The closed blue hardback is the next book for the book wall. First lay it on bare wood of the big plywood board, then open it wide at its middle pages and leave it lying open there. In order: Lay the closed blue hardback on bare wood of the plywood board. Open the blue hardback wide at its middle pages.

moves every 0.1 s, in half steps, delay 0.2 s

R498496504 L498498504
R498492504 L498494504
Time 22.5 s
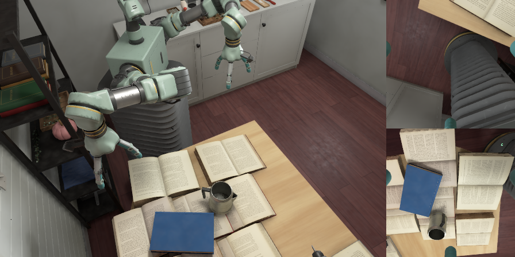C549 R428668369500600500524500597142t500418647i571541647m429541647e478628413 L532683490500600500477500403142t500582647i571459647m429459647e526632560

R498482504e504490500 L498482502e500486496
R498466502e504472500 L498466502e500470496
R498448502e504454500 L498446502e500452496
R498432502e500440502 L496432504e498440496
R498430504e500440502 L496430504e498438496
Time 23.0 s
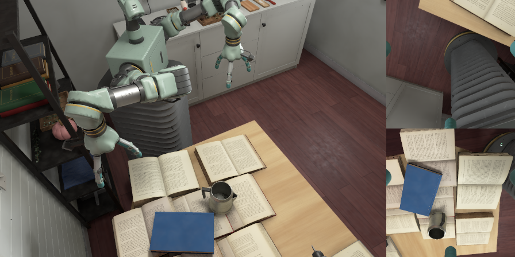C549 R428666369500600500524500597142t500418647i571541647m429541647e478626413 L532681490500600500477500403142t500582647i571459647m429459647e526631560

R498432504e502442502 L498434504e498440496
R498436504e502444500 L498438502e500444494
R498440502e504446500 L500442502e500444496
R498440502e504446500 L498440502e500444496
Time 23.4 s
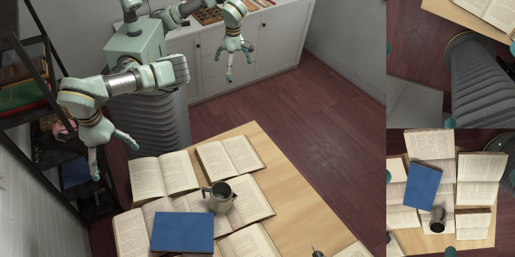C549 R428656369500600500524500597142t500418647i571541647m429541647e478616413 L531671490500600500476500403142t500582647i571459647m429459647e526621560

R498442502e504448500 L498442502e502446496
R498442504e504448500 L498442504e502446496
R498442504e504450498 L498444504e502448496
R498450504e508456496 L498452504e504452498
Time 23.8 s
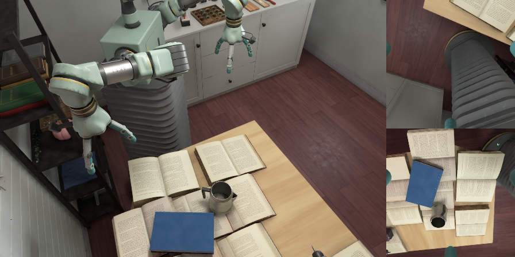C549 R428647369500600500524500597142t500418647i571541647m429541647e478607413 L532662490500600500476500403142t500582647i571459647m429459647e526611560

R498464502e508468496 L498464504e506464498
R498480502e508484496
hold
hold
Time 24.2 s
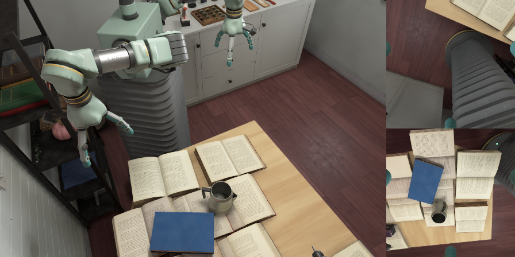C549 R428639369500600500524500597142t500418647i571541647m429541647e478599413 L532654490500600500477500403142t500582647i571459647m429459647e526603560

hold
hold
hold
hold
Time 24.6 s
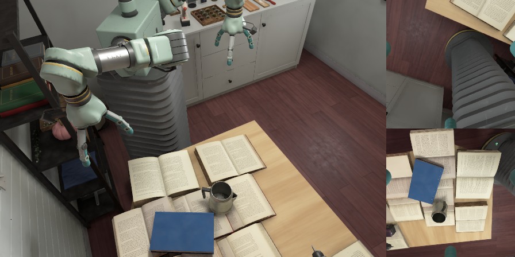C549 R428638369500600500524500597142t500418647i571541647m429541647e478598412 L532653490500600500477500403142t500582647i571459647m429459647e527602560

Re504514494
Re506524488
R498498504t500502500i498499500m502499500e508532484
R504510504496496502500t500511500i491495500m509495500e520542489
R512526506492490506500t500512500i490494500m510494500e536556499
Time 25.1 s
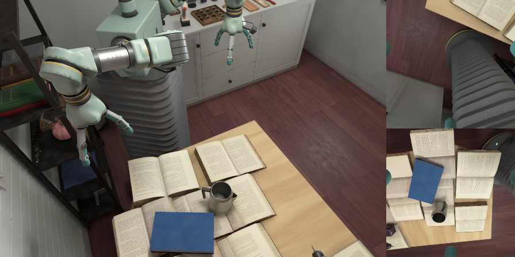C549 R428638369500600500524500597142t500418647i571541647m429541647e479599412 L532653490500600500477500403142t500582647i571459647m429459647e527602560

R526550509486482510500t500510499i491495499m509495499e556580511
R536570511482474514500t500507499i491495499m509495499e571602520 L498498504
R546586513478468517500t500505500i490494500m510494500e581624532
R548596513476466519500t500505500i489494500m511494500e579640540
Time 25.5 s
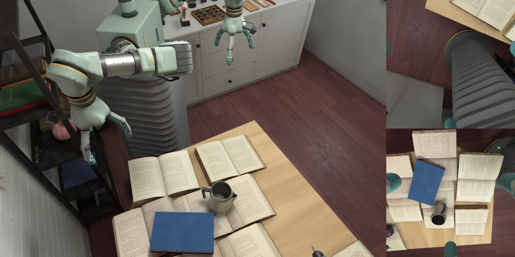C549 R429642369497600497520504598123t500431647i560535647m440535647e483606411 L531653490500600500476500403142t500582647i571459647m429459647e526602560

R550600513476464519500t500506500i489494500m511494500e573650548
R550604515477464521500t500508500i490494500m510494500
R550604515477464521500t500508500i496497500m504497500
R550604515475464521500t500509500i496497500m504497500
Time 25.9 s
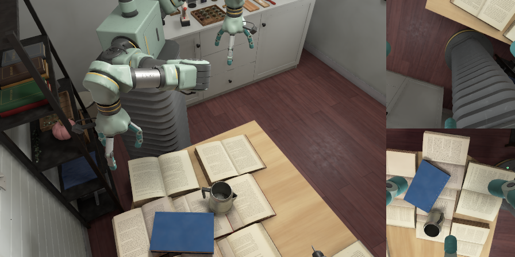C549 R437657370490598483501517599098t500438646i547527647m453527647e495627417 L532653490500600500477500403142t500582647i571459647m429459647e527602560

R548604515474464519500t500509500
R550604515474462519500t500499500i497499500m503499500
R550604513476462519500t500507500i486492498m514492498
R550604513476462519500t500501500i499500500m501500500e465704599
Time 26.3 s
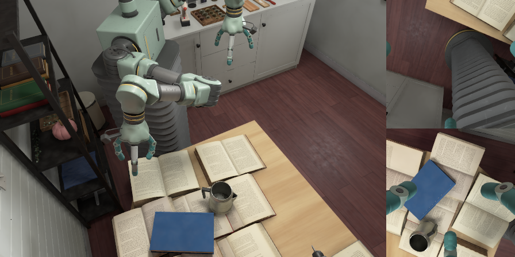C549 R446674372484593467479529593081t500449646i541523647m459523647e502653428 L532653490500600500476500403142t500582647i571459647m429459647e526602560

R548604513476464519500t500511499i492495499m508495499e437708602
R548604513475464521500t500501500i506504501m494504501e407708605
R548604513474464519500e379700603
R550606513474462519500
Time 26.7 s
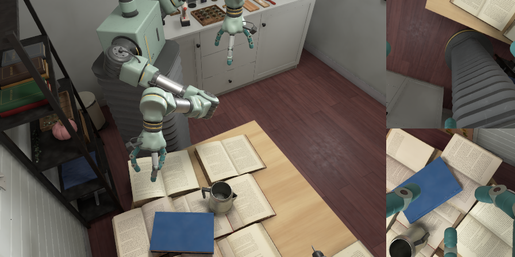C549 R454691373483586452457538582069t500454646i535520646m465520646e498684442 L532653490500600500477500403142t500582647i571459647m429459647e526602560

R548606515476462519500t500499500
R548608515476462519500
R548608515476464519500
R548606513476464519500
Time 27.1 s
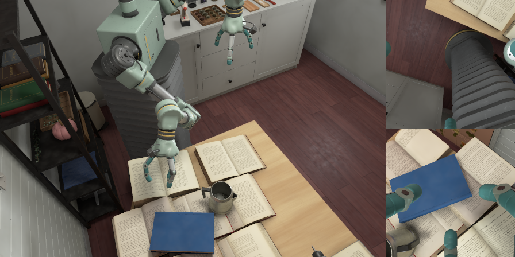C549 R462707374485576436438543566076t500454647i539523647m461523647e477714457 L532653490500600500477500403142t500582647i571459647m429459647e526602559

R544596513478466517500
R538584511480470515500 L498498502
R530568509484476510500
R524552507488480508500
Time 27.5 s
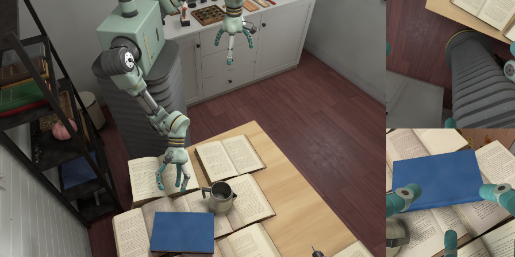C549 R470724376491565425422542547076t500454646i540523647m460523647e447731465 L531653490500600500477500403142t500582647i571459647m429459647e526602559

R514532506
hold
R502504502
hold
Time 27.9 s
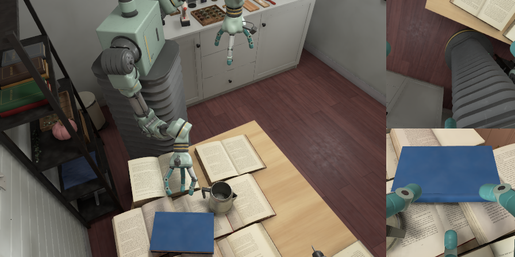C549 R474733377496560420416541535076t500454646i540523647m460523647e433734466 L532653490500600500477500403142t500582647i571459647m429459647e526602559

hold
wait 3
R496494502
R496492502
hold
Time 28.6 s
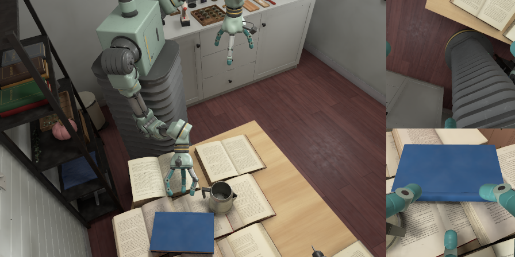C549 R475734377497559419415541533076t500454646i540523647m460523647e432734466 L532653490500600500477500403142t500582647i571459647m429459647e526602559

hold
hold
R498500500498500500500
R498514492
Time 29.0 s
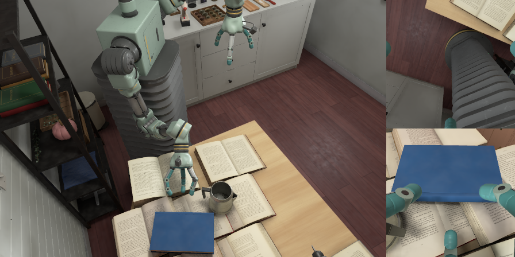C549 R475734377497559419415541533076t500454646i540523647m460523647e432734466 L532653490500600500477500403142t500582647i571459647m429459647e526602559

R500532482496500502500
R501552468494500502500
R501566460492500502500
R501568458492500500500
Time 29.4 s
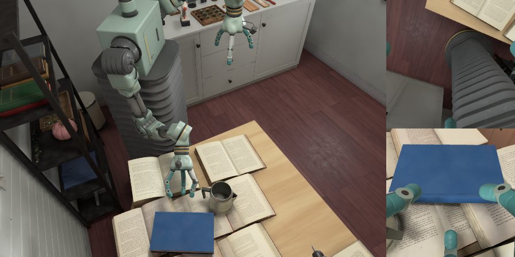C549 R475737375497558419415541533076t500454646i540523647m460523647e430734465 L532653490500600500477500403142t500582647i571459647m429459647e526602559

R501558464494500500500
R499538478496500500500
R500518490
hold
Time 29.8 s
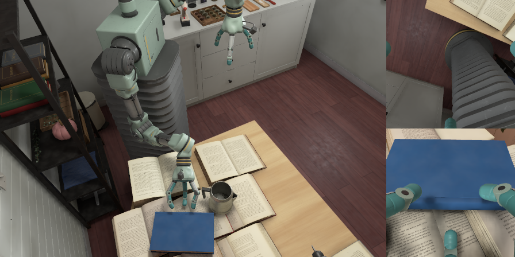C549 R476747368496555416415541531076t500454646i540523647m460523647e425734460 L532653490500600500477500403142t500582647i571459647m429459647e526602559

hold
hold
R498502492498500500500
R497506480498502500500
R495510464
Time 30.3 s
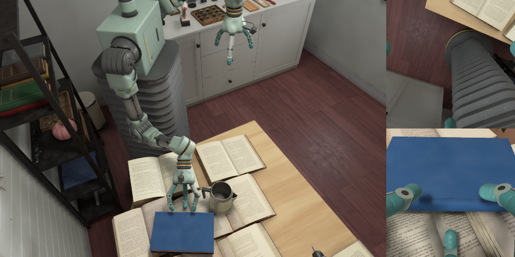C549 R476749367496554416415542531076t500454646i540523647m460523647e424734459 L532653490500600500477500403142t500582647i571459647m429459647e526602559

R495508454498502498500
R495506450
R495502454
R495498460
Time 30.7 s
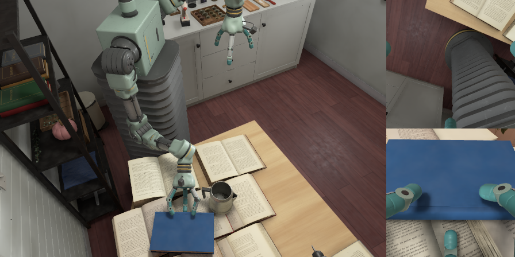C549 R475751363495553416415542531076t500454646i540523647m460523647e424734455 L532653490500600500477500403142t500582647i571459647m429459647e526602559

R495498470t500503500i498498500m502498500
R498498484t500504500i494496499m505496499
Rt500510498i487492497m513492497
R500500502498500500500t500502500i498499500m502499500
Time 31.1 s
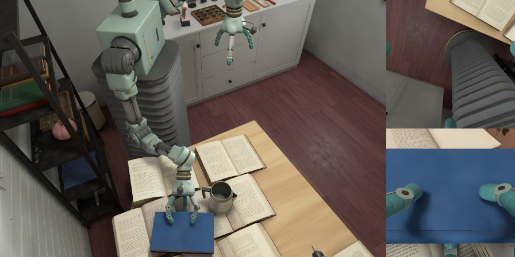C549 R475751355495553415415542531076t500454646i539523647m461523647e424733449 L532653490500600500476500403142t500582647i571459647m429459647e526602559

R500500506t500507499i493496499m509495498
R498502506t500510498i488493497m515491496
R498502508t500512497i486492495m517490495
Rt500496502i506503502m498501501
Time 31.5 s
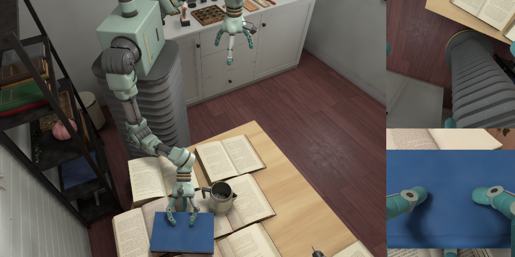C549 R475752355495553415415543531061t500461646i532518646m465520646e424733449 L532653490500600500477500403142t500582647i571459647m429459647e526602559

Rt500492503i510508504m496503502
Ri511509503
Rt500504500i497499501
Rt500505500i496497500m501500500
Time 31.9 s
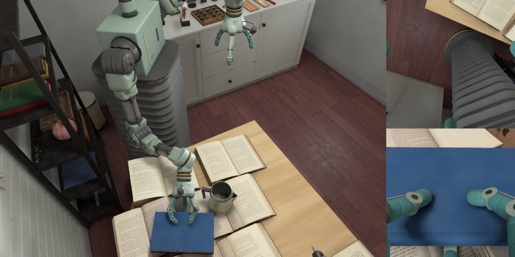C549 R475753355495552415415543531056t500464646i530517646m467519647e424733450 L532653490500600500477500403142t500582647i571459647m429459647e526602559

Rt500505500
Rt500505500i495497500
Rt500505500i495497500
Rt500505500i495497500
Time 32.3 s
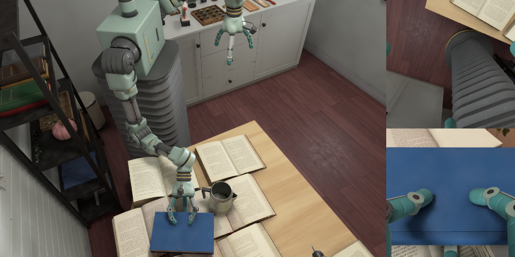C549 R475753355495553415415543531054t500467647i529517647m467519647e424733450 L532653490500600500477500403142t500582647i571459647m429459647e526602559

Rt500505500i495497500
Rt500505500i494497500
Rt500505500i494497500
Rt500506500i493497499
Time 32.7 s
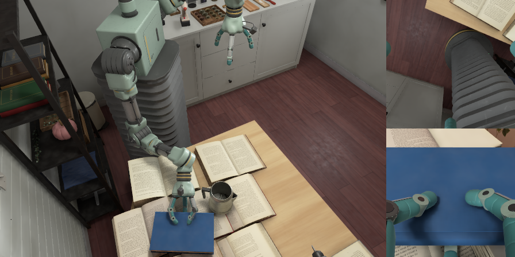C549 R475753355495553415415543531046t500473647i525513647m467519647e424733450 L532653490500600500477500403142t500582647i571459647m429459647e526602559

Rt500506500i492497499
Rt500507499i492497499
Rt500507499i493498499
R498502502t500508499i492498499
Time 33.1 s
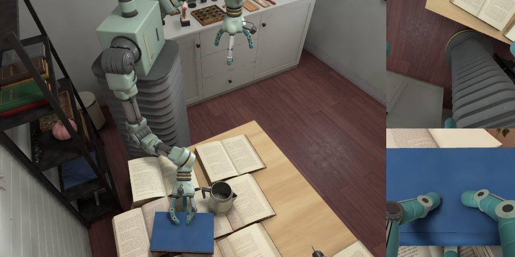C549 R475752355495552415415543531041t500477648i521510648m466520647e424733450 L532653490500600500477500403142t500582647i571459647m429459647e526602559

Ri492498499m501499499
Rt500508499i492498499
Rt500509498i491497498
Rt500510498i491497498m501499499
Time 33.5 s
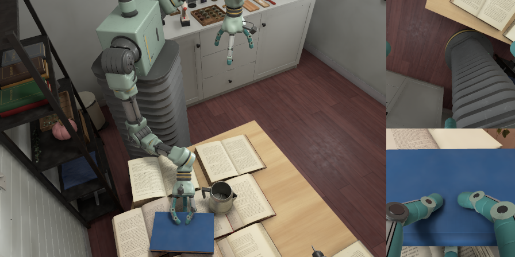C549 R475752355496552415415543530037t500481648i518508648m465521647e424733450 L532653490500600500477500403142t500582647i571459647m429459647e526602559

Rt500510498i491497498m501499499
Rt500510498i491498499m500498500
Rt500511498i491498499m500498500
Rt500509497
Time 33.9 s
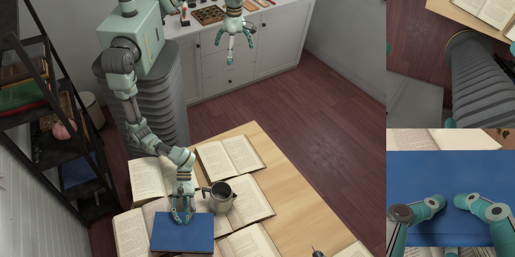C549 R475751355496551414415543530033t500484649i513505648m463523647e424733449 L532653490500600500477500403142t500582647i571459647m429459647e526602559

Rt500516492i483494490m514491496
Rt500525485i473487479m528483490
Rt500530479i467485470m537478483
Ri471488475
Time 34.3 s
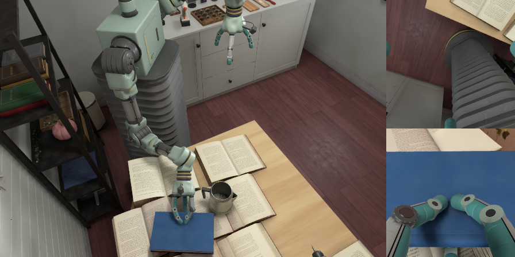C549 R475751355496551414415544530028t500488649i509501648m462523647e424733449 L532653490500600500477500403142t500582647i571459647m429459647e526602559

hold
hold
hold
hold
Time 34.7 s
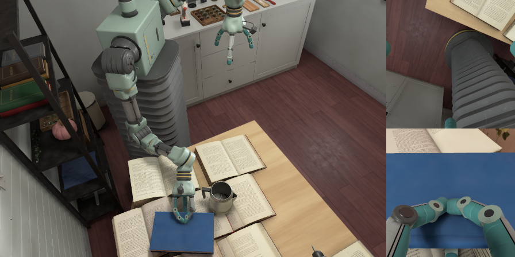C549 R475751355496550414415544530022t500490647i505498644m464523647e424733449 L532653490500600500477500403142t500582647i571459647m429459647e526602559

hold
hold
hold
hold
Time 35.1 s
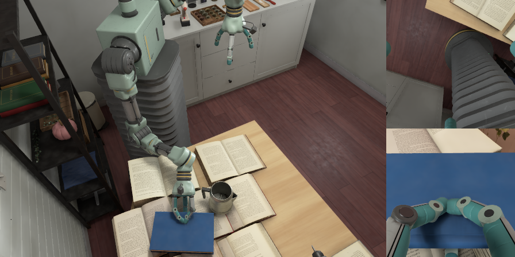C549 R475751355496550414415544530022t500490647i505498644m464523647e424733449 L532653490500600500477500403142t500582647i571459647m429459647e526602559

hold
hold
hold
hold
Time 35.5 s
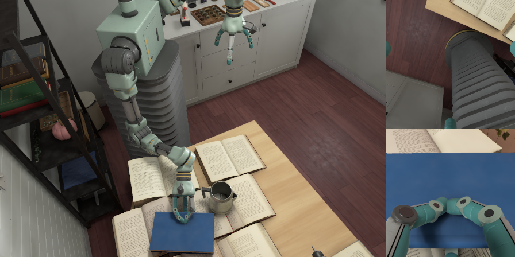C549 R475751355496550414415544530022t500490647i505498644m464523647e424733450 L532653490500600500477500403142t500582647i571459647m429459647e526602559

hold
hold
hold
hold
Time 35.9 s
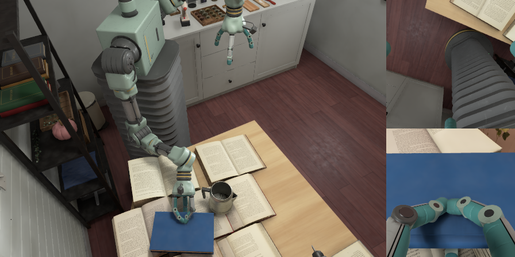C549 R475751355496550414415544530022t500490647i505498644m464523647e424733450 L532653490500600500477500403142t500582647i571459647m429459647e526602559

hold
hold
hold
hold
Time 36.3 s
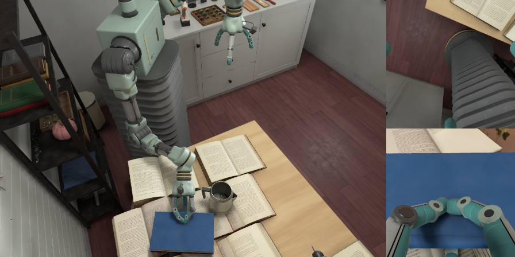C549 R475751355496550414415544530022t500490647i505498644m464523647e424733450 L532653490500600500477500403142t500582647i571459647m429459647e526602559

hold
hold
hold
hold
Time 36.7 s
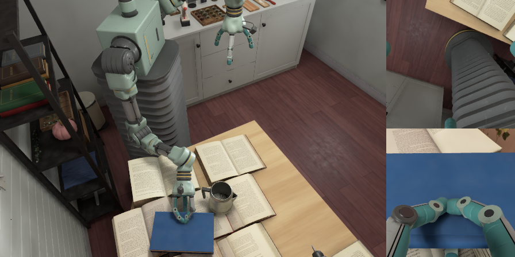C549 R475751355496550414415544530022t500490647i505498644m464523647e424733450 L532653490500600500477500403142t500582647i571459647m429459647e526602559

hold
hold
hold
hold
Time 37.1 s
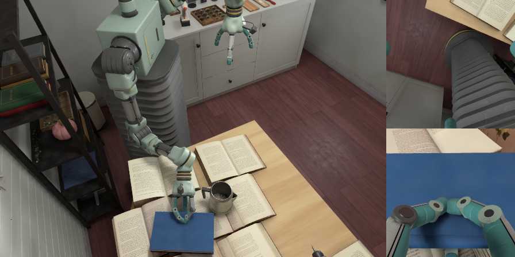C549 R475751355496550414415544530022t500490647i505498644m464523647e424733450 L532653490500600500477500403142t500582647i571459647m429459647e526602559

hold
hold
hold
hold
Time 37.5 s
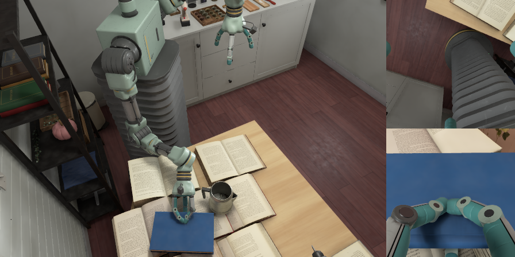C549 R475751355496550414415544530022t500490647i505498644m464523647e424733450 L532653490500600500477500403142t500582647i571459647m429459647e526602559

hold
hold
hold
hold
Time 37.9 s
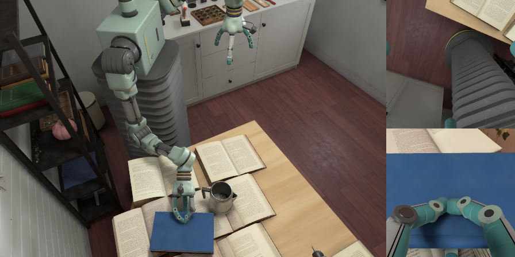C549 R475751355496550414415544530022t500490647i505498644m464523647e424733450 L532653490500600500477500403142t500582647i571459647m429459647e526602559

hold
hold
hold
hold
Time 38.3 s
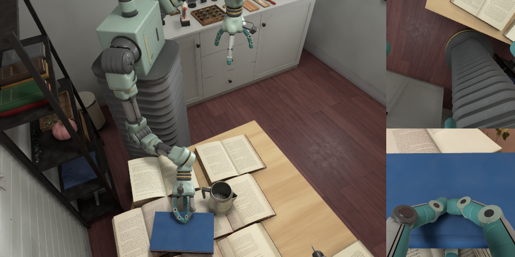C549 R475751355496550414415544530022t500490647i505498644m464523647e424733450 L532653490500600500477500403142t500582647i571459647m429459647e526602559

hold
R496486502502498502500 Lt500497500i497502500m503502500
R496458498496498502500 Lt500488500i490506500m510506500
R496416492486496504500 Lt500488500i490506500m510506500
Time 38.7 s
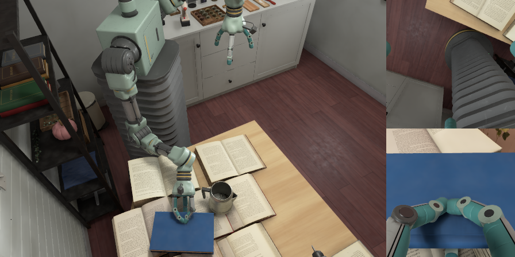C549 R475751355496550414415544530022t500490647i505498644m464523647e424733450 L532653490500600500477500403142t500582647i571459647m429459647e526602559

R498380486476494503500t500527482 Lt500490500i491505500m509505500
R505358478470490503500m532480485 Lt500494500i490505500m510505500
R519356469464486501500 Lt500495500i490505500m510505500
R539360457460482499500t500525483 Lt500495500i491506500m509506500
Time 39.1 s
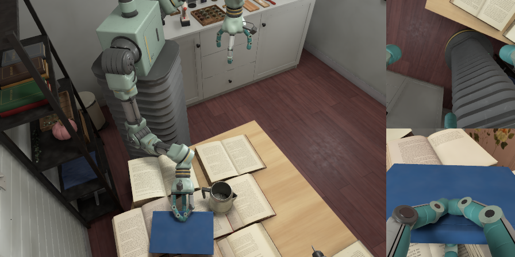C549 R475745354497547412414544527017t500492646i504500644m468519645e423733449 L532653489500600500477500403125t500570647i561465647m439465647e526602559

R558372442456478495500m529482487 Lt500494500i491506500m509506500
R580402430458476493500 Lt500493500i490506500m510506500
R594428419460474493500 Lt500492500i492505500m508505500
R606450413462472491500 Lt500491500i496502500m504502500
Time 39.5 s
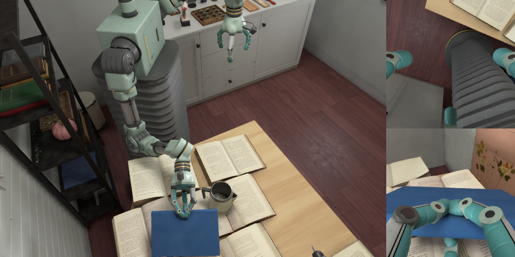C549 R481721347505527404413549509016t500493646i504501645m469519645e424731441 L532653490500600500477500403100t500562647i548472647m452472647e526602560

R610460411462470491500 Lt500491500i497501500m503501500
R614466411462468489500 Lt500497500i499500500m501500500
R612468411462468489500 Lt500496499i489506498m511506498
R612470419466468489500 Lt500497500i499501500m501501500
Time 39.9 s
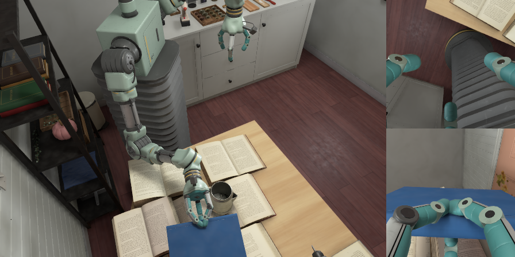C549 R495712335518510402415552490016t500493646i504501645m469519645e428726427 L532653489500600500477500403083t500552647i541476647m459476647e526602560

R610474427468466491500 Lt500497500
R613476445472462491500
R613478463474458491500
R610480489480452493500
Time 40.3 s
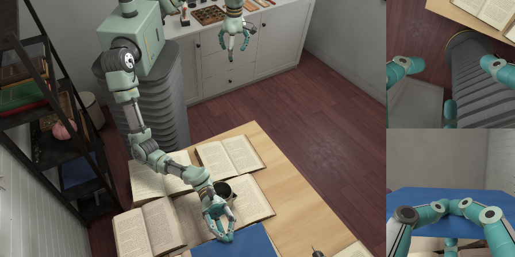C549 R516707320535487407423552463016t500493646i504501644m469519645e438718416 L532653489500600500476500403073t500547647i538478647m462478647e526602560

R600480513486450492500
R589482536490446494500 L500500506494502498500
R582484556494446494500 L502506506488506496500
R578486566496446496500 L510514506478512495500
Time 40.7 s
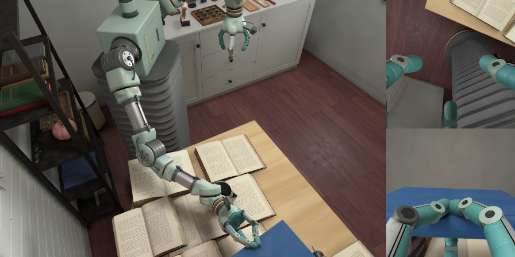C549 R536705316555475420437550441016t500493646i504501645m469519645e446706405 L532653489500600500476500403076t500547647i539477647m461477647e526602560

R578488572498446496500 L514522506472518493500
R578488574500446496500 L520528505464522493500
R578488574500446496500 L524532503460524491500
R572488574500446498500 L524532503458526491500
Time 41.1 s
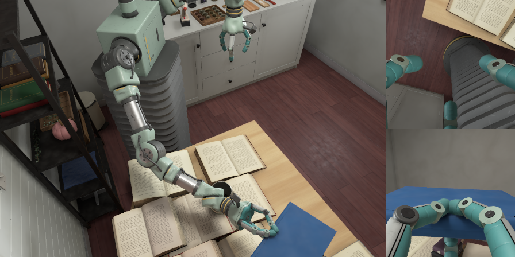C549 R550704326576473440458550424016t500493646i504501644m469519645e448698399 L533655489502600491471492405076t500547647i539477647m461477647e529606565

R564486578500446498500 L524532503458526489500
R550482583498446500500 L522532503458526489500
R534480589498446500500 L522532503456526489500
R517476596498448502500 L524534503456526489500
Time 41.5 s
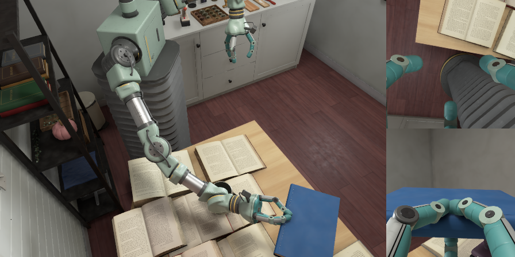C549 R562704338590473465482550415016t500493646i504501645m469519645e457690397 L538660489505595469458474413076t500547647i539477647m461477647e533617577

R497474602498448504500 L524534503456526489500
R477472611496448508500 L524534503458526489500
R461472615494448508500 L524534503458526489500
R449470617494448510500 L526534503458526489500
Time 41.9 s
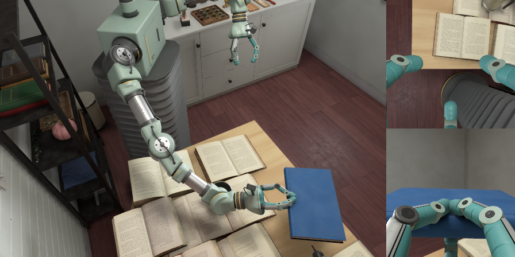C549 R568702352597475492506549413016t500493646i504501645m469519645e458686395 L542666488504585447444458428076t500547647i539477647m461477647e535632588

R445470619494448510500 L526536501456526489500
R445468619494448510500 L528536501456526489500
R445468619492448510500 L528536501456526489500
R447468619494448510500 L528536501458526489500
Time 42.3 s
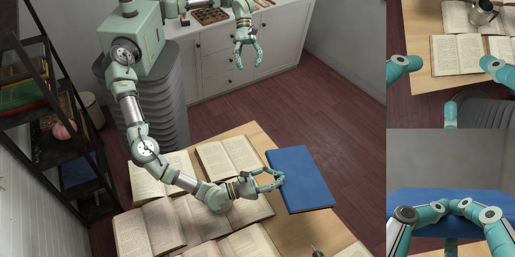C549 R561699370596482520526548416016t500493646i504501645m469519645e446679386 L546671487500570429432448449076t500547647i539477647m461477647e533647597

R447468617494448510500 L526536501458526489500
R447468617494448510500 L526536501458526489500
R447468617494448508500 L526536501456526489500
R447468619494448508500 L526536499456526489500
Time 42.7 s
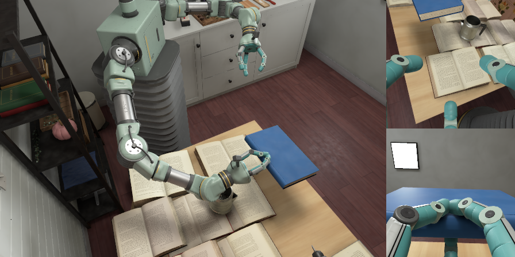C549 R552696389588491547545548425016t500493646i504501645m469519645e439671381 L551677487492552415423443472076t500547647i539477647m461477647e530663601

R449468619494448510500 L526536499458524489500
R453470613496450510500 L524532499460522491500
R457470603496454508500 L520526499464520491500
R462474589498462506500 L516520500470516493500
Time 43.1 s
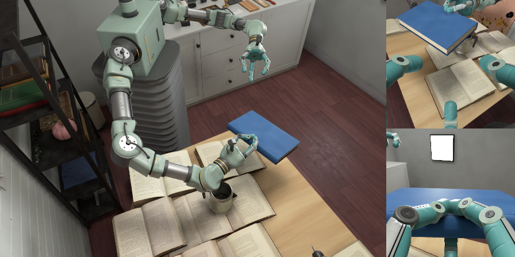C549 R543693407572499569561549438016t500493646i504501645m469519645e436664379 L555682486482532407417444497076t500546647i539477647m461477647e526677598

R468478573498468506500 L512516500478514493500
R477484553498478504500 L506510502486508494500
hold
L498498504496502498500
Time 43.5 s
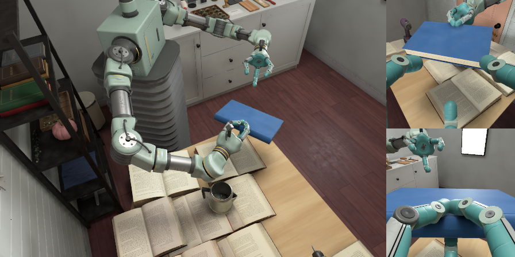C549 R536690422554504584571552451016t500493646i504501645m469519645e438661378 L558686485474517405415449515076t500546647i539477647m461477647e524685592

hold
R498492504504500496500
hold
hold
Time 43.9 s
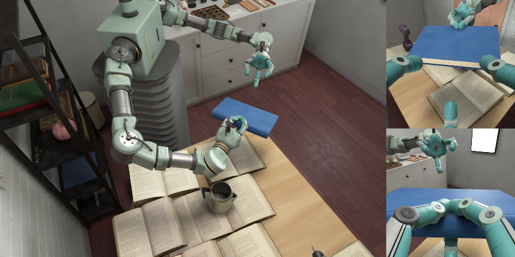C549 R534689426550506587572552455016t500493646i504501645m469519645e438660378 L559687485472514405415451518076t500546647i539477647m461477647e524686591

hold
hold
hold
R498494506 L496496504
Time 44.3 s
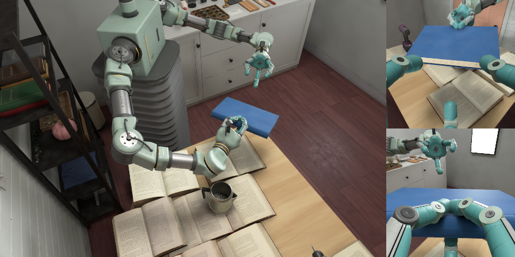C549 R534689426550505587573552455016t500493646i504501645m469519645e439660378 L559687485472514405415451518076t500546647i539477647m461477647e524686590

R498492508 L496496506
hold
hold
L496496504
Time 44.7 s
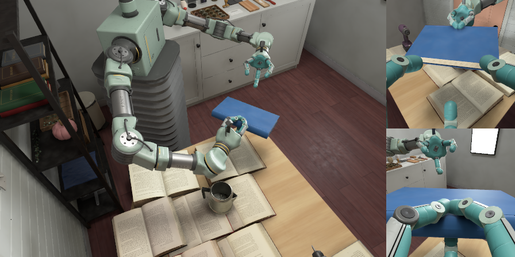C549 R534689426550505587573552455016t500493646i504501645m469519645e439660378 L559687485472514405415451518076t500546647i539477647m461477647e524686591

R496494502
hold
L496498502t500497500i497502500m503502500
L492506490496498504500t500495500i496502500m504502500
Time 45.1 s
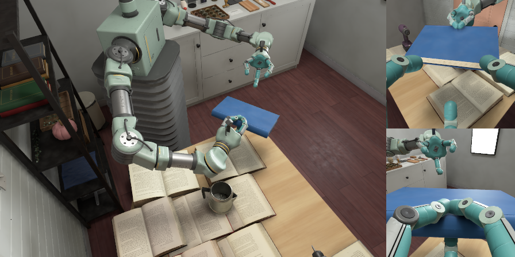C549 R534689426550505587573552455016t500493646i504501645m469519645e439660378 L559687486472514405415451518076t500546647i539477647m461477647e524686591

R498494504 L487518476490498508500t500498499i497501499m503501499
L481534456482496516500t500491498i489506497m511506497
L476546439477494521500t500498500i497502500m503502500
L470556425473492523500i502499501m498499501
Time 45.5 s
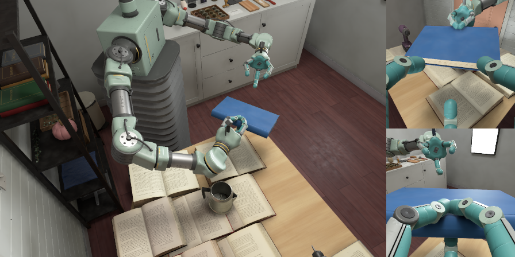C549 R534689426550505587573552455016t500493646i504501645m469519645e438660378 L558688484472512405416450519069t500543647i536479647m464479647e524688590

L468556417471492525500
L466550411473492523500
L468538407476494519500
L470518411482496512500
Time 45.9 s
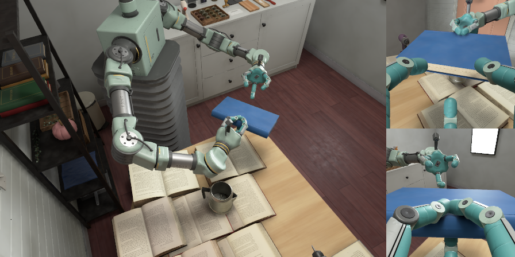C549 R534689426550505587573552455016t500493646i504501645m469519645e438660378 L555696473475495403421443524064t500540646i534480647m466480647e518699579

L474502421490496508500t500497500i497502500m503502500
L480490436t500495500i496503500m504503500
L485488452498498502500t500495500i495503500m505503500
L489488472t500494499i492504498m508504498
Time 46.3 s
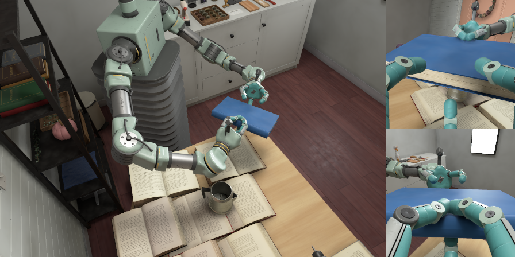C549 R534689426550505587573552455016t500493646i504501645m469519645e439660378 L551700458478482404426440528065t500540647i535480647m465480647e513705564

Lt500499500i498501500m502501500
L496494498
Lt500498501i498501501m501501501
Lt500496500i496502500m504502500
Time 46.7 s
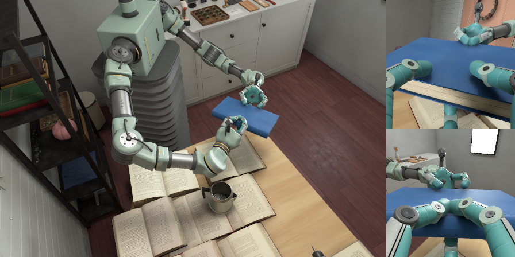C549 R534689426550505587573552455016t500493646i504501645m469519645e439660378 L549699452479481404426439528050t500534646i528484646m472484646e512705559

Lt500495500i495503500m505503500
Lt500495500i495503500m505503500
Lt500495500i496503500m504503500
Lt500495500i495503500m500500499
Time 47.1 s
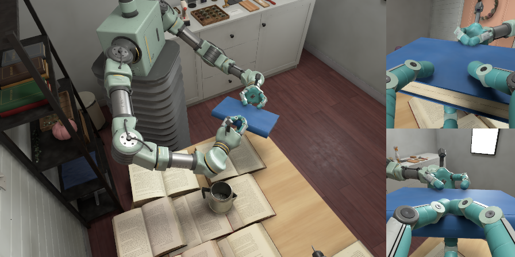C549 R534689426550505587573552455016t500493646i504501645m469519645e439660378 L549699451479481404426439528045t500531647i526485647m474485647e512705559

Lt500495500i495503500
Lt500501500i494502500
Lt500502500i494503500
Li494503499m500499500
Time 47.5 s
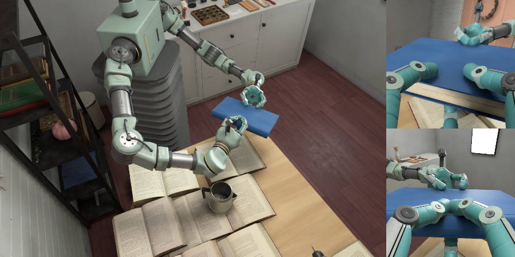C549 R534689426550505587573552455016t500493646i504501645m469519645e439660378 L549699451479481404426439528037t500525647i522488647m474485647e512705559

Li493503499
Li493503499
Li493503499
Li493503499m501500500
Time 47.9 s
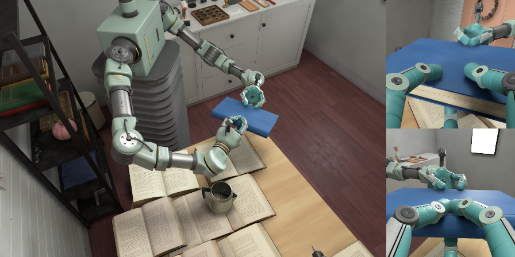C549 R534689426550505587573552455016t500493646i504501645m469519645e439660378 L549699451479481404426439528037t500527647i517491647m472484647e512705559

R498492504504500498500 Li493503499m501500500
Li493503499
Li492503499
Li492502499
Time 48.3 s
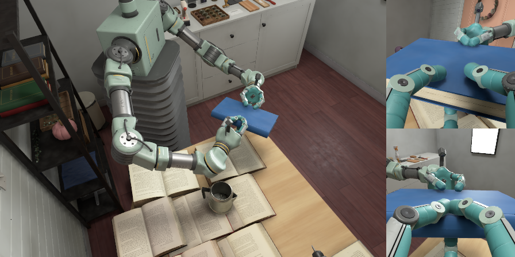C549 R534689426550505587573552455016t500493646i504501645m469519645e438660378 L549699451479481404426439528034t500527647i514494648m471484647e512705559

Lt500499500i493502498
Lt500490496i485506490m514507495
Lt500480491i474513480m527515488
Lt500475487i466516471m535519480
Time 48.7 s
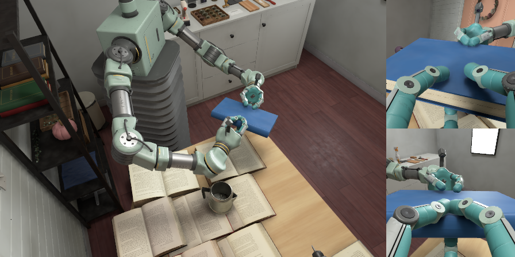C549 R534689426550505587573552455016t500493646i504501645m469519644e439660378 L549699451479481404426439528032t500527647i511496649m470483647e512705559

Lt500483491i469510475
Lt500485492i470507478m535519479
Lt500485492i470508477m534519481
hold
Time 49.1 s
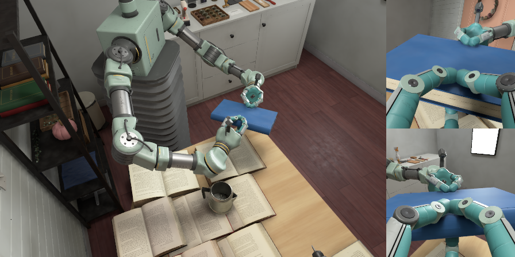C549 R534689426550505587573552455016t500493646i504501645m470520644e439660378 L549699451479481404426439528020t500514642i506505643m473486646e512705559

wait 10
R498496504500500500500t500515492i483491488m517489495
Rt500501499i498499499m502499500
Rt500499500i501501500m499500500
Rt500498499i502501500m499500500 Lm533519480
Rt500497499i503501500m499500500
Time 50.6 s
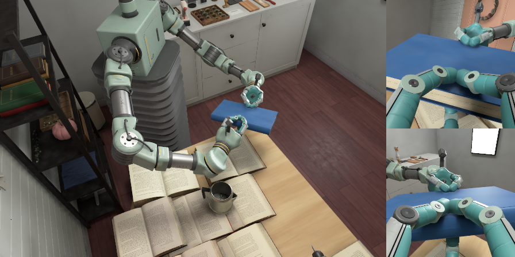C549 R534689426550505587573552455018t500492647i505501645m469522645e439660378 L549699451479481404426439528020t500514642i506506643m473485646e512705559

Rt500491499i509505500m498500500 Lm531522481
Rt500479500i521513501m489504501 Lm530523481
Rt500476501i526516502m480508501
Rt500474500i526516501m475511499
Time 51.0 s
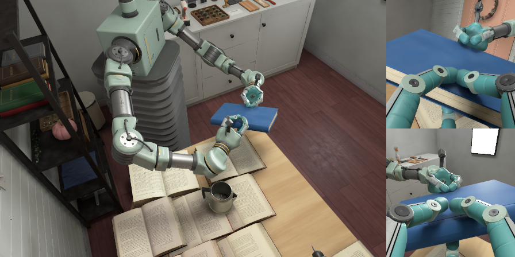C549 R534689426550505587573552455030t500487646i509504645m461526645e439660378 L549699452479481404426439528019t500514642i506506643m476482646e512705559

Rt500483500m479509498 Lm528525482
Rm492503499 Li469507476m526526482
Rm505497501 Lm526527482
Rm511495501 Li469506475
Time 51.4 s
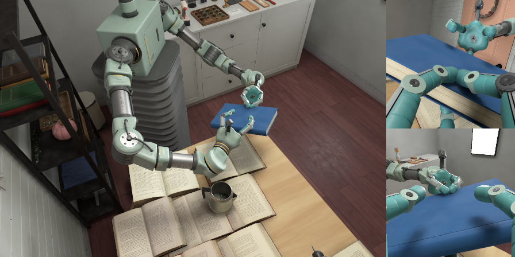C549 R534689426550504587573552456092t500456647i537521647m435537646e439660379 L549700451479482404426439528019t500514642i507507644m478481645e512705559

Rm511495501 Li468506475
Rm509496500 Lm526527482
Rm507496500
Rm505497500 Li468505475m526527482
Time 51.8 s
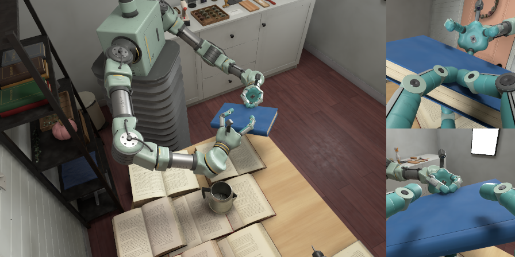C549 R534689426550504587573552456091t500454647i541523646m442533646e439660379 L549699451479483404425439528020t500514642i507507644m477482645e512705559

Rm505497500 Lm526527482
Rm504497501
Rm504497501
hold
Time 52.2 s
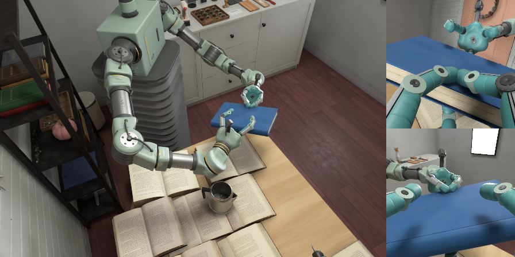C549 R534689426550504587573552456087t500453647i541523646m447531646e439660379 L549699451479482404425439528020t500514642i506507644m476483645e512705559

Li468504475
Rm503498500 Lm526527482
hold
hold
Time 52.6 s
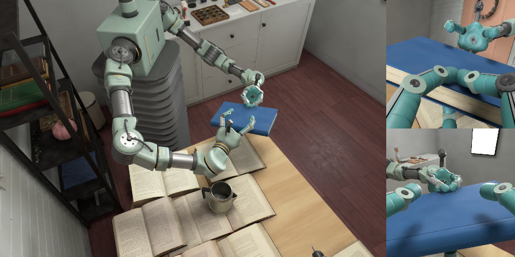C549 R534689426550505587573552456086t500453647i541523646m449529647e439660379 L549699451479482404426439528020t500515642i506507644m476484645e512705559

Rm503499500
hold
Li468504475
hold
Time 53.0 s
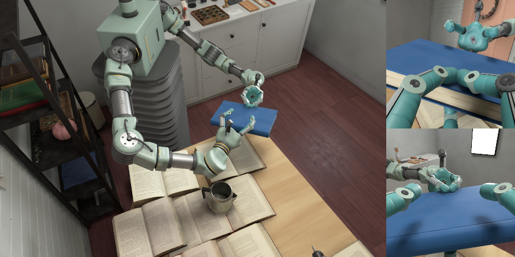C549 R534689426550505587573552456085t500453647i541523646m449529647e439660379 L549699451479482404426439528020t500515643i506506644m474485645e512705559

Lm527526483
hold
Rm502500500
hold
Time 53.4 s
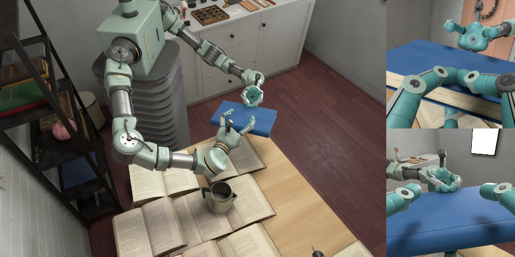C549 R534689426550505587573552456085t500453647i541523646m450529646e439660379 L549699451479482404426439528020t500515643i506506644m474486645e512705559

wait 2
Rm501500501
Li468505474
hold
Rm501499500
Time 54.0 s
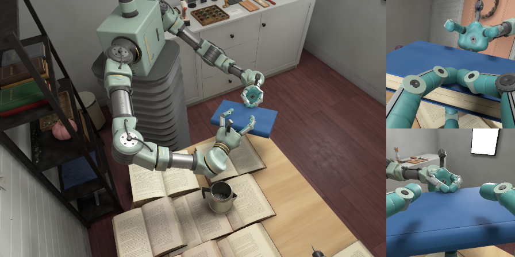C549 R534689426550504587573552456085t500453647i541523646m450530647e439660379 L549699451479482404425439528020t500515643i506506644m473486645e512705559

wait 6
Rm500499499
hold
hold
Rm501500500
hold
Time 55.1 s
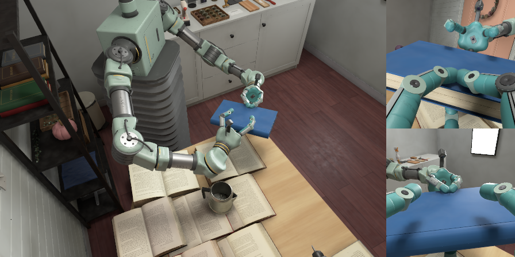C549 R534689426550504587573552456085t500453647i541523646m449529646e439660379 L549699451479482404425439528020t500515643i506506644m473486645e512705559

hold
Lm527525483
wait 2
Rm501500501 Li467505473
hold
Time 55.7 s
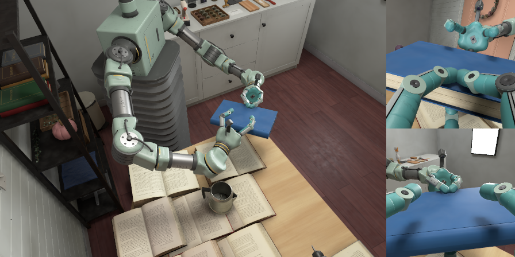C549 R534689426550504587573552456086t500453647i541523646m449529646e439660379 L549699451479482404425439528020t500515643i506506644m473486645e512705559

R492496496
R481494478m502500500
R469494459
R460492443m501500500
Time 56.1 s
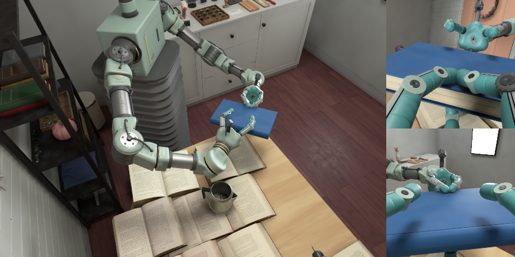C549 R534689426550504587573552456086t500453647i541523646m449529647e439660379 L549699451479482404425439528020t500515643i505506644m472487645e512705559

R458492439m499500500
R463492445m500499500
R471494459m502498500
R481496478m504497500 Li467505472
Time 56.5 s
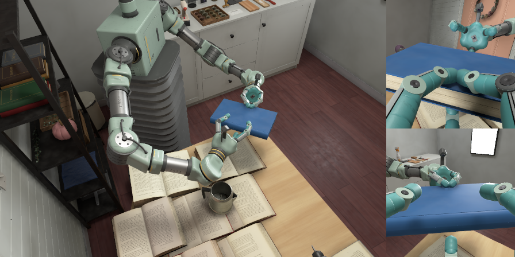C549 R530689418550504587573552456085t500453647i541523646m450530647e435659378 L549699451479483404425439528020t500515643i505506644m472487645e512705559

R490496492m505497500 Lm528524484
Rm506497500 Li467506472
Rm506497500
hold
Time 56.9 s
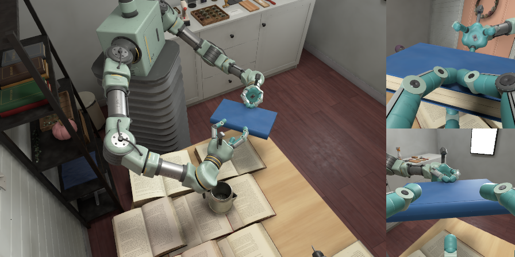C549 R526688412550504587573552456082t500453647i541523646m453527647e433658377 L549699451479483404425439528020t500514643i505506644m472487645e512705559

R496494504t500495500i504502500m499500500
R496476500496502498500t500487500i511507500m490505500
R494452496490504494500t500480500i518510500m483510500
R496424490482508488500t500481500i518511500m482511500
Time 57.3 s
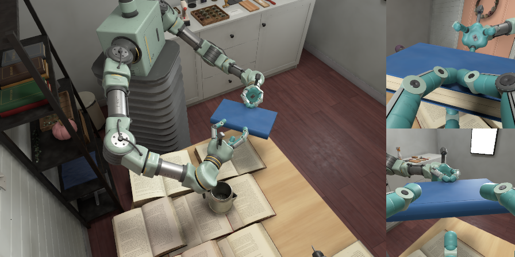C549 R526688412550504587573552456080t500452647i541524646m458524647e433658377 L549699451479483404425439528020t500515643i505506644m472487645e512705559

R498408486478510485500t500486500
R498424488480508487500t500492500 Li467506471
R498452494488506492500i502501500 Le491504480
Rt500499500 Le487508476
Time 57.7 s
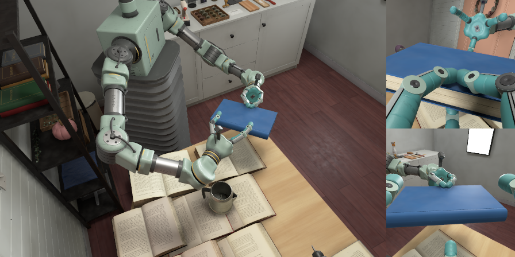C549 R526680410553508585574545450125t500429647i561535647m439535647e428654376 L549699451479483404425439528020t500515643i505506644m472487645e512705559

R506476496490504494500t500501500 L502490496500498502500
R514456488480510487500e500474498 L510486488504492502500e498498484
R523440479469514481500e500460498 L519478477510484502500e504494486
R529436477463518477500e500458498 L529470465516476502500e510486486
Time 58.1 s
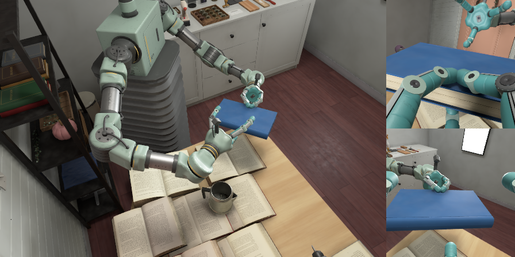C549 R526674409555511582574539445130t500426647i563536647m437536647e426651375 L549699451479483404425439527020t500515643i505506644m472487645e511706558

R535444477459518475500e506466500 L537462457520470501500e518478486
R539450477459518475500e510474500 L543458451524466499500e526466483
R543456477459518475500e512478500 L547456449524464499500e534454481
R543456477459518475500e516482502 L549456447524464499500i467507470
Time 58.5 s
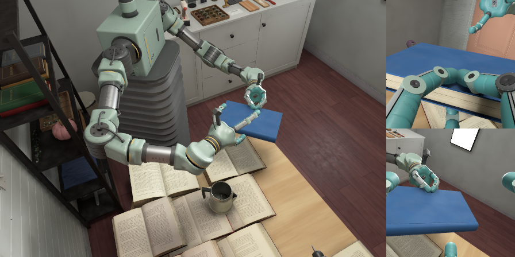C549 R531665405564518575572520434130t500427647i563536647m437536647e425645375 L554697446489491401423437514020t500515643i505506644m472487645e512704557

R543456477459518473500e514482502 L547454447524464501500e527450479
R543456477459518473500 L547454447524464501500e549414467
R541458477459520475500 L545454447524464501500e545410457
R541456477459520475500 L547452447524464499500
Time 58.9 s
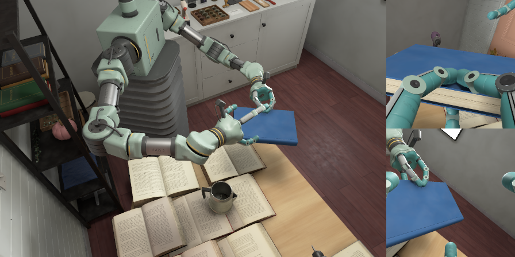C549 R539659400573524564566494426130t500427647i563536647m437536647e426642375 L563692437508507401423438489020t500515643i505506644m472487645e518696554

R541456479459520475500 L547452449524464499500m529523484
R541458477459518475500 L545456449524464499500m530522484e502428412
R541458477459518475500 L547456449524462499500i467508470e491428402
R541458479459518475500 L547456447524464499500e481420394
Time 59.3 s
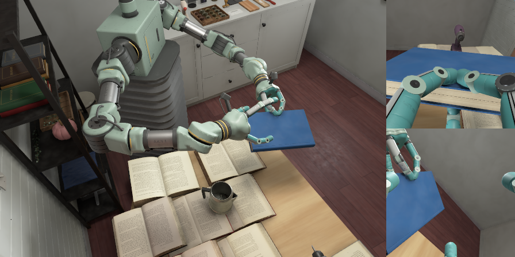C549 R547653396583525550556468423130t500427647i563536647m437536647e427639375 L571686428526522406427441466020t500515643i505506643m470488646e525682547

R540462481463516477500 L543460451522466499500e475416395
R534464485467514479500e526484503 L537464457520470499500i467508469e471410399
R528470487474512483500e524484503 L529470467516474500500e470414413
R520474493480510485500e520484503 L521474477512480500500e468428423
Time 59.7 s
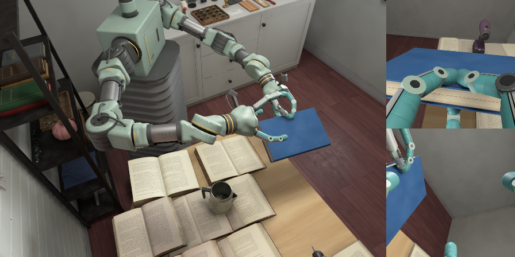C549 R554648391590522537543445428130t500427647i563536647m437536647e430637376 L580681419543535417435448444020t500515643i505506644m470488646e523670532

R512482498486508490500e516490504 L514478488506486498500i467509469m531521484e472448443
hold
R500490504 L500488504500496498500
L496492508
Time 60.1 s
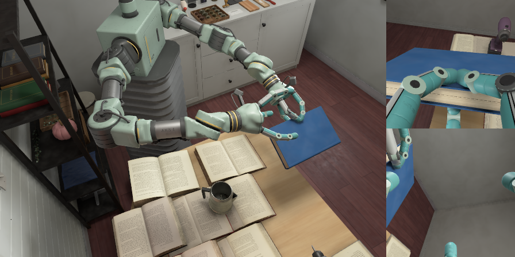C549 R559644388594518529533433434130t500427647i563536647m437536647e432634376 L585678414553542426443453432020t500515643i505506643m470488646e520658520

hold
L494494506496500500500m531520484
hold
hold
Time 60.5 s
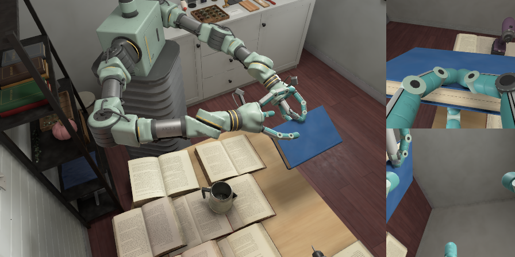C549 R559643388594518528532432434130t500427647i563536647m437536647e432633376 L586678414554543428444454431020t500515643i505506643m470488646e519656519

hold
L492492508496500498500
hold
L494492508
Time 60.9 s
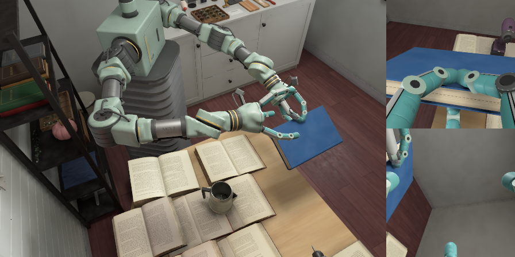C549 R559643388594518528532432434130t500427647i563536647m437536647e432633376 L586678413554543428444454431020t500515643i505506643m471488646e519656519

Lm531520484
Li468510469
hold
hold
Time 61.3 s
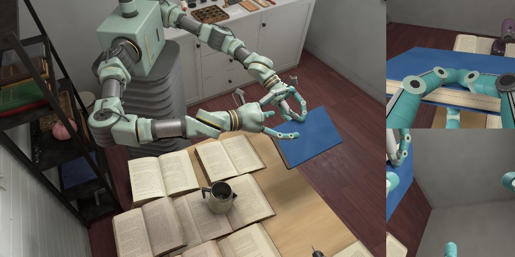C549 R559643388594518528532432434130t500427647i563536647m437536647e432633376 L586678414554542427444454431020t500515643i505506643m471488646e519657519

R494496506 L494494506
R494502506e508510500 L494498506e494504490
R496510506e508520500 L494508506e494514490
R496524506e510534502 L494522508m531520484e494528490
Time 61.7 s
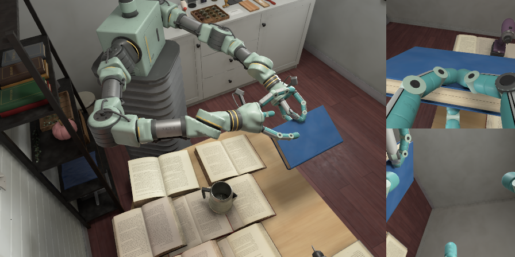C549 R559643388594518528532432434130t500427647i563536647m437536647e432633376 L586678414554542427444454431020t500515643i505506643m471487646e519657519

R496536504e510544502 L494534508e494538490
R496544504e508548500 L494542506e492544490
R496544504e508548500 L494542506e494544490
R496540506e510548502 L492538506e494544490
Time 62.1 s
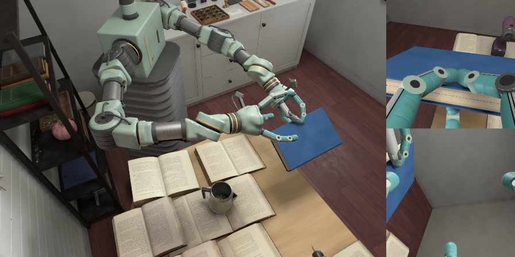C549 R559647388594518528532432434130t500427647i563536647m437536647e432637376 L586681414554542427444454431020t500515643i505506643m471487646e519660519

R496534506e508542502 L492532506e496540492
R496534506e510544502 L494534508e496542492
R496534506e510544502 L494532508e496542492
R496538506e510548502 L494536508e494544492
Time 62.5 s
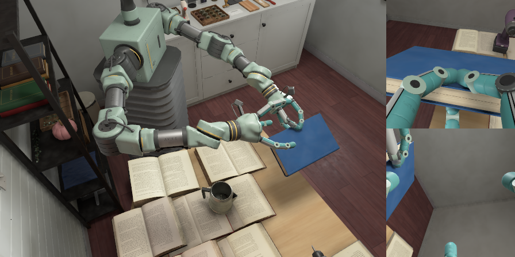C549 R559655388594518528532432434130t500427647i563536647m437536647e432644376 L586689414554542427444454431020t500515643i505506643m471487646e519667519

R498534504e510544502 L494530506e494538490
R496532504e508540502 L494530506e494538490
R496528504e508538502 L494526506e496536490
R496534506e508542502 L494530506e496540492
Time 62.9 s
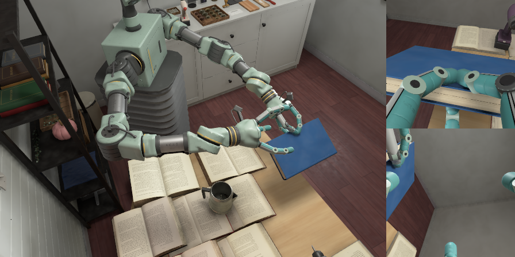C549 R559662388594518528532432434130t500427647i563536647m437536647e432651376 L586696414554542427444454431020t500515643i505506643m471487646e519674519

R496538506e508548502 L494536506e496544492
R498544506e508552502 L494542506e496548492
R498544506e508554502 L494542506e496550492
R498544504e508554502 L494542506i468510468e496550492
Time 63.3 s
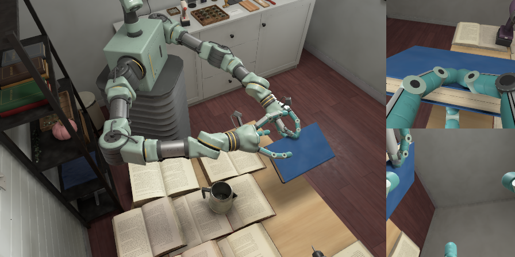C549 R559668388594518528532432434130t500427647i563536647m437536647e432657376 L586702414554542427444454431020t500515643i505506643m471487646e519680519

R496544504e508556502 L494542506e494550492
R496542506e508550500 L494538506e494548492
R496540506e508548500 L494538506i471508476m533519482e494546490
R496538506e508544502 L494536506e494544492
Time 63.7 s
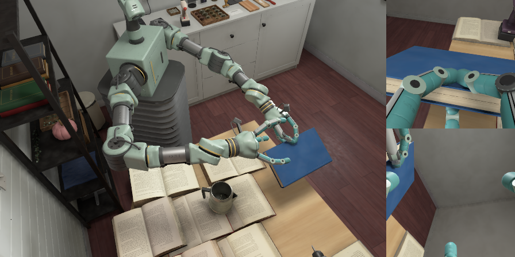C549 R559676388594518528532432434130t500427647i563536647m437536647e432665376 L586710414554542427444454431020t500515643i505506643m471487646e519688519

R496534504e508544502 L494534506m531520483e496542492
R496538504e508548502 L494536506i470507475m530522483e496544492
R496538504e508548502 L494536506m528525484e496544492
R496538506e508548502 L494536506e496544492
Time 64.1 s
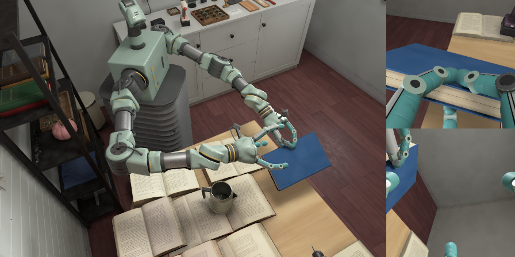C549 R559683388594518528532432434130t500427647i563536647m437536647e432672376 L586717414554542427444454431020t500514643i506506644m474483646e519695519

R496538504e508548502 L494536506e496544492
R496538506e508548502 L494536506e496544492
R498538504e508546502 L496534506e494544492
R498538504e508546502 L496534506e494544492
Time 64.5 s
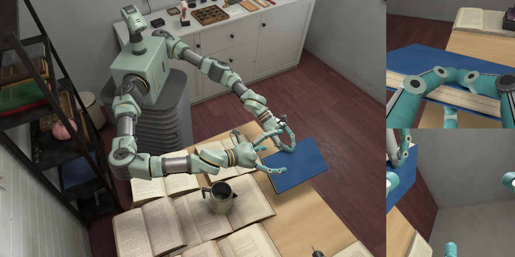C549 R559690388594518528532432434130t500427647i563536647m437536647e432679376 L586724414554542427444454431020t500514643i506506644m473485646e519702519

R498536504e508544502 L494534506e496544492
R496532506e508542502 L494530506e496542494
R496524506e508538502 L494522506i470506475e498536494
Re508526502 Lm528524484e498524494
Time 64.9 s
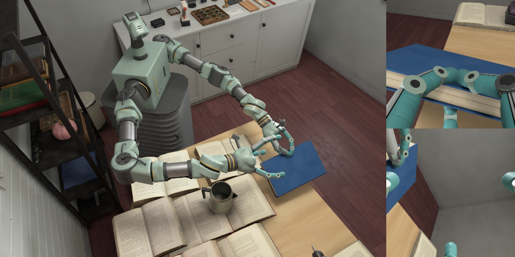C549 R559697388594518528532432434130t500427647i563536647m437536647e432686376 L586731414554542427444454431020t500514643i506506644m473485646e519709519

hold
hold
hold
hold
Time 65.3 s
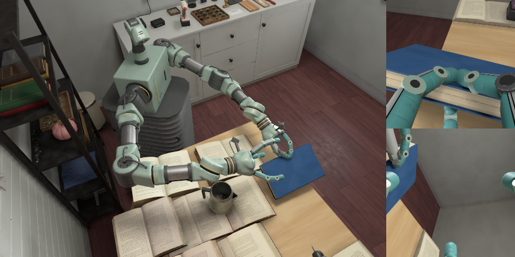C549 R559700388594518528532432434130t500427647i563536647m437536647e432690376 L586734414554542427444454431020t500514643i506506644m473485646e519713519

hold
L494518510498510498500m528524484
L494538512498518498500
L496560514498518498500
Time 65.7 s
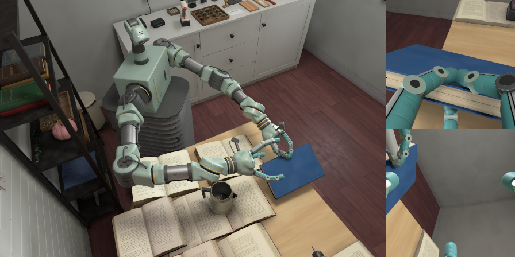C549 R559700388594518528532432434130t500427647i563536647m437536647e432690376 L586734414554542427444454431020t500514643i506506644m473485646e519713519

L496568512
L492564510
L490556512
R496496504 L488546514
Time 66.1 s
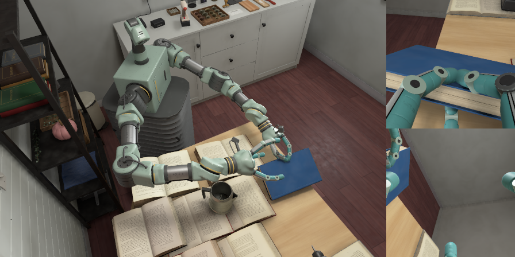C549 R559700388594518528532432434130t500427647i563536647m437536647e432690376 L586743415548542423438454436020t500514643i506506644m472486646e519717520

L490544518i471508476m533519482
L490540518i472508477m534519481
L490538514
L492532512
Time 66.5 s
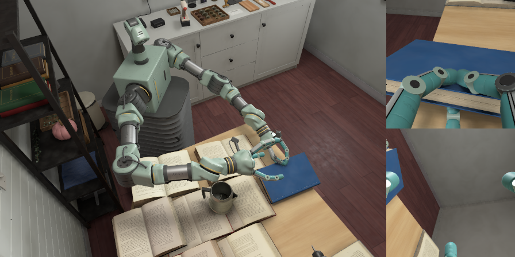C549 R559700389594518528532432434130t500427647i563536647m437536647e432690376 L585751416548541423437454437020t500514642i505506643m470488647e518723521

L492524510
L494516508
hold
L494506506
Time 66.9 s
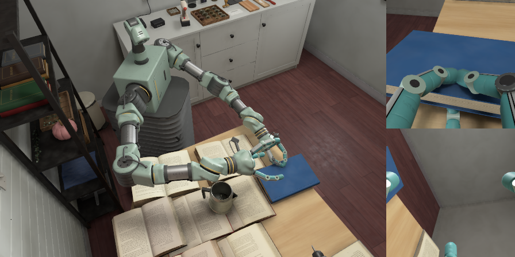C549 R559700388594518528532432434130t500427647i563536647m437536647e432690376 L585757417548540422437454437021t500514642i506506643m470488647e518727523

hold
hold
hold
L496510504508500504500t500488494i477506484m527515487
L496510504510498504500t500496498i491502495m510505497
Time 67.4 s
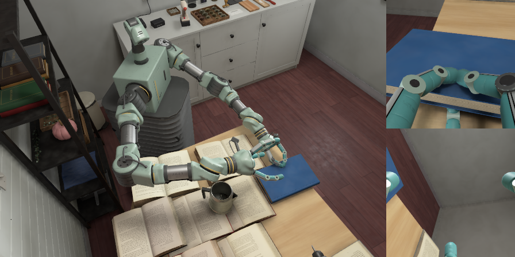C549 R559700389594518528532432434130t500427647i563536647m437536647e433690376 L585757417548540422437454437021t500514642i506507643m471488648e518728523

L498510504510498504500t500501500i501500500m499500500
L498508504i500499500m500500499
L498506504t500501500i501499500m499499499
L496504504504498502500t500499500i499500499m500499499
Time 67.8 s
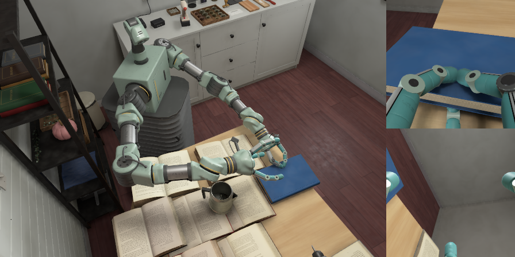C549 R559700389595518528532432434130t500427647i563536647m437536647e433690376 L585757417548543424438455436023t500516643i508506644m470488649e517726521

L496502504t500504501i504497500m496496499
L496502504502496500500t500507502i506493501m497496498
L496500504500496500500t500520503i521484502m490490497
L498498504500494500500t500514503i515487502m495492498
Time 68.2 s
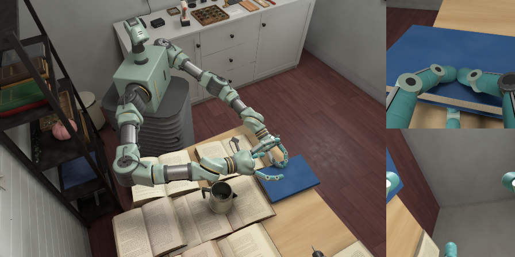C549 R559700389594518528532432434130t500427647i563536647m437536647e433690376 L585757417548545425439455434025t500518643i510504644m470488648e517725520

Lt500514501i516484501m487487498
L498500510t500506501i508490501m486487499
L491498524500496500500t500511501i512489501m478482499
L485500544t500505501i506495501m479484499
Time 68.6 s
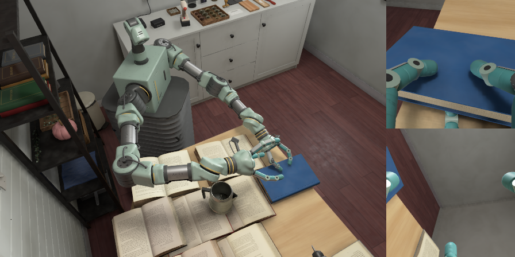C549 R559700388594518528532432434130t500427647i563536647m437536647e433690376 L585757416550545426441455433053t500537646i528487646m469483645e516724519

L478500565502498500500t500508500i509494500m473482497
L476502577504498502500t500503500i505497500
L474500579508498504500t500506500i507495500m472482495
L474496575510498508500m473483495e532516573
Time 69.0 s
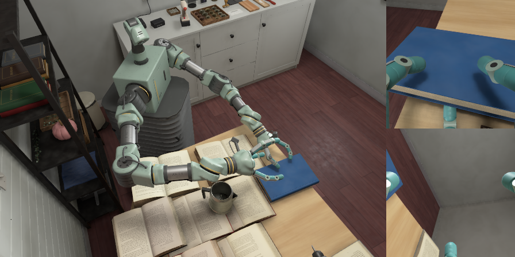C549 R559700388594518528532432434130t500427647i563536647m437536647e433690376 L583755420551544426441456433072t500544647i536480647m460476646e520727526

L478482567510500508500t500505500i505497500m473483494e532496561
L481464557510500508500t500505500i505497500m474485493e529480549
L485448544508500506500t500505500i505498500m475486493
L489440530
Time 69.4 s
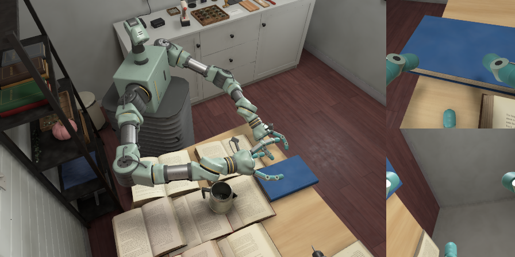C549 R559700389594518528532432434130t500427647i563536647m437536647e433691376 L579753432550549429443457430094t500551647i544475647m446467645e526729539

L492450518m491496497
Lm513509505
Lm522514507
Lm522514506
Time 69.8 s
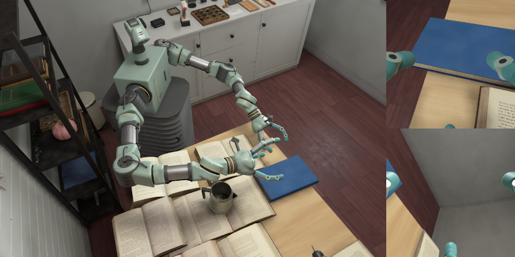C549 R559700389594518528532432434130t500427647i563536647m437536647e432691376 L578746436549552430444458429115t500555647i547473647m425455639e530724545

Lm515509503
Lm509505501
hold
Lm502501500
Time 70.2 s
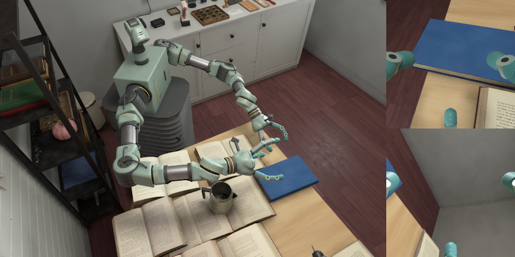C549 R559700388594518528532432434130t500427647i563536647m437536647e432691376 L577744436549552430444458429096t500555647i548473647m449471647e530723545

hold
hold
hold
hold
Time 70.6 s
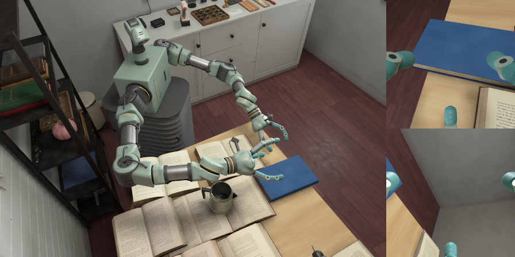C549 R559700388594518528532432434130t500427647i563536647m437536647e432691376 L577744436549552430444458429094t500555647i548473647m452472647e530723545

hold
hold
hold
hold
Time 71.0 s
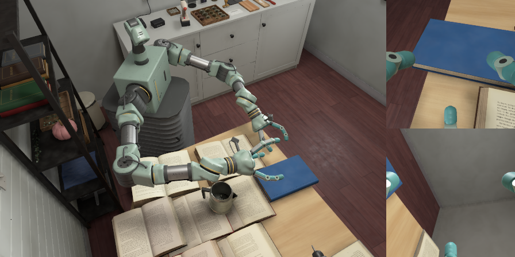C549 R559700388594518528532432434130t500427647i563536647m437536647e432691376 L577744436549552430444458429094t500555647i548473647m452472647e530723545

R514486514500502494500 L497490520t500504500i504497500m497498500
R535474525502506486500e534496505 L499482540
R561460540503512478500e558488510 L500470568
R581454550505518474500 L502462588
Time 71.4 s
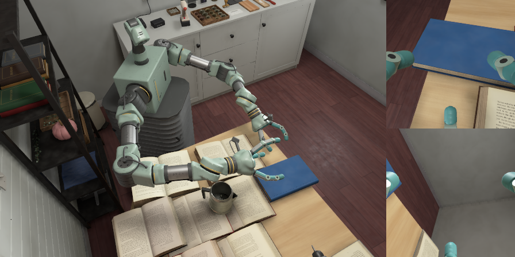C549 R560700389595516527531431434130t500427647i563536647m437536647e433691376 L577744437549552430444458429098t500557647i550472647m451471647e530723546

R598460557505528476500 L503454602
R606474559505536480500e611494531 L501450610
R602496557504544490500e617494539 L501448614
R589520554502548500500e619502545 L499450616
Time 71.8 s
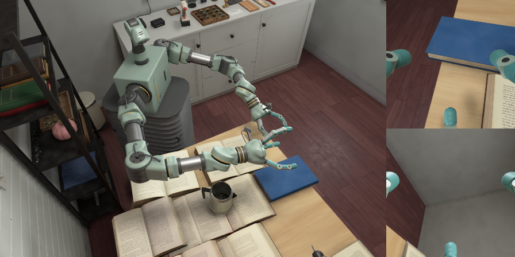C549 R573693396598503518515430430130t500427647i563536647m437537647e443689379 L578738451549552430444458429102t500559647i551470647m449470647e534721558

R571546550498548512500e609506547 L501452616
R555562549495544520500e603512549 L501450614
R537574547491540526500 L501450616
R523578547489536530500 L501450614
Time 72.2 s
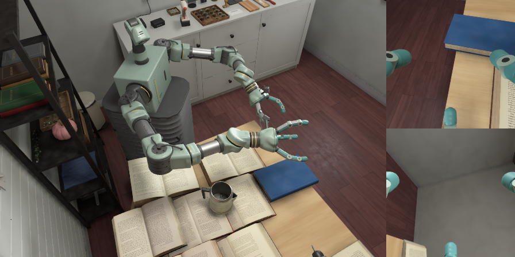C549 R588696404600503493497431428130t500427647i563536647m437537647e460688385 L578731469549552430444458429102t500559647i551470647m449470647e535717575

R511580548485532534500 L501450614
R501580548483530536500 L501450610
R491578546481526539500e567486554 L501456600
R485576546479522541500e564482556 L500462588
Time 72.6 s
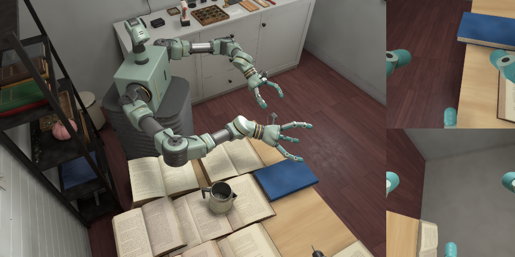C549 R592710411595517474495426433130t500427647i563536647m437537647e473688393 L578723487549552430444458429102t500559647i551470647m449470647e534713592

R479570547477518541500 L500468570
R475568549477516543500 L499474554
R469562549477512543500 L499484532
R465560549475510543500
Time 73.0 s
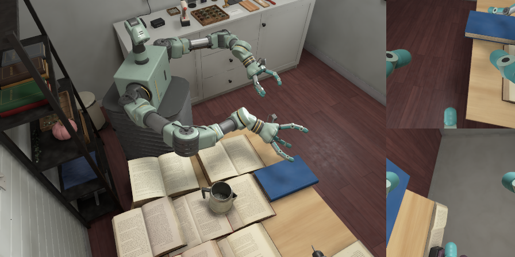C549 R589723418585533460504418443130t500427647i563536647m437537647e482686401 L578717500549552430444458429102t500559647i551470647m449470647e530709605

R463554547475508541500
R463550545475506539500
R465540539477504535500e537490549
R469532535481502531500
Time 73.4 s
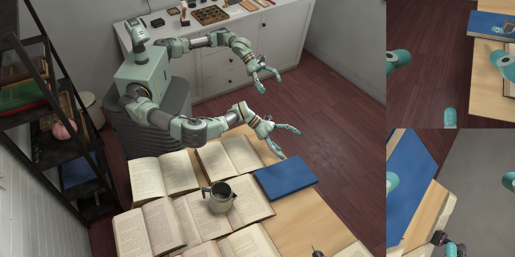C549 R584733425574544450521413454130t500427647i563536647m437537647e489685409 L578716503549552430444458429102t500559647i551470647m449470647e529708608

R475522527485500526500
R479516521489500520500
R486508512492500512500
hold
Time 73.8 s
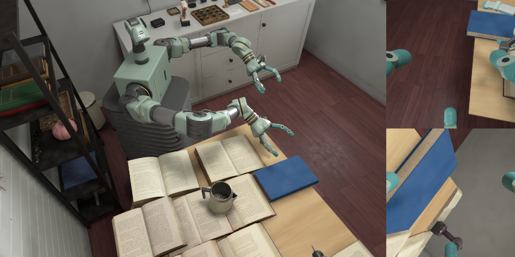C549 R579739430566550444535414464130t500427647i563536647m437537647e494683416 L578716503549552430444458429102t500559647i551470647m449470647e529708608

hold
hold
R498498500
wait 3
R498500498 L498496498
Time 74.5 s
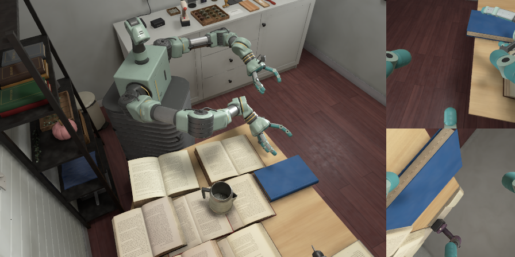C549 R578740431564551442538414466130t500427647i563536647m437537647e495682418 L578716503549552430444458429102t500559647i551470647m449470647e529708608

R498500496
hold
R498498496 L498498498
hold
hold
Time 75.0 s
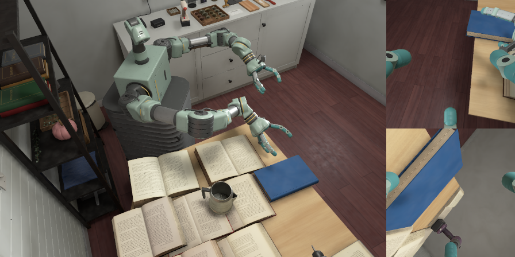C549 R578740431564551442538414466130t500427647i563536647m437537647e495683418 L578716503549552430444458429102t500559647i551470647m449470647e529708608

hold
R506506490504500504500
R515516476508500510500
R525530459514500516500
R533538447518500518500
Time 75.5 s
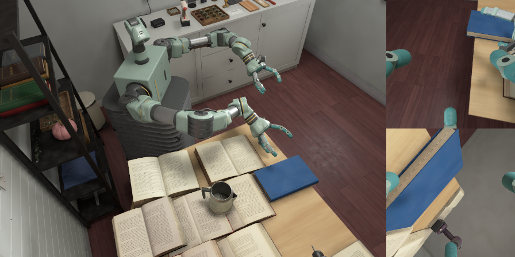C549 R579741430563552443539415465130t500427647i563536647m437537647e495683417 L578716503549552430444458429102t500559647i551470647m449470647e529708608

R533540445518500518500
R529534449516498514500
R521526461510498510500
R513518470506498506500
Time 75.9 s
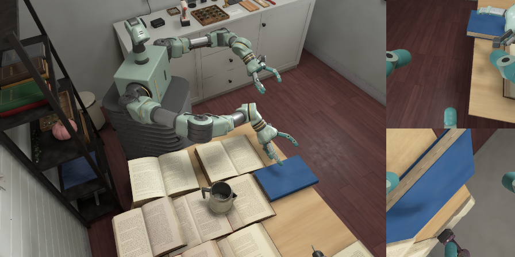C549 R584747423558563448547422458130t500427647i563536647m437537647e495687415 L578716503549552430444458429102t500559647i551470647m449470647e529708608

R509508474
R507502476
hold
R500494492500502500500
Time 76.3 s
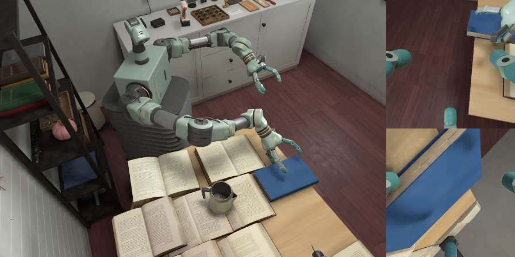C549 R587751418556567451550426456130t500427647i563536647m437537647e494690414 L578716503549552430444458429102t500559647i551470647m449470647e529708608

R498488498
R498478498
R498468498498500498500
R498460496498500496500e498480502
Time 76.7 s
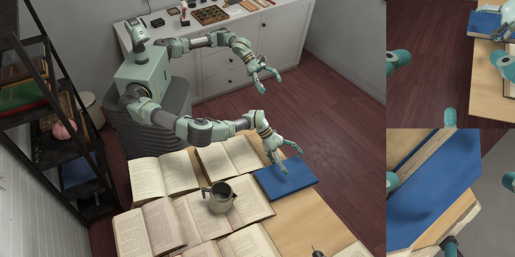C549 R587750416555567450550426455130t500426647i563536647m437537647e494691414 L578716503549552430444458429102t500559647i551470647m449470647e529708608

R496458494494500492500
R496456492490500490500t500502500
R494448486486496484500
R493436476481492480500t500502500
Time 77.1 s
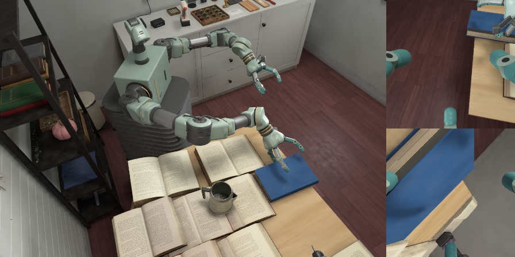C549 R587745415557565449548424457130t500426647i563536647m437537647e494687414 L578716503549552430444458429102t500559647i551470647m449470647e529708608

R489428466479490477500
R487426460477486473500
R483430454477486471500
R481434448477484471500e449496449
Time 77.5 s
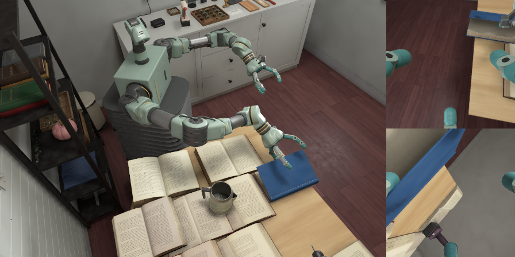C549 R587735411565553446541415466129t500428647i563536647m437537647e490684410 L578716503549552430444458429102t500559647i551470647m449470647e529708608

R478442443477482471500e445502447
R478450437479482473500
R478460433481484474500
R478468429483488476500t500499500
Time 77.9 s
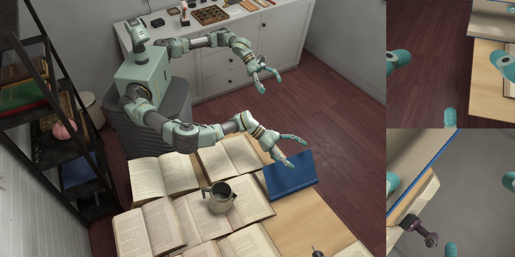C549 R585724403577535447529406480129t500428647i563536647m437537647e482683402 L578716503549552430444458429102t500559647i551470647m449470647e529708608

R480478429488492482500
R484486432490496486500e461516471
R490492436494498490500e478512483
R495496444
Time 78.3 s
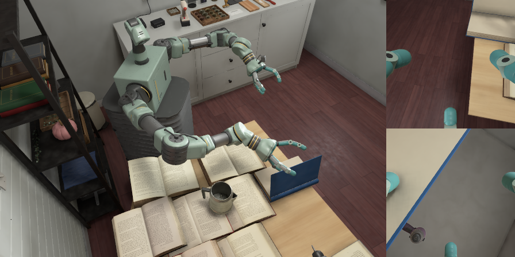C549 R583719392584521450518402489130t500427647i563536647m437537647e473686393 L578716503549552430444458429102t500559647i551470647m449470647e529708608

R497498460
hold
hold
hold
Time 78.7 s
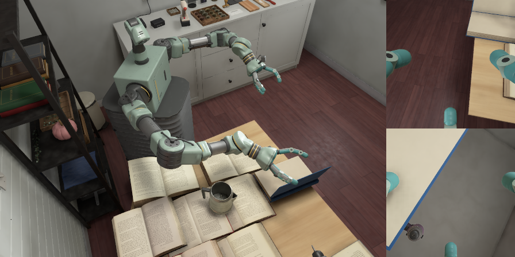C549 R582719383585517450515402491130t500427647i563536647m437537647e469687390 L578716503549552430444458429102t500559647i551470647m449470647e529708607

hold
hold
hold
hold
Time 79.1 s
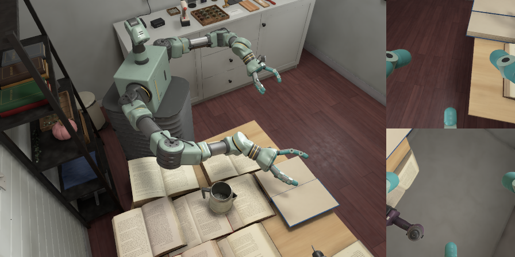C549 R582719383585517450515401491130t500427647i563536647m437537647e468688390 L578716503549552430444458429102t500559647i551470647m449470647e529708607

R498494504
hold
hold
R498496502
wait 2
R500504518504502506500
R503512536508506512500
R508522562515508520500e545482533
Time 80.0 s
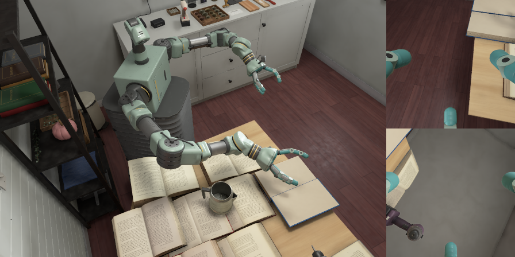C549 R582719383585517450515401491130t500427647i563536647m437537647e468687390 L578716503549552430444458429102t500559647i551470647m449470647e529708608

R510532582519512524500e561480546
R513538596521514527500e572476558
R513542604523516531500
R513544606525516533500
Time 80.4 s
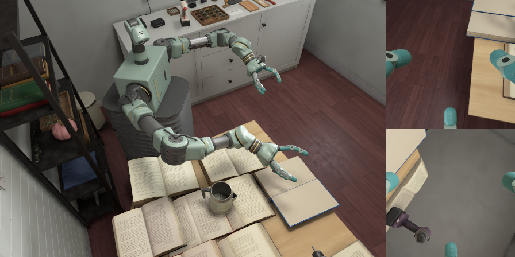C549 R583722390581527448523404484130t500427647i563536647m437537647e473685393 L578716503549552430444458429102t500559647i551470647m449470647e529708608

R513548604525516533500
R513560596525516533500
R512572584525514531500e568514574
R510578560521510525500e554526559
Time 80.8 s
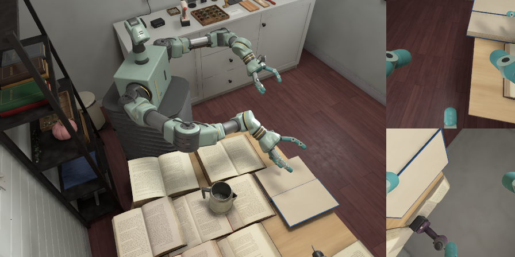C549 R585730406570547446537412470130t500427647i563536647m437537647e484682404 L578716503549552430444458429102t500559647i551470647m449470647e529708608

R507578538517506520500e539536541
R502566516512504512500e525536523
R500554504508502508500
R500532500
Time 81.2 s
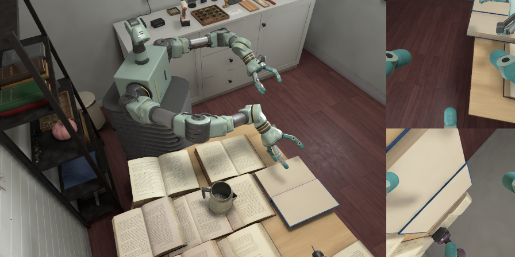C549 R586743417558563448547422458130t500427647i563536647m437537647e493685414 L578716503549552430444458429102t500559647i551470647m449470647e529708608

R498518500
hold
hold
hold
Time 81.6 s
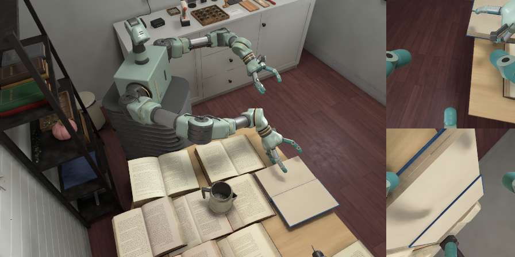C549 R587750418555567450550426455130t500427647i563536647m437537647e495688415 L578716503549552430444458429102t500559647i551470647m449470647e529708608

hold
hold
hold
R496496498
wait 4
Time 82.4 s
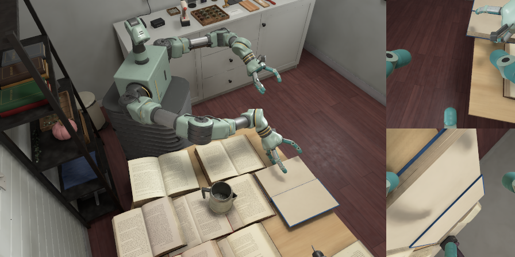C549 R587751418555567450550426455130t500427647i563536647m437537647e495689415 L578716503549552430444458429102t500559647i551470647m449470647e529708608

R500500496
R502502492
R504502488
R502500488
R502500490500498500500
R500498492
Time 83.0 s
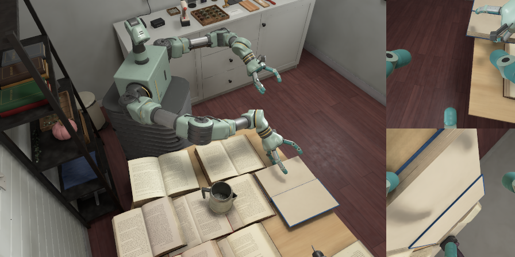C549 R587751417555567450550426455130t500427647i563536647m437537647e495689415 L578716503549552430444458429102t500559647i551470647m449470647e529708608

R500496492
R500494492
R500494490t500502501
R500492490t500503501
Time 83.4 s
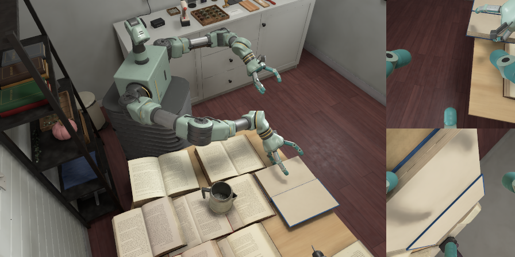C549 R588751416555567451550426455131t500425646i563536647m437537647e494690414 L578716503549552430444458429102t500559647i551470647m449470647e529708608

R500488490t500504501
R500486490
R500482490t500505501
R500480492t500505501
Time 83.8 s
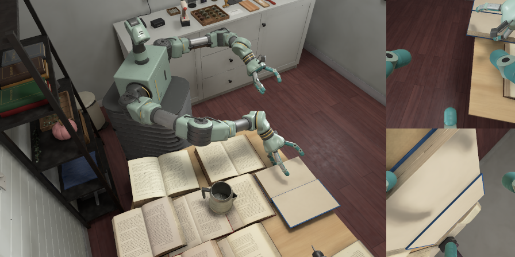C549 R588751414555567451550426455131t500425646i563536647m437537647e494690414 L578716503549552430444458429102t500559647i551470647m449470647e529708608

R502476492t500505501
R502472490t500505501
R502470488t500505501
R502466488t500505501
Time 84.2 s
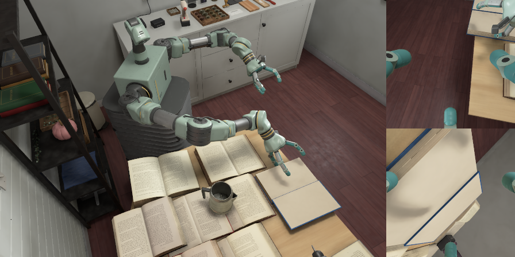C549 R588748413555567451550426455130t500426646i563536647m437537647e494688414 L578716503549552430444458429102t500559647i551470647m449470647e529708608

R498466490494500494500
R496464494490500488500
R492462496484500482500
R492458496479500479500e494486496
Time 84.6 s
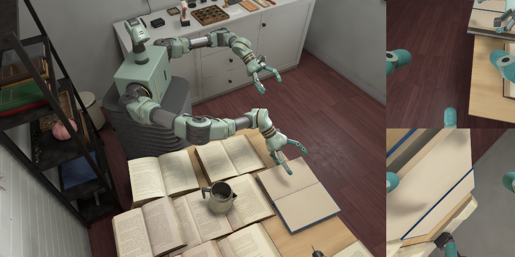C549 R589743412556567450550426455130t500427647i563536647m437537647e493686413 L578716503549552430444458429102t500559647i551470647m449470647e529708608

R490456496477500477500
R490456494477500477500
R492456492477500477500
R492456490477500477500t500501500
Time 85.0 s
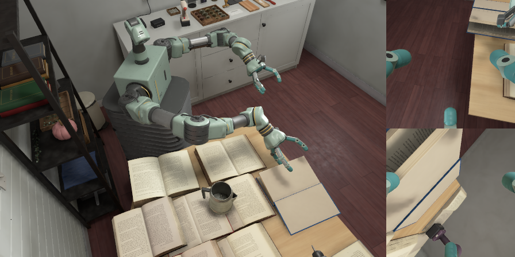C549 R589738411561558446543418461129t500427647i563536647m437537647e492684412 L578716503549552430444458429102t500559647i551470647m449470647e529708608

R492454488477498477500t500497500
R494452486479494477500
R496452482481492478500
R499454476484490482500
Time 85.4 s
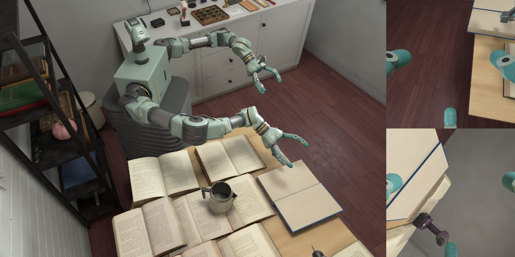C549 R588730409568540439530408473128t500430647i563536647m437537647e490683410 L578716503549552430444458429102t500559647i551470647m449470647e529708608

R501456470488490486500e482492482
R505456466490488488500
R509458460492488490500
R511462456494486492500
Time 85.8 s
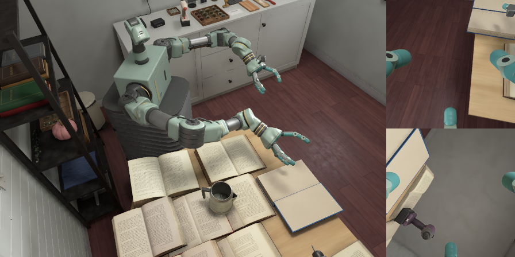C549 R588723406575527439521404483129t500427647i563536647m437537647e487683406 L578716503549552430444458429102t500559647i551470647m449470647e529708608

R509468450496486494500
R505472446496484494500
R501478444498486494500
R496484440496488494500e471504475
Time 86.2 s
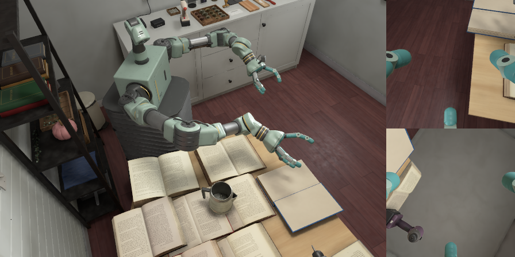C549 R590717399580521444518402488129t500427647i563536647m437537647e483681402 L578716503549552430444458429102t500559647i551470647m449470647e529708608

R492490438496492494500e471506477
R488496436e479510481
R484504438496498494500e479518481
R482510438
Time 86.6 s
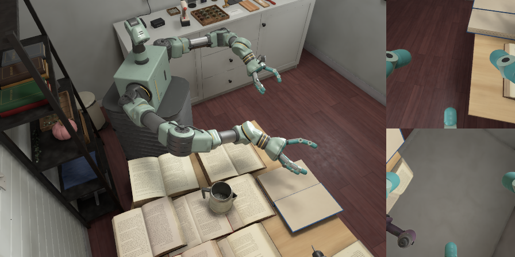C549 R591714390584518449515402491129t500427647i563536647m437537647e477682397 L578716503549552430444458429102t500559647i551470647m449470647e529708608

R482516442498500496500
R485514444
R489514454
R491512466
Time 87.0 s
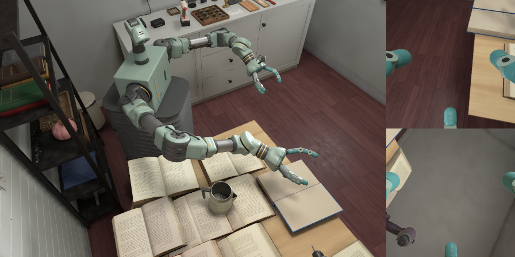C549 R589716379585515450513401493129t500427647i563536647m437537647e473684394 L578716503549552430444458429102t500559647i551470647m449470647e529708607

R495506480
hold
hold
hold
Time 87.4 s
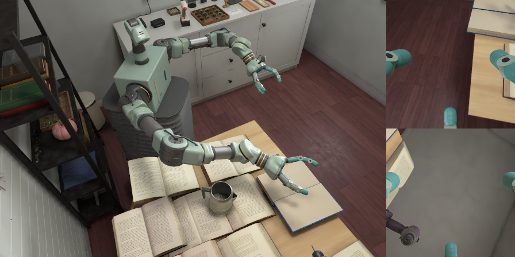C549 R588718373585514450512401493129t500427647i563536647m437537647e471687392 L578716503549552430444458429102t500559647i551470647m449470647e529708607

hold
hold
hold
R498496504
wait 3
R496504516506502502500
R495510534514504508500e516484514
R495520556524506511500e523478519
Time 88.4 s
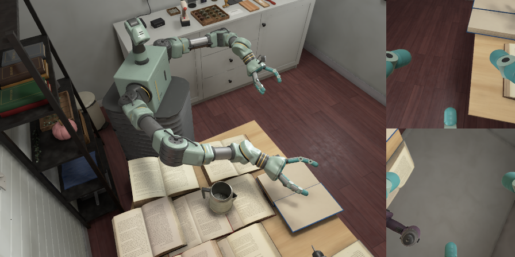C549 R588718373585515450513401493129t500427647i563536647m437537647e471687392 L578716503549552430444458429102t500559647i551470647m449470647e529708607

R494526572530508517500e529472525
R494532584537510519500e535474531
R492538592541510523500e537472535
R492538594543512523500
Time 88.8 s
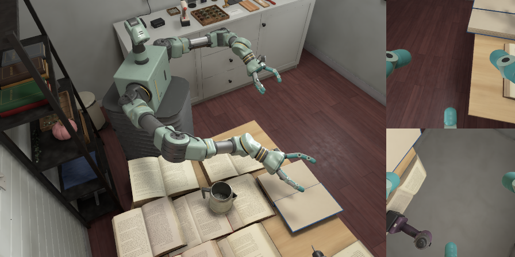C549 R587722381582526449518404480129t500427647i563536647m437537647e473684394 L578716503549552430444458429102t500559647i551470647m449470647e529708608

R492540594543512523500
R492542592543512523500
R492548588543512523500
R494560574543512523500
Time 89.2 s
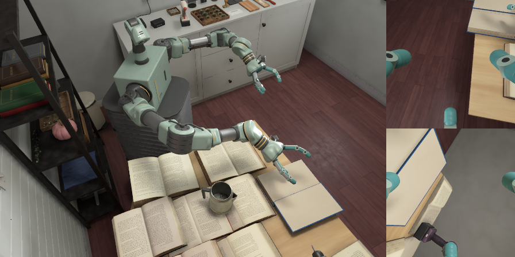C549 R586730395574548453528414458129t500427647i563536647m437537647e478680399 L578716503549552430444458429102t500559647i551470647m449470647e529708608

R496574558541512523500e537516531
R497584536537510519500e533530523
R498586518530508515500
R500576504524506511500
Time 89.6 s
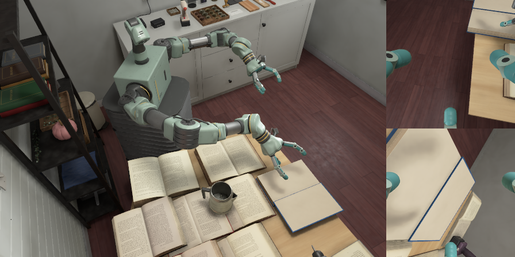C549 R585740407564566461535430438129t500427647i563536647m437537647e483680404 L578716503549552430444458429102t500559647i551470647m449470647e529708608

R500560498518504510500
R500536498
R498516498
hold
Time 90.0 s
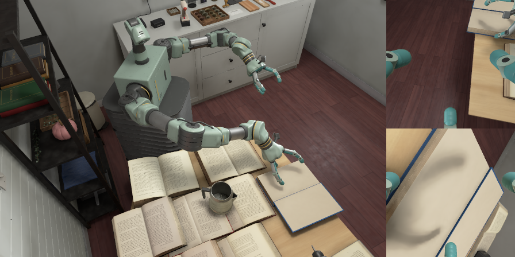C549 R585753408558575469537442428129t500427647i563536647m437537647e487685406 L578716503549552430444458429102t500559647i551470647m449470647e529708608

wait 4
R496498500
hold
hold
hold
R500496496
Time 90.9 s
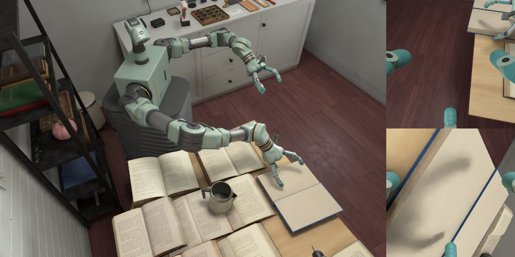C549 R585754408557576469537443427129t500427647i563536647m437537647e487687406 L578716503549552430444458429102t500559647i551470647m449470647e529708608

R502494490
R504492486
R504492486
R502494486
R502496488
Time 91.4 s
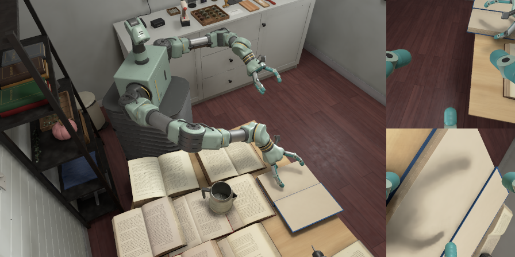C549 R585754407557576469537443427129t500427647i563536647m437537647e487687406 L578716503549552430444458429102t500559647i551470647m449470647e529708608

R500496490
R500496492
R500492494496502498500t500501500
R498490496492502498500t500502500
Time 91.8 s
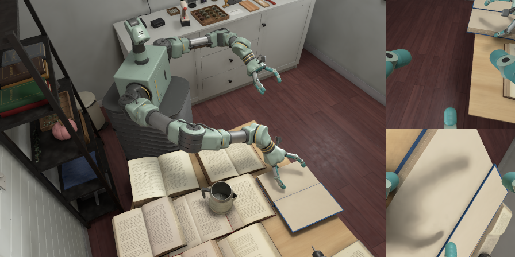C549 R586754405557576470538443427130t500426647i563536647m437537647e487687405 L578716503549552430444458429102t500559647i551470647m449470647e529708608

R498486498486500496500t500503500
R496484500482500494500
R496482506476500493500t500505501
R494482510472500491500
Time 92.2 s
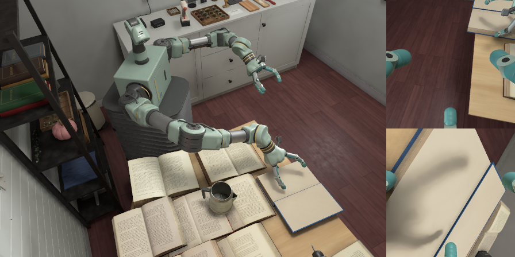C549 R586753404557575467537440428132t500424646i563536647m437537647e487687406 L578716503549552430444458429102t500559647i551470647m449470647e529708608

R494482512468500489500t500506501
R492480512464500487500e512516510
R492478514462500485500e514518512
R492480516460500485500t500505501
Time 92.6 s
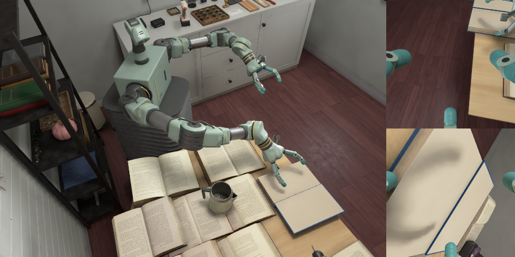C549 R586750405561567457534430438131t500425646i563536647m437537647e488686407 L578716503549552430444458429102t500559647i551470647m449470647e529708608

R492480518458500483500e520528517
R493480520456500483500e518538516
R491482520456500483500e518552514
R490480518456500483500e516560512
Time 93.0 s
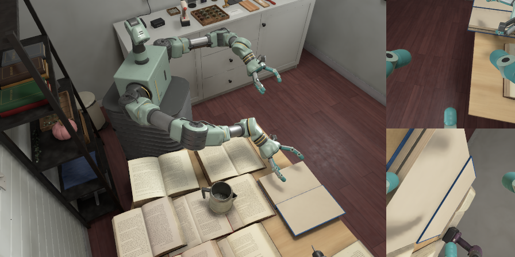C549 R585747407566551445527415454130t500427646i563536647m437537647e489688408 L578716503549552430444458429102t500559647i551470647m449470647e529708608

R492482516460500485500e514550514
R492482514464500487500e512548512
R494488510476500491500t500504502e510538510
R496490504486500494500
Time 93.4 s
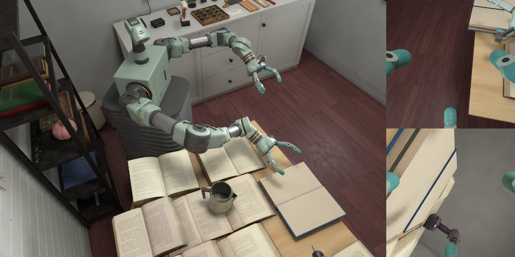C549 R584744410570531435519405475129t500427646i563536647m437537647e492695410 L578716503549552430444458429102t500559647i551470647m449470647e529708608

hold
Rt500498499
Rt500496499
hold
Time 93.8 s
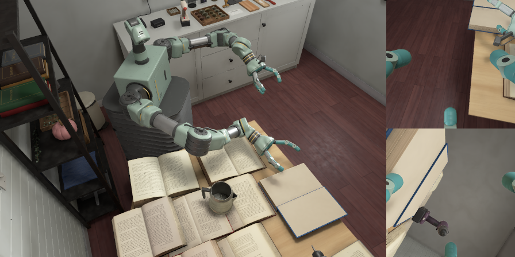C549 R584742411571521432515402485127t500431648i563536647m437537647e492700410 L578716503549552430444458429102t500559647i551470647m449470647e529708607

R496486502502498500500t500490500i508504500m492504500
R496464504506494502500
R492448500514490504500t500492499i506503500
R490444490524482505500t500495499
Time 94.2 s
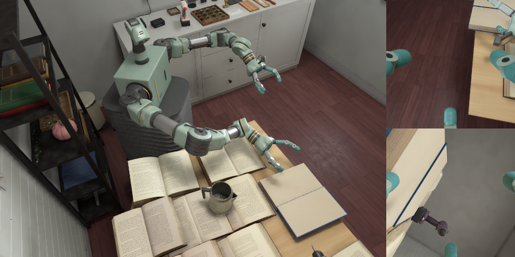C549 R584742411571521433515402486134t500426648i565538647m435538647e492700410 L578716503549552430444458429102t500559647i551470647m449470647e529708608

R483454476530476509500t500498499e440446444
R481468466536472511500e426448436
R481482458538470511500t500501500
R481492456538468511500
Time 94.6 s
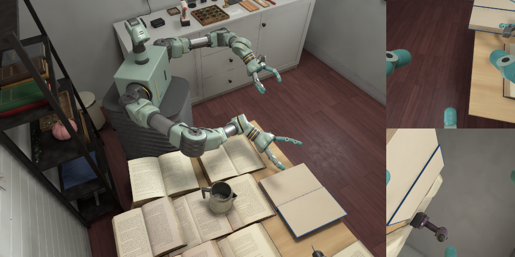C549 R583735410575530441519405477142t500417647i571541647m429541647e486693404 L578716503549552430444458429102t500559647i551470647m449470647e529708608

R483496454538468511500
R483498454538468511500
R483500454540468509500
R481502454540468509500
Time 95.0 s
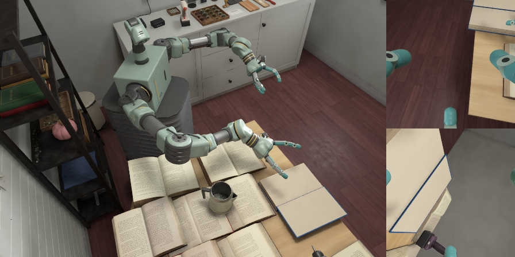C549 R580734404580545461531413462142t500418647i571541647m429541647e473687393 L578716503549552430444458429102t500559647i551470647m449470647e529708608

R481504458540470507500
R485504462536474505500
R487504468532478503500
R489504468530482501500e488522490
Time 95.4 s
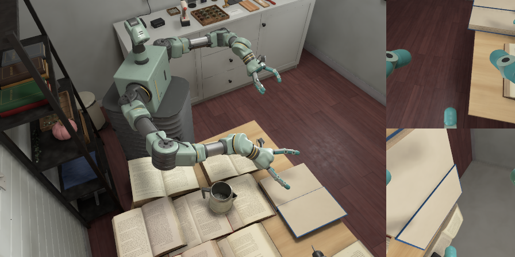C549 R578736397581556486544425451142t500418647i571541647m429541647e463685387 L578716503549552430444458429102t500559647i551470647m449470647e529708608

R489506470528482501500e488554486
R487508468530480503500
R485512466534478503500
R483512464536474503500
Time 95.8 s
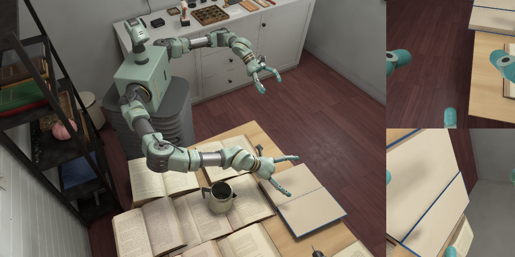C549 R577737392581559505551435443142t500418647i571541647m429541647e460687385 L578716503549552430444458429102t500559647i551470647m449470647e529708607

R485510468536474503500
R485508472534476501500
R489506480528482501500e543554523
R490504484522486501500
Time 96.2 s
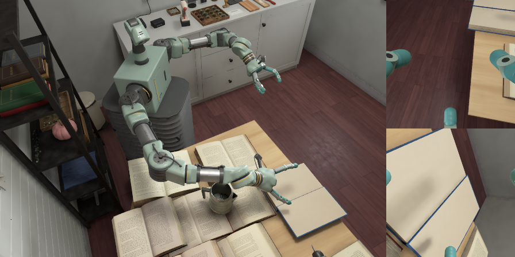C549 R574740386577559526560448439142t500418647i571541647m429541647e460699384 L578716502549552430444458429102t500559647i551470647m449470647e529708607

R492502492514490502500
R494500496
hold
hold
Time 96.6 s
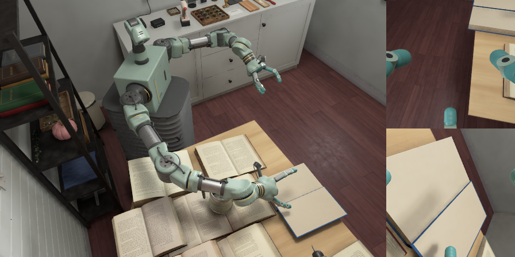C549 R573741382573555540566457439142t500418647i571541647m429541647e465706387 L578716502549552430444458429102t500559647i551470647m449470647e529708607

hold
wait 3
R498496506
hold
R498496506
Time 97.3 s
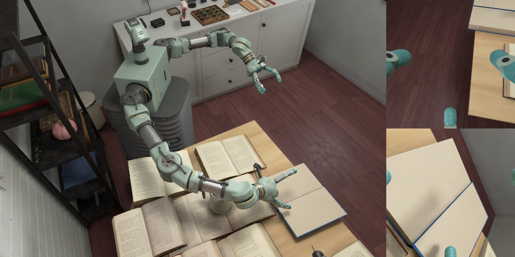C549 R573741382572555542567458439142t500418647i571541647m429541647e466706388 L578716503549552430444458429102t500559647i551470647m449470647e529708608

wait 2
Rt500499499i500501499m499501499
Rt500493496i506504496m494504496
Rt500483490i515509490m485509490
Rt500478484i521512485m479512485
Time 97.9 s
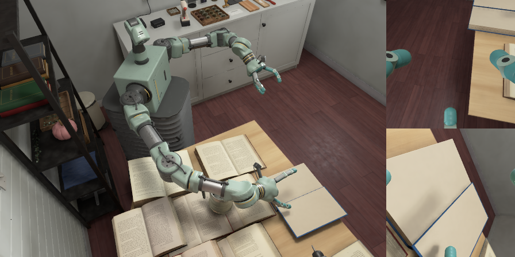C549 R573741383572555542567458439142t500418646i571541647m429541647e466706387 L578716503549552430444458429102t500559647i551470647m449470647e529708608

Rt500481485i518510486m481511486
Ri511506490
Ri505503495
hold
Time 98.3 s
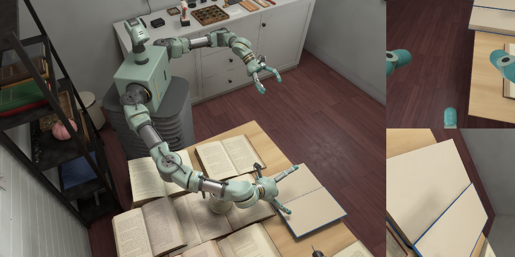C549 R573741383572555542567458439142t500395631i591552633m409553633e466706387 L578716503549552430444458429102t500559647i551470647m449470647e529708608

Rm500500499
R498498504
R502506504500502498500m500500499
R504514502
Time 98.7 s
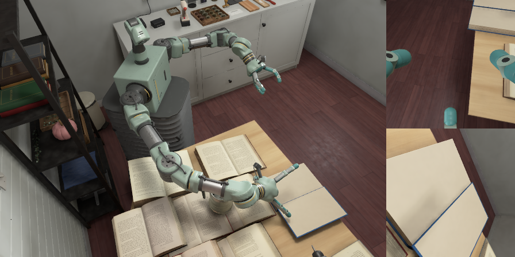C549 R573741383572555542567458439142t500391627i595555629m404555629e466706387 L578716503549552430444458429102t500559647i551470647m449470647e529708608

R508522502498502498500
R508524502498502498500e522528513
R508522504e518528516
R504518502e518524514
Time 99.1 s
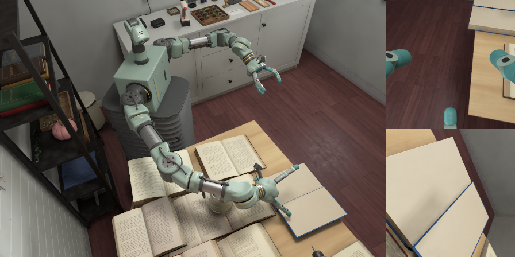C549 R574743382573554541566458438142t500391627i595555629m408553633e466707388 L578716503549552430444458429102t500559647i551470647m449470647e529708608

R502514500e516522516
R500512500
R500510500502500500500
R500510500
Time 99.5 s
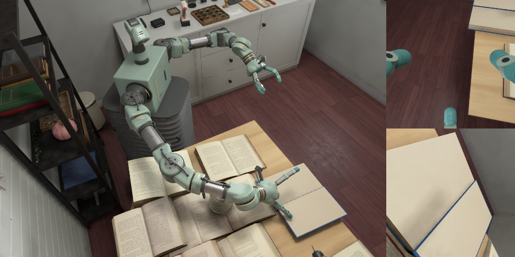C549 R575747382574554540566457438142t500391627i595555629m408553633e468711389 L578716503549552430444458429102t500559647i551470647m449470647e529708608

R498510498
R498508500e516516514
R498508500502500502500m496502495e518514516
R498508502m495501494e520512515
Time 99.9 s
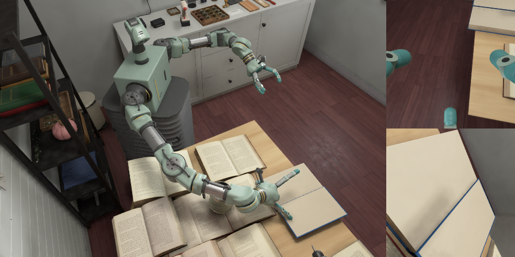C549 R576749382574554541566457438142t500391627i595555629m408554633e470713391 L578716503549552430444458429102t500559647i551470647m449470647e529708608

R498506502502500502500m494501493e516510514
R498502502m494501492
Rm494501491
Rm492502488
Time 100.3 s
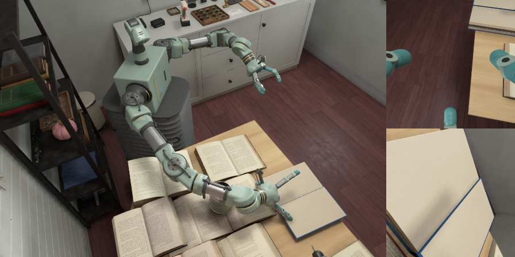C549 R576750381573554541566458438142t500391627i595555629m408555633e471715392 L578716503549552430444458429102t500559647i551470647m449470647e529708607

Rm490503486
Rm489503484
R496502502502502502500m490503484
R494506500504502504500m492502486
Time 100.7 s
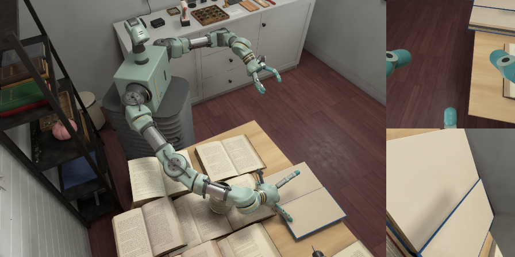C549 R576750381573554541566458438142t500391627i595555629m404556629e471715392 L578716503549552430444458429102t500559647i551470647m449470647e529708607

R494506500506502504500m494501488
R496506498506500504500m495501490
R498504500506500504500m496500491
R498504500506500502500m497500492
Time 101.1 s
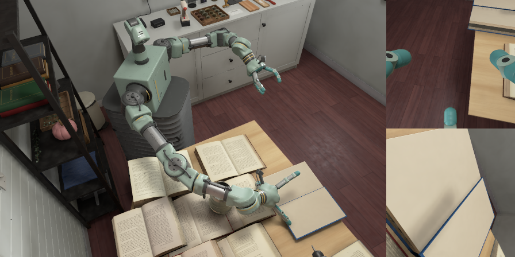C549 R576751381573555541566459437142t500391627i595555629m397559620e472715393 L578716503549552430444458429102t500559647i551470647m449470647e529708607

Rm497500492
Rm497500492
Rm497501492
Rm498501492
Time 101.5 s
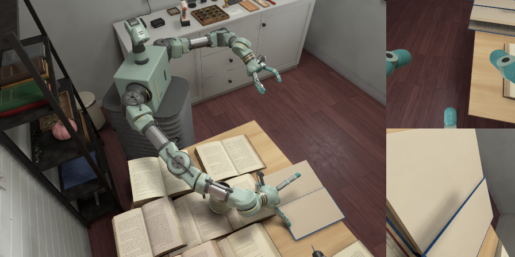C549 R576752381572554543567461437142t500391627i595555629m396560619e475715395 L578716503549552430444458429102t500559647i551470647m449470647e529708607

Rm498501492
Rm498501493
R494498504t500501500i499499501m506496505
R494500506t500504503i494497505m512493513e502510506
R494500510498500500500t500509506i487493510m518489517e496514500
R496500514498502500500t500517510i477487515m525484519
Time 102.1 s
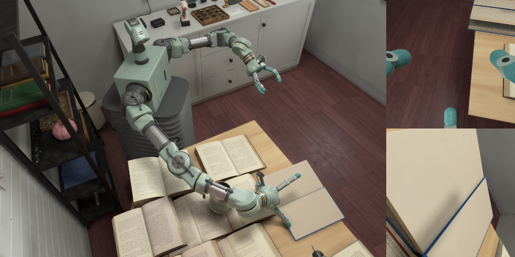C549 R576752380572554543567461436142t500392627i595555629m398559622e475715395 L578716503549552430444458429102t500559647i551470647m449470647e529708607

R498500514498502498500t500516509i478487513m524484516
R498500514t500519509i474485509m529480513
R498500514500502498500t500495499i510506493m496499497
R498500514502504500500m487503492
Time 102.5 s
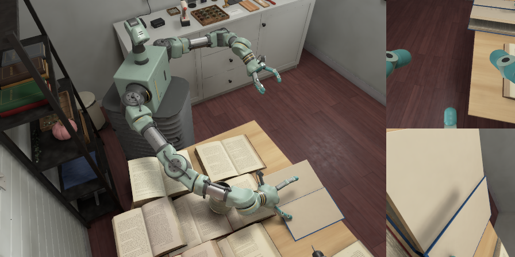C549 R576752381573555540566459436142t500410638i571541645m423549641e472717393 L578716503549552430444458429102t500559647i551470647m449470647e529708607

R498500514t500488495m481506489
Rt500496498m484503491
Ri503501498m488501493
R496500502m491499495
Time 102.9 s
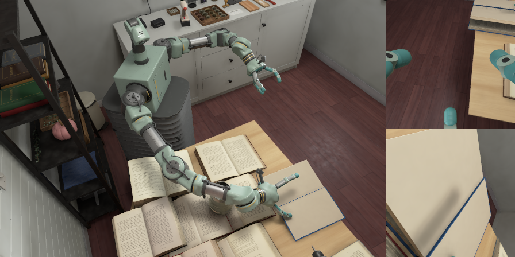C549 R576752382574555539564459436142t500402636i583548637m419552636e469718392 L578716503549552430444458429102t500559647i551470647m449470647e529708608

Rm493497497
Rm493496498
Rm493495498
Rt500502502i498499502m496495500
R494502502502502500500t500503502m502496502
R492502504500502500500t500504504i496498504m503496503
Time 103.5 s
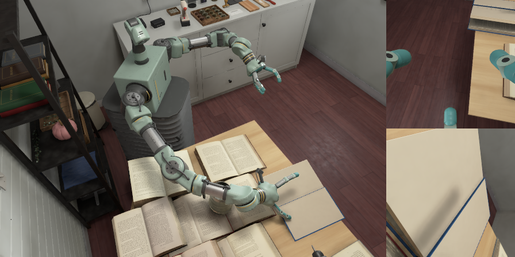C549 R576752383574555539564458436142t500402636i585549636m412552634e469718391 L578716503549552430444458429102t500559647i551470647m449470647e529708607

R488500504500504498500t500501500i498499501m500498500
R488498506502504498500t500508504i488493506m509492506
R486496506504506498500t500517507i477487510m519486511
R486496506506506500500t500522508i471483510m527481512
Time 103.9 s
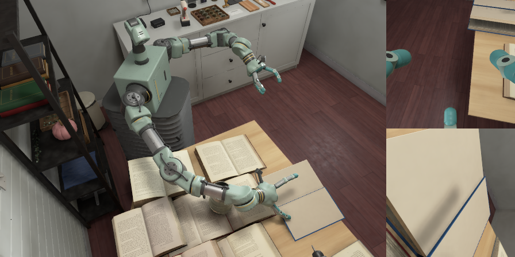C549 R575753382575555537563457436142t500406639i581547639m415553635e467719390 L578716502549552430444458429102t500559647i551470647m449470647e529708607

R488494506506506500500t500522506i469482506m529479510
R490492504508506500500t500515504m522484506
R492484504506506498500t500506502i494497501m508492503
R492474502504508496500t500496501i513508500m492501501
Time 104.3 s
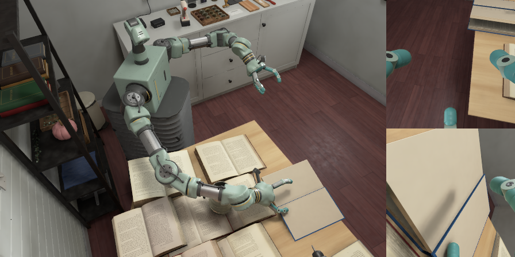C549 R574752382576554536561457433122t500426646i552530650m440540646e463719388 L578716503549552430444458429102t500559647i551470647m449470647e529708607

R490462502498510492500t500489499i525515497m481507499
R486454502494510490500t500493499i518510496m488505498
R486448500490512486500t500496498i512506496m492503498 L496496502
R488444496488514484500t500499499
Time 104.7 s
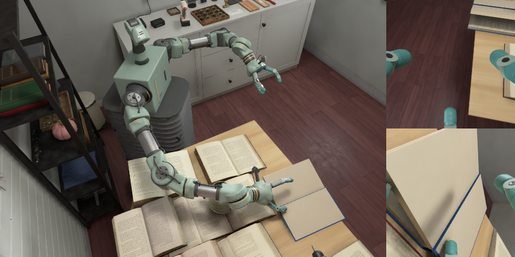C549 R572749382579551533557457430133t500422647i561536650m436538648e459719386 L578716503549552430444458429102t500559647i551470647m449470647e529708608

R490454496490512486500t500499499i503502499
R494470498494508492500
Rt500501500
Rt500502500
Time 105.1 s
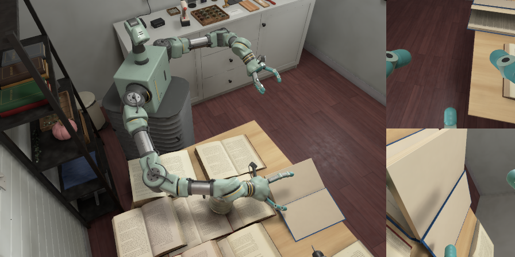C549 R571742381585547525549448430142t500419646i568539647m432539647e452717382 L578716503549552430444458429102t500559647i551470647m449470647e529708608

hold
Rt500503501
R496488500498502498500t500504501i498499500m501500500
R494468496494508492500t500508503i492495503m507496502
R494450490490514486500t500515504i483490504m516491504
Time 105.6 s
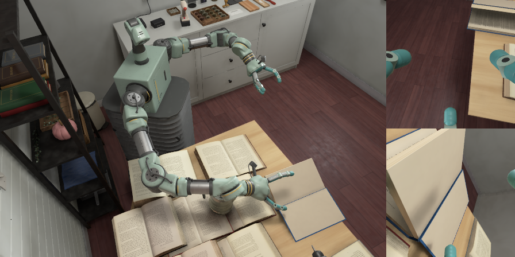C549 R571741381585546523548448429142t500420645i568539647m432539647e451716382 L578716502549552430444458429102t500559647i551470647m449470647e529708607

R496438482486518482500t500524504i472484504m528484504
R499436476485518480500t500521503i475486502m525486503
R501442474485518480500t500521501i474485499m527485499
R501450470486516482500t500508500i491495500m510494500
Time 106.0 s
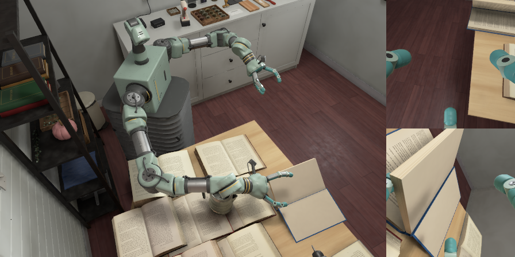C549 R570736379589542516541442429108t500434649i552530651m448530651e448714380 L578716502549552430444458429102t500559647i551470647m449470647e529708607

R503458468488516484500t500484496i523513496m478513495
R505464466488514484500t500477494e504490500
R509470462490512486500t500481495m478512496
R511474458490510488500t500492497
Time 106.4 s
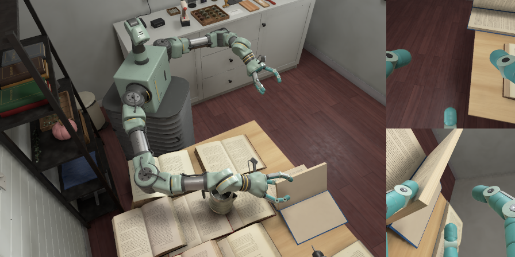C549 R571727373594534505528433431079t500444650i538522651m463522651e446712379 L578716503549552430444458429102t500559647i551470647m449470647e529708607

R511478458492510490500t500498499
R513482458494508492500t500502500m499501499
R513486460496506494500t500503500
R511490462496504496500t500504501
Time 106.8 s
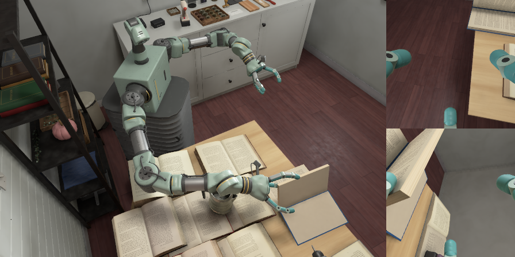C549 R573723366596527498519428433124t500425644i558533647m441533647e447711380 L578716503549552430444458429102t500559647i551470647m449470647e529708607

R511494464t500504502
R511498468498502498500t500504502
R509498470
R507500474
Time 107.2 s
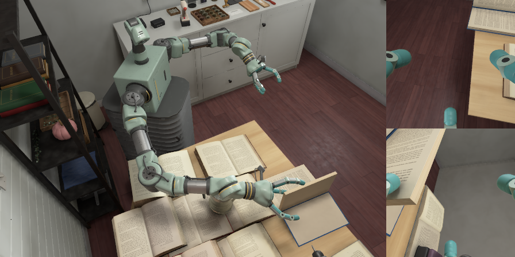C549 R576722360597525494515426434121t500429645i558534647m441534646e450712381 L578716502549552430444458429102t500559647i551470647m449470647e529708607

hold
hold
hold
hold
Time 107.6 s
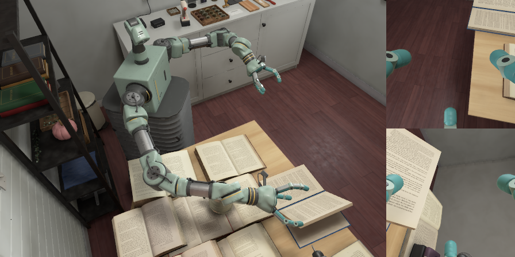C549 R577722355597524494514426434120t500432646i558534647m441534646e454714382 L578716502549552430444458429102t500559647i551470647m449470647e529708608

hold
hold
hold
R484478504t500497500i503502499m497501500
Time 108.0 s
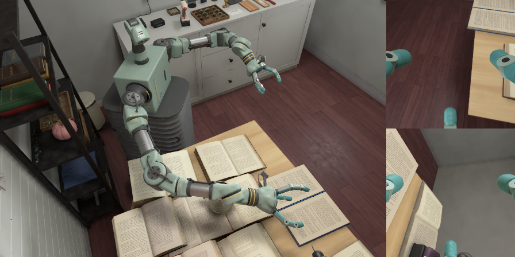C549 R577722354597524494514426434120t500432646i558534647m441534646e454714383 L578716503549552430444458429102t500559647i551470647m449470647e529708608

R468460507t500489500i510506499m490506500
R446432507t500489501i512507500m488507500
R430416510
R426410510t500496500
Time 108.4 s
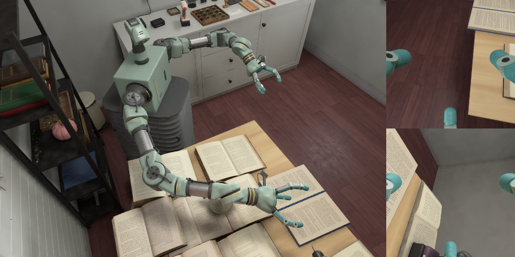C549 R576720355597524494514426434129t500427647i562536647m437536647e452712382 L578716502549552430444458429102t500559647i551470647m449470647e529708608

R432416510
R444432509
R458446509
R472466507
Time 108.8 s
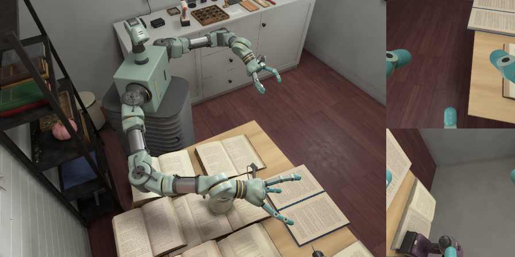C549 R565708355597524494514426434142t500418647i571541647m428541646e441706378 L578716502549552430444458429102t500559647i551470647m449470647e529708608

hold
hold
hold
hold
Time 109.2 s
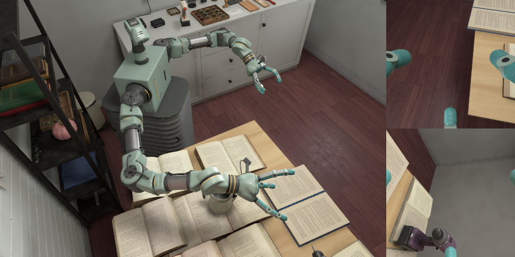C549 R560701356597524494514426434142t500418647i571541647m428541646e436704376 L578716503549552430444458429102t500559647i551470647m449470647e529708608

hold
hold
hold
hold
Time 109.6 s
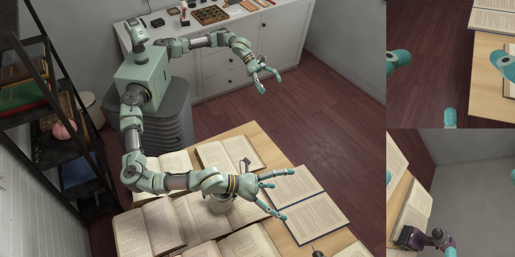C549 R560701356597524494514426434142t500418647i571541647m428541646e436703376 L578716502549552430444458429102t500559647i551470647m449470647e529708607

hold
hold
hold
hold
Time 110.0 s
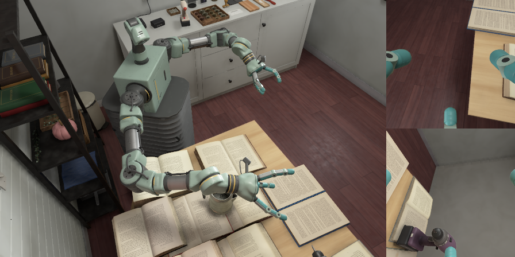C549 R560701356597524494514426434142t500418647i571541647m428541646e436703376 L578716502549552430444458429102t500559647i551470647m449470647e529708607

done
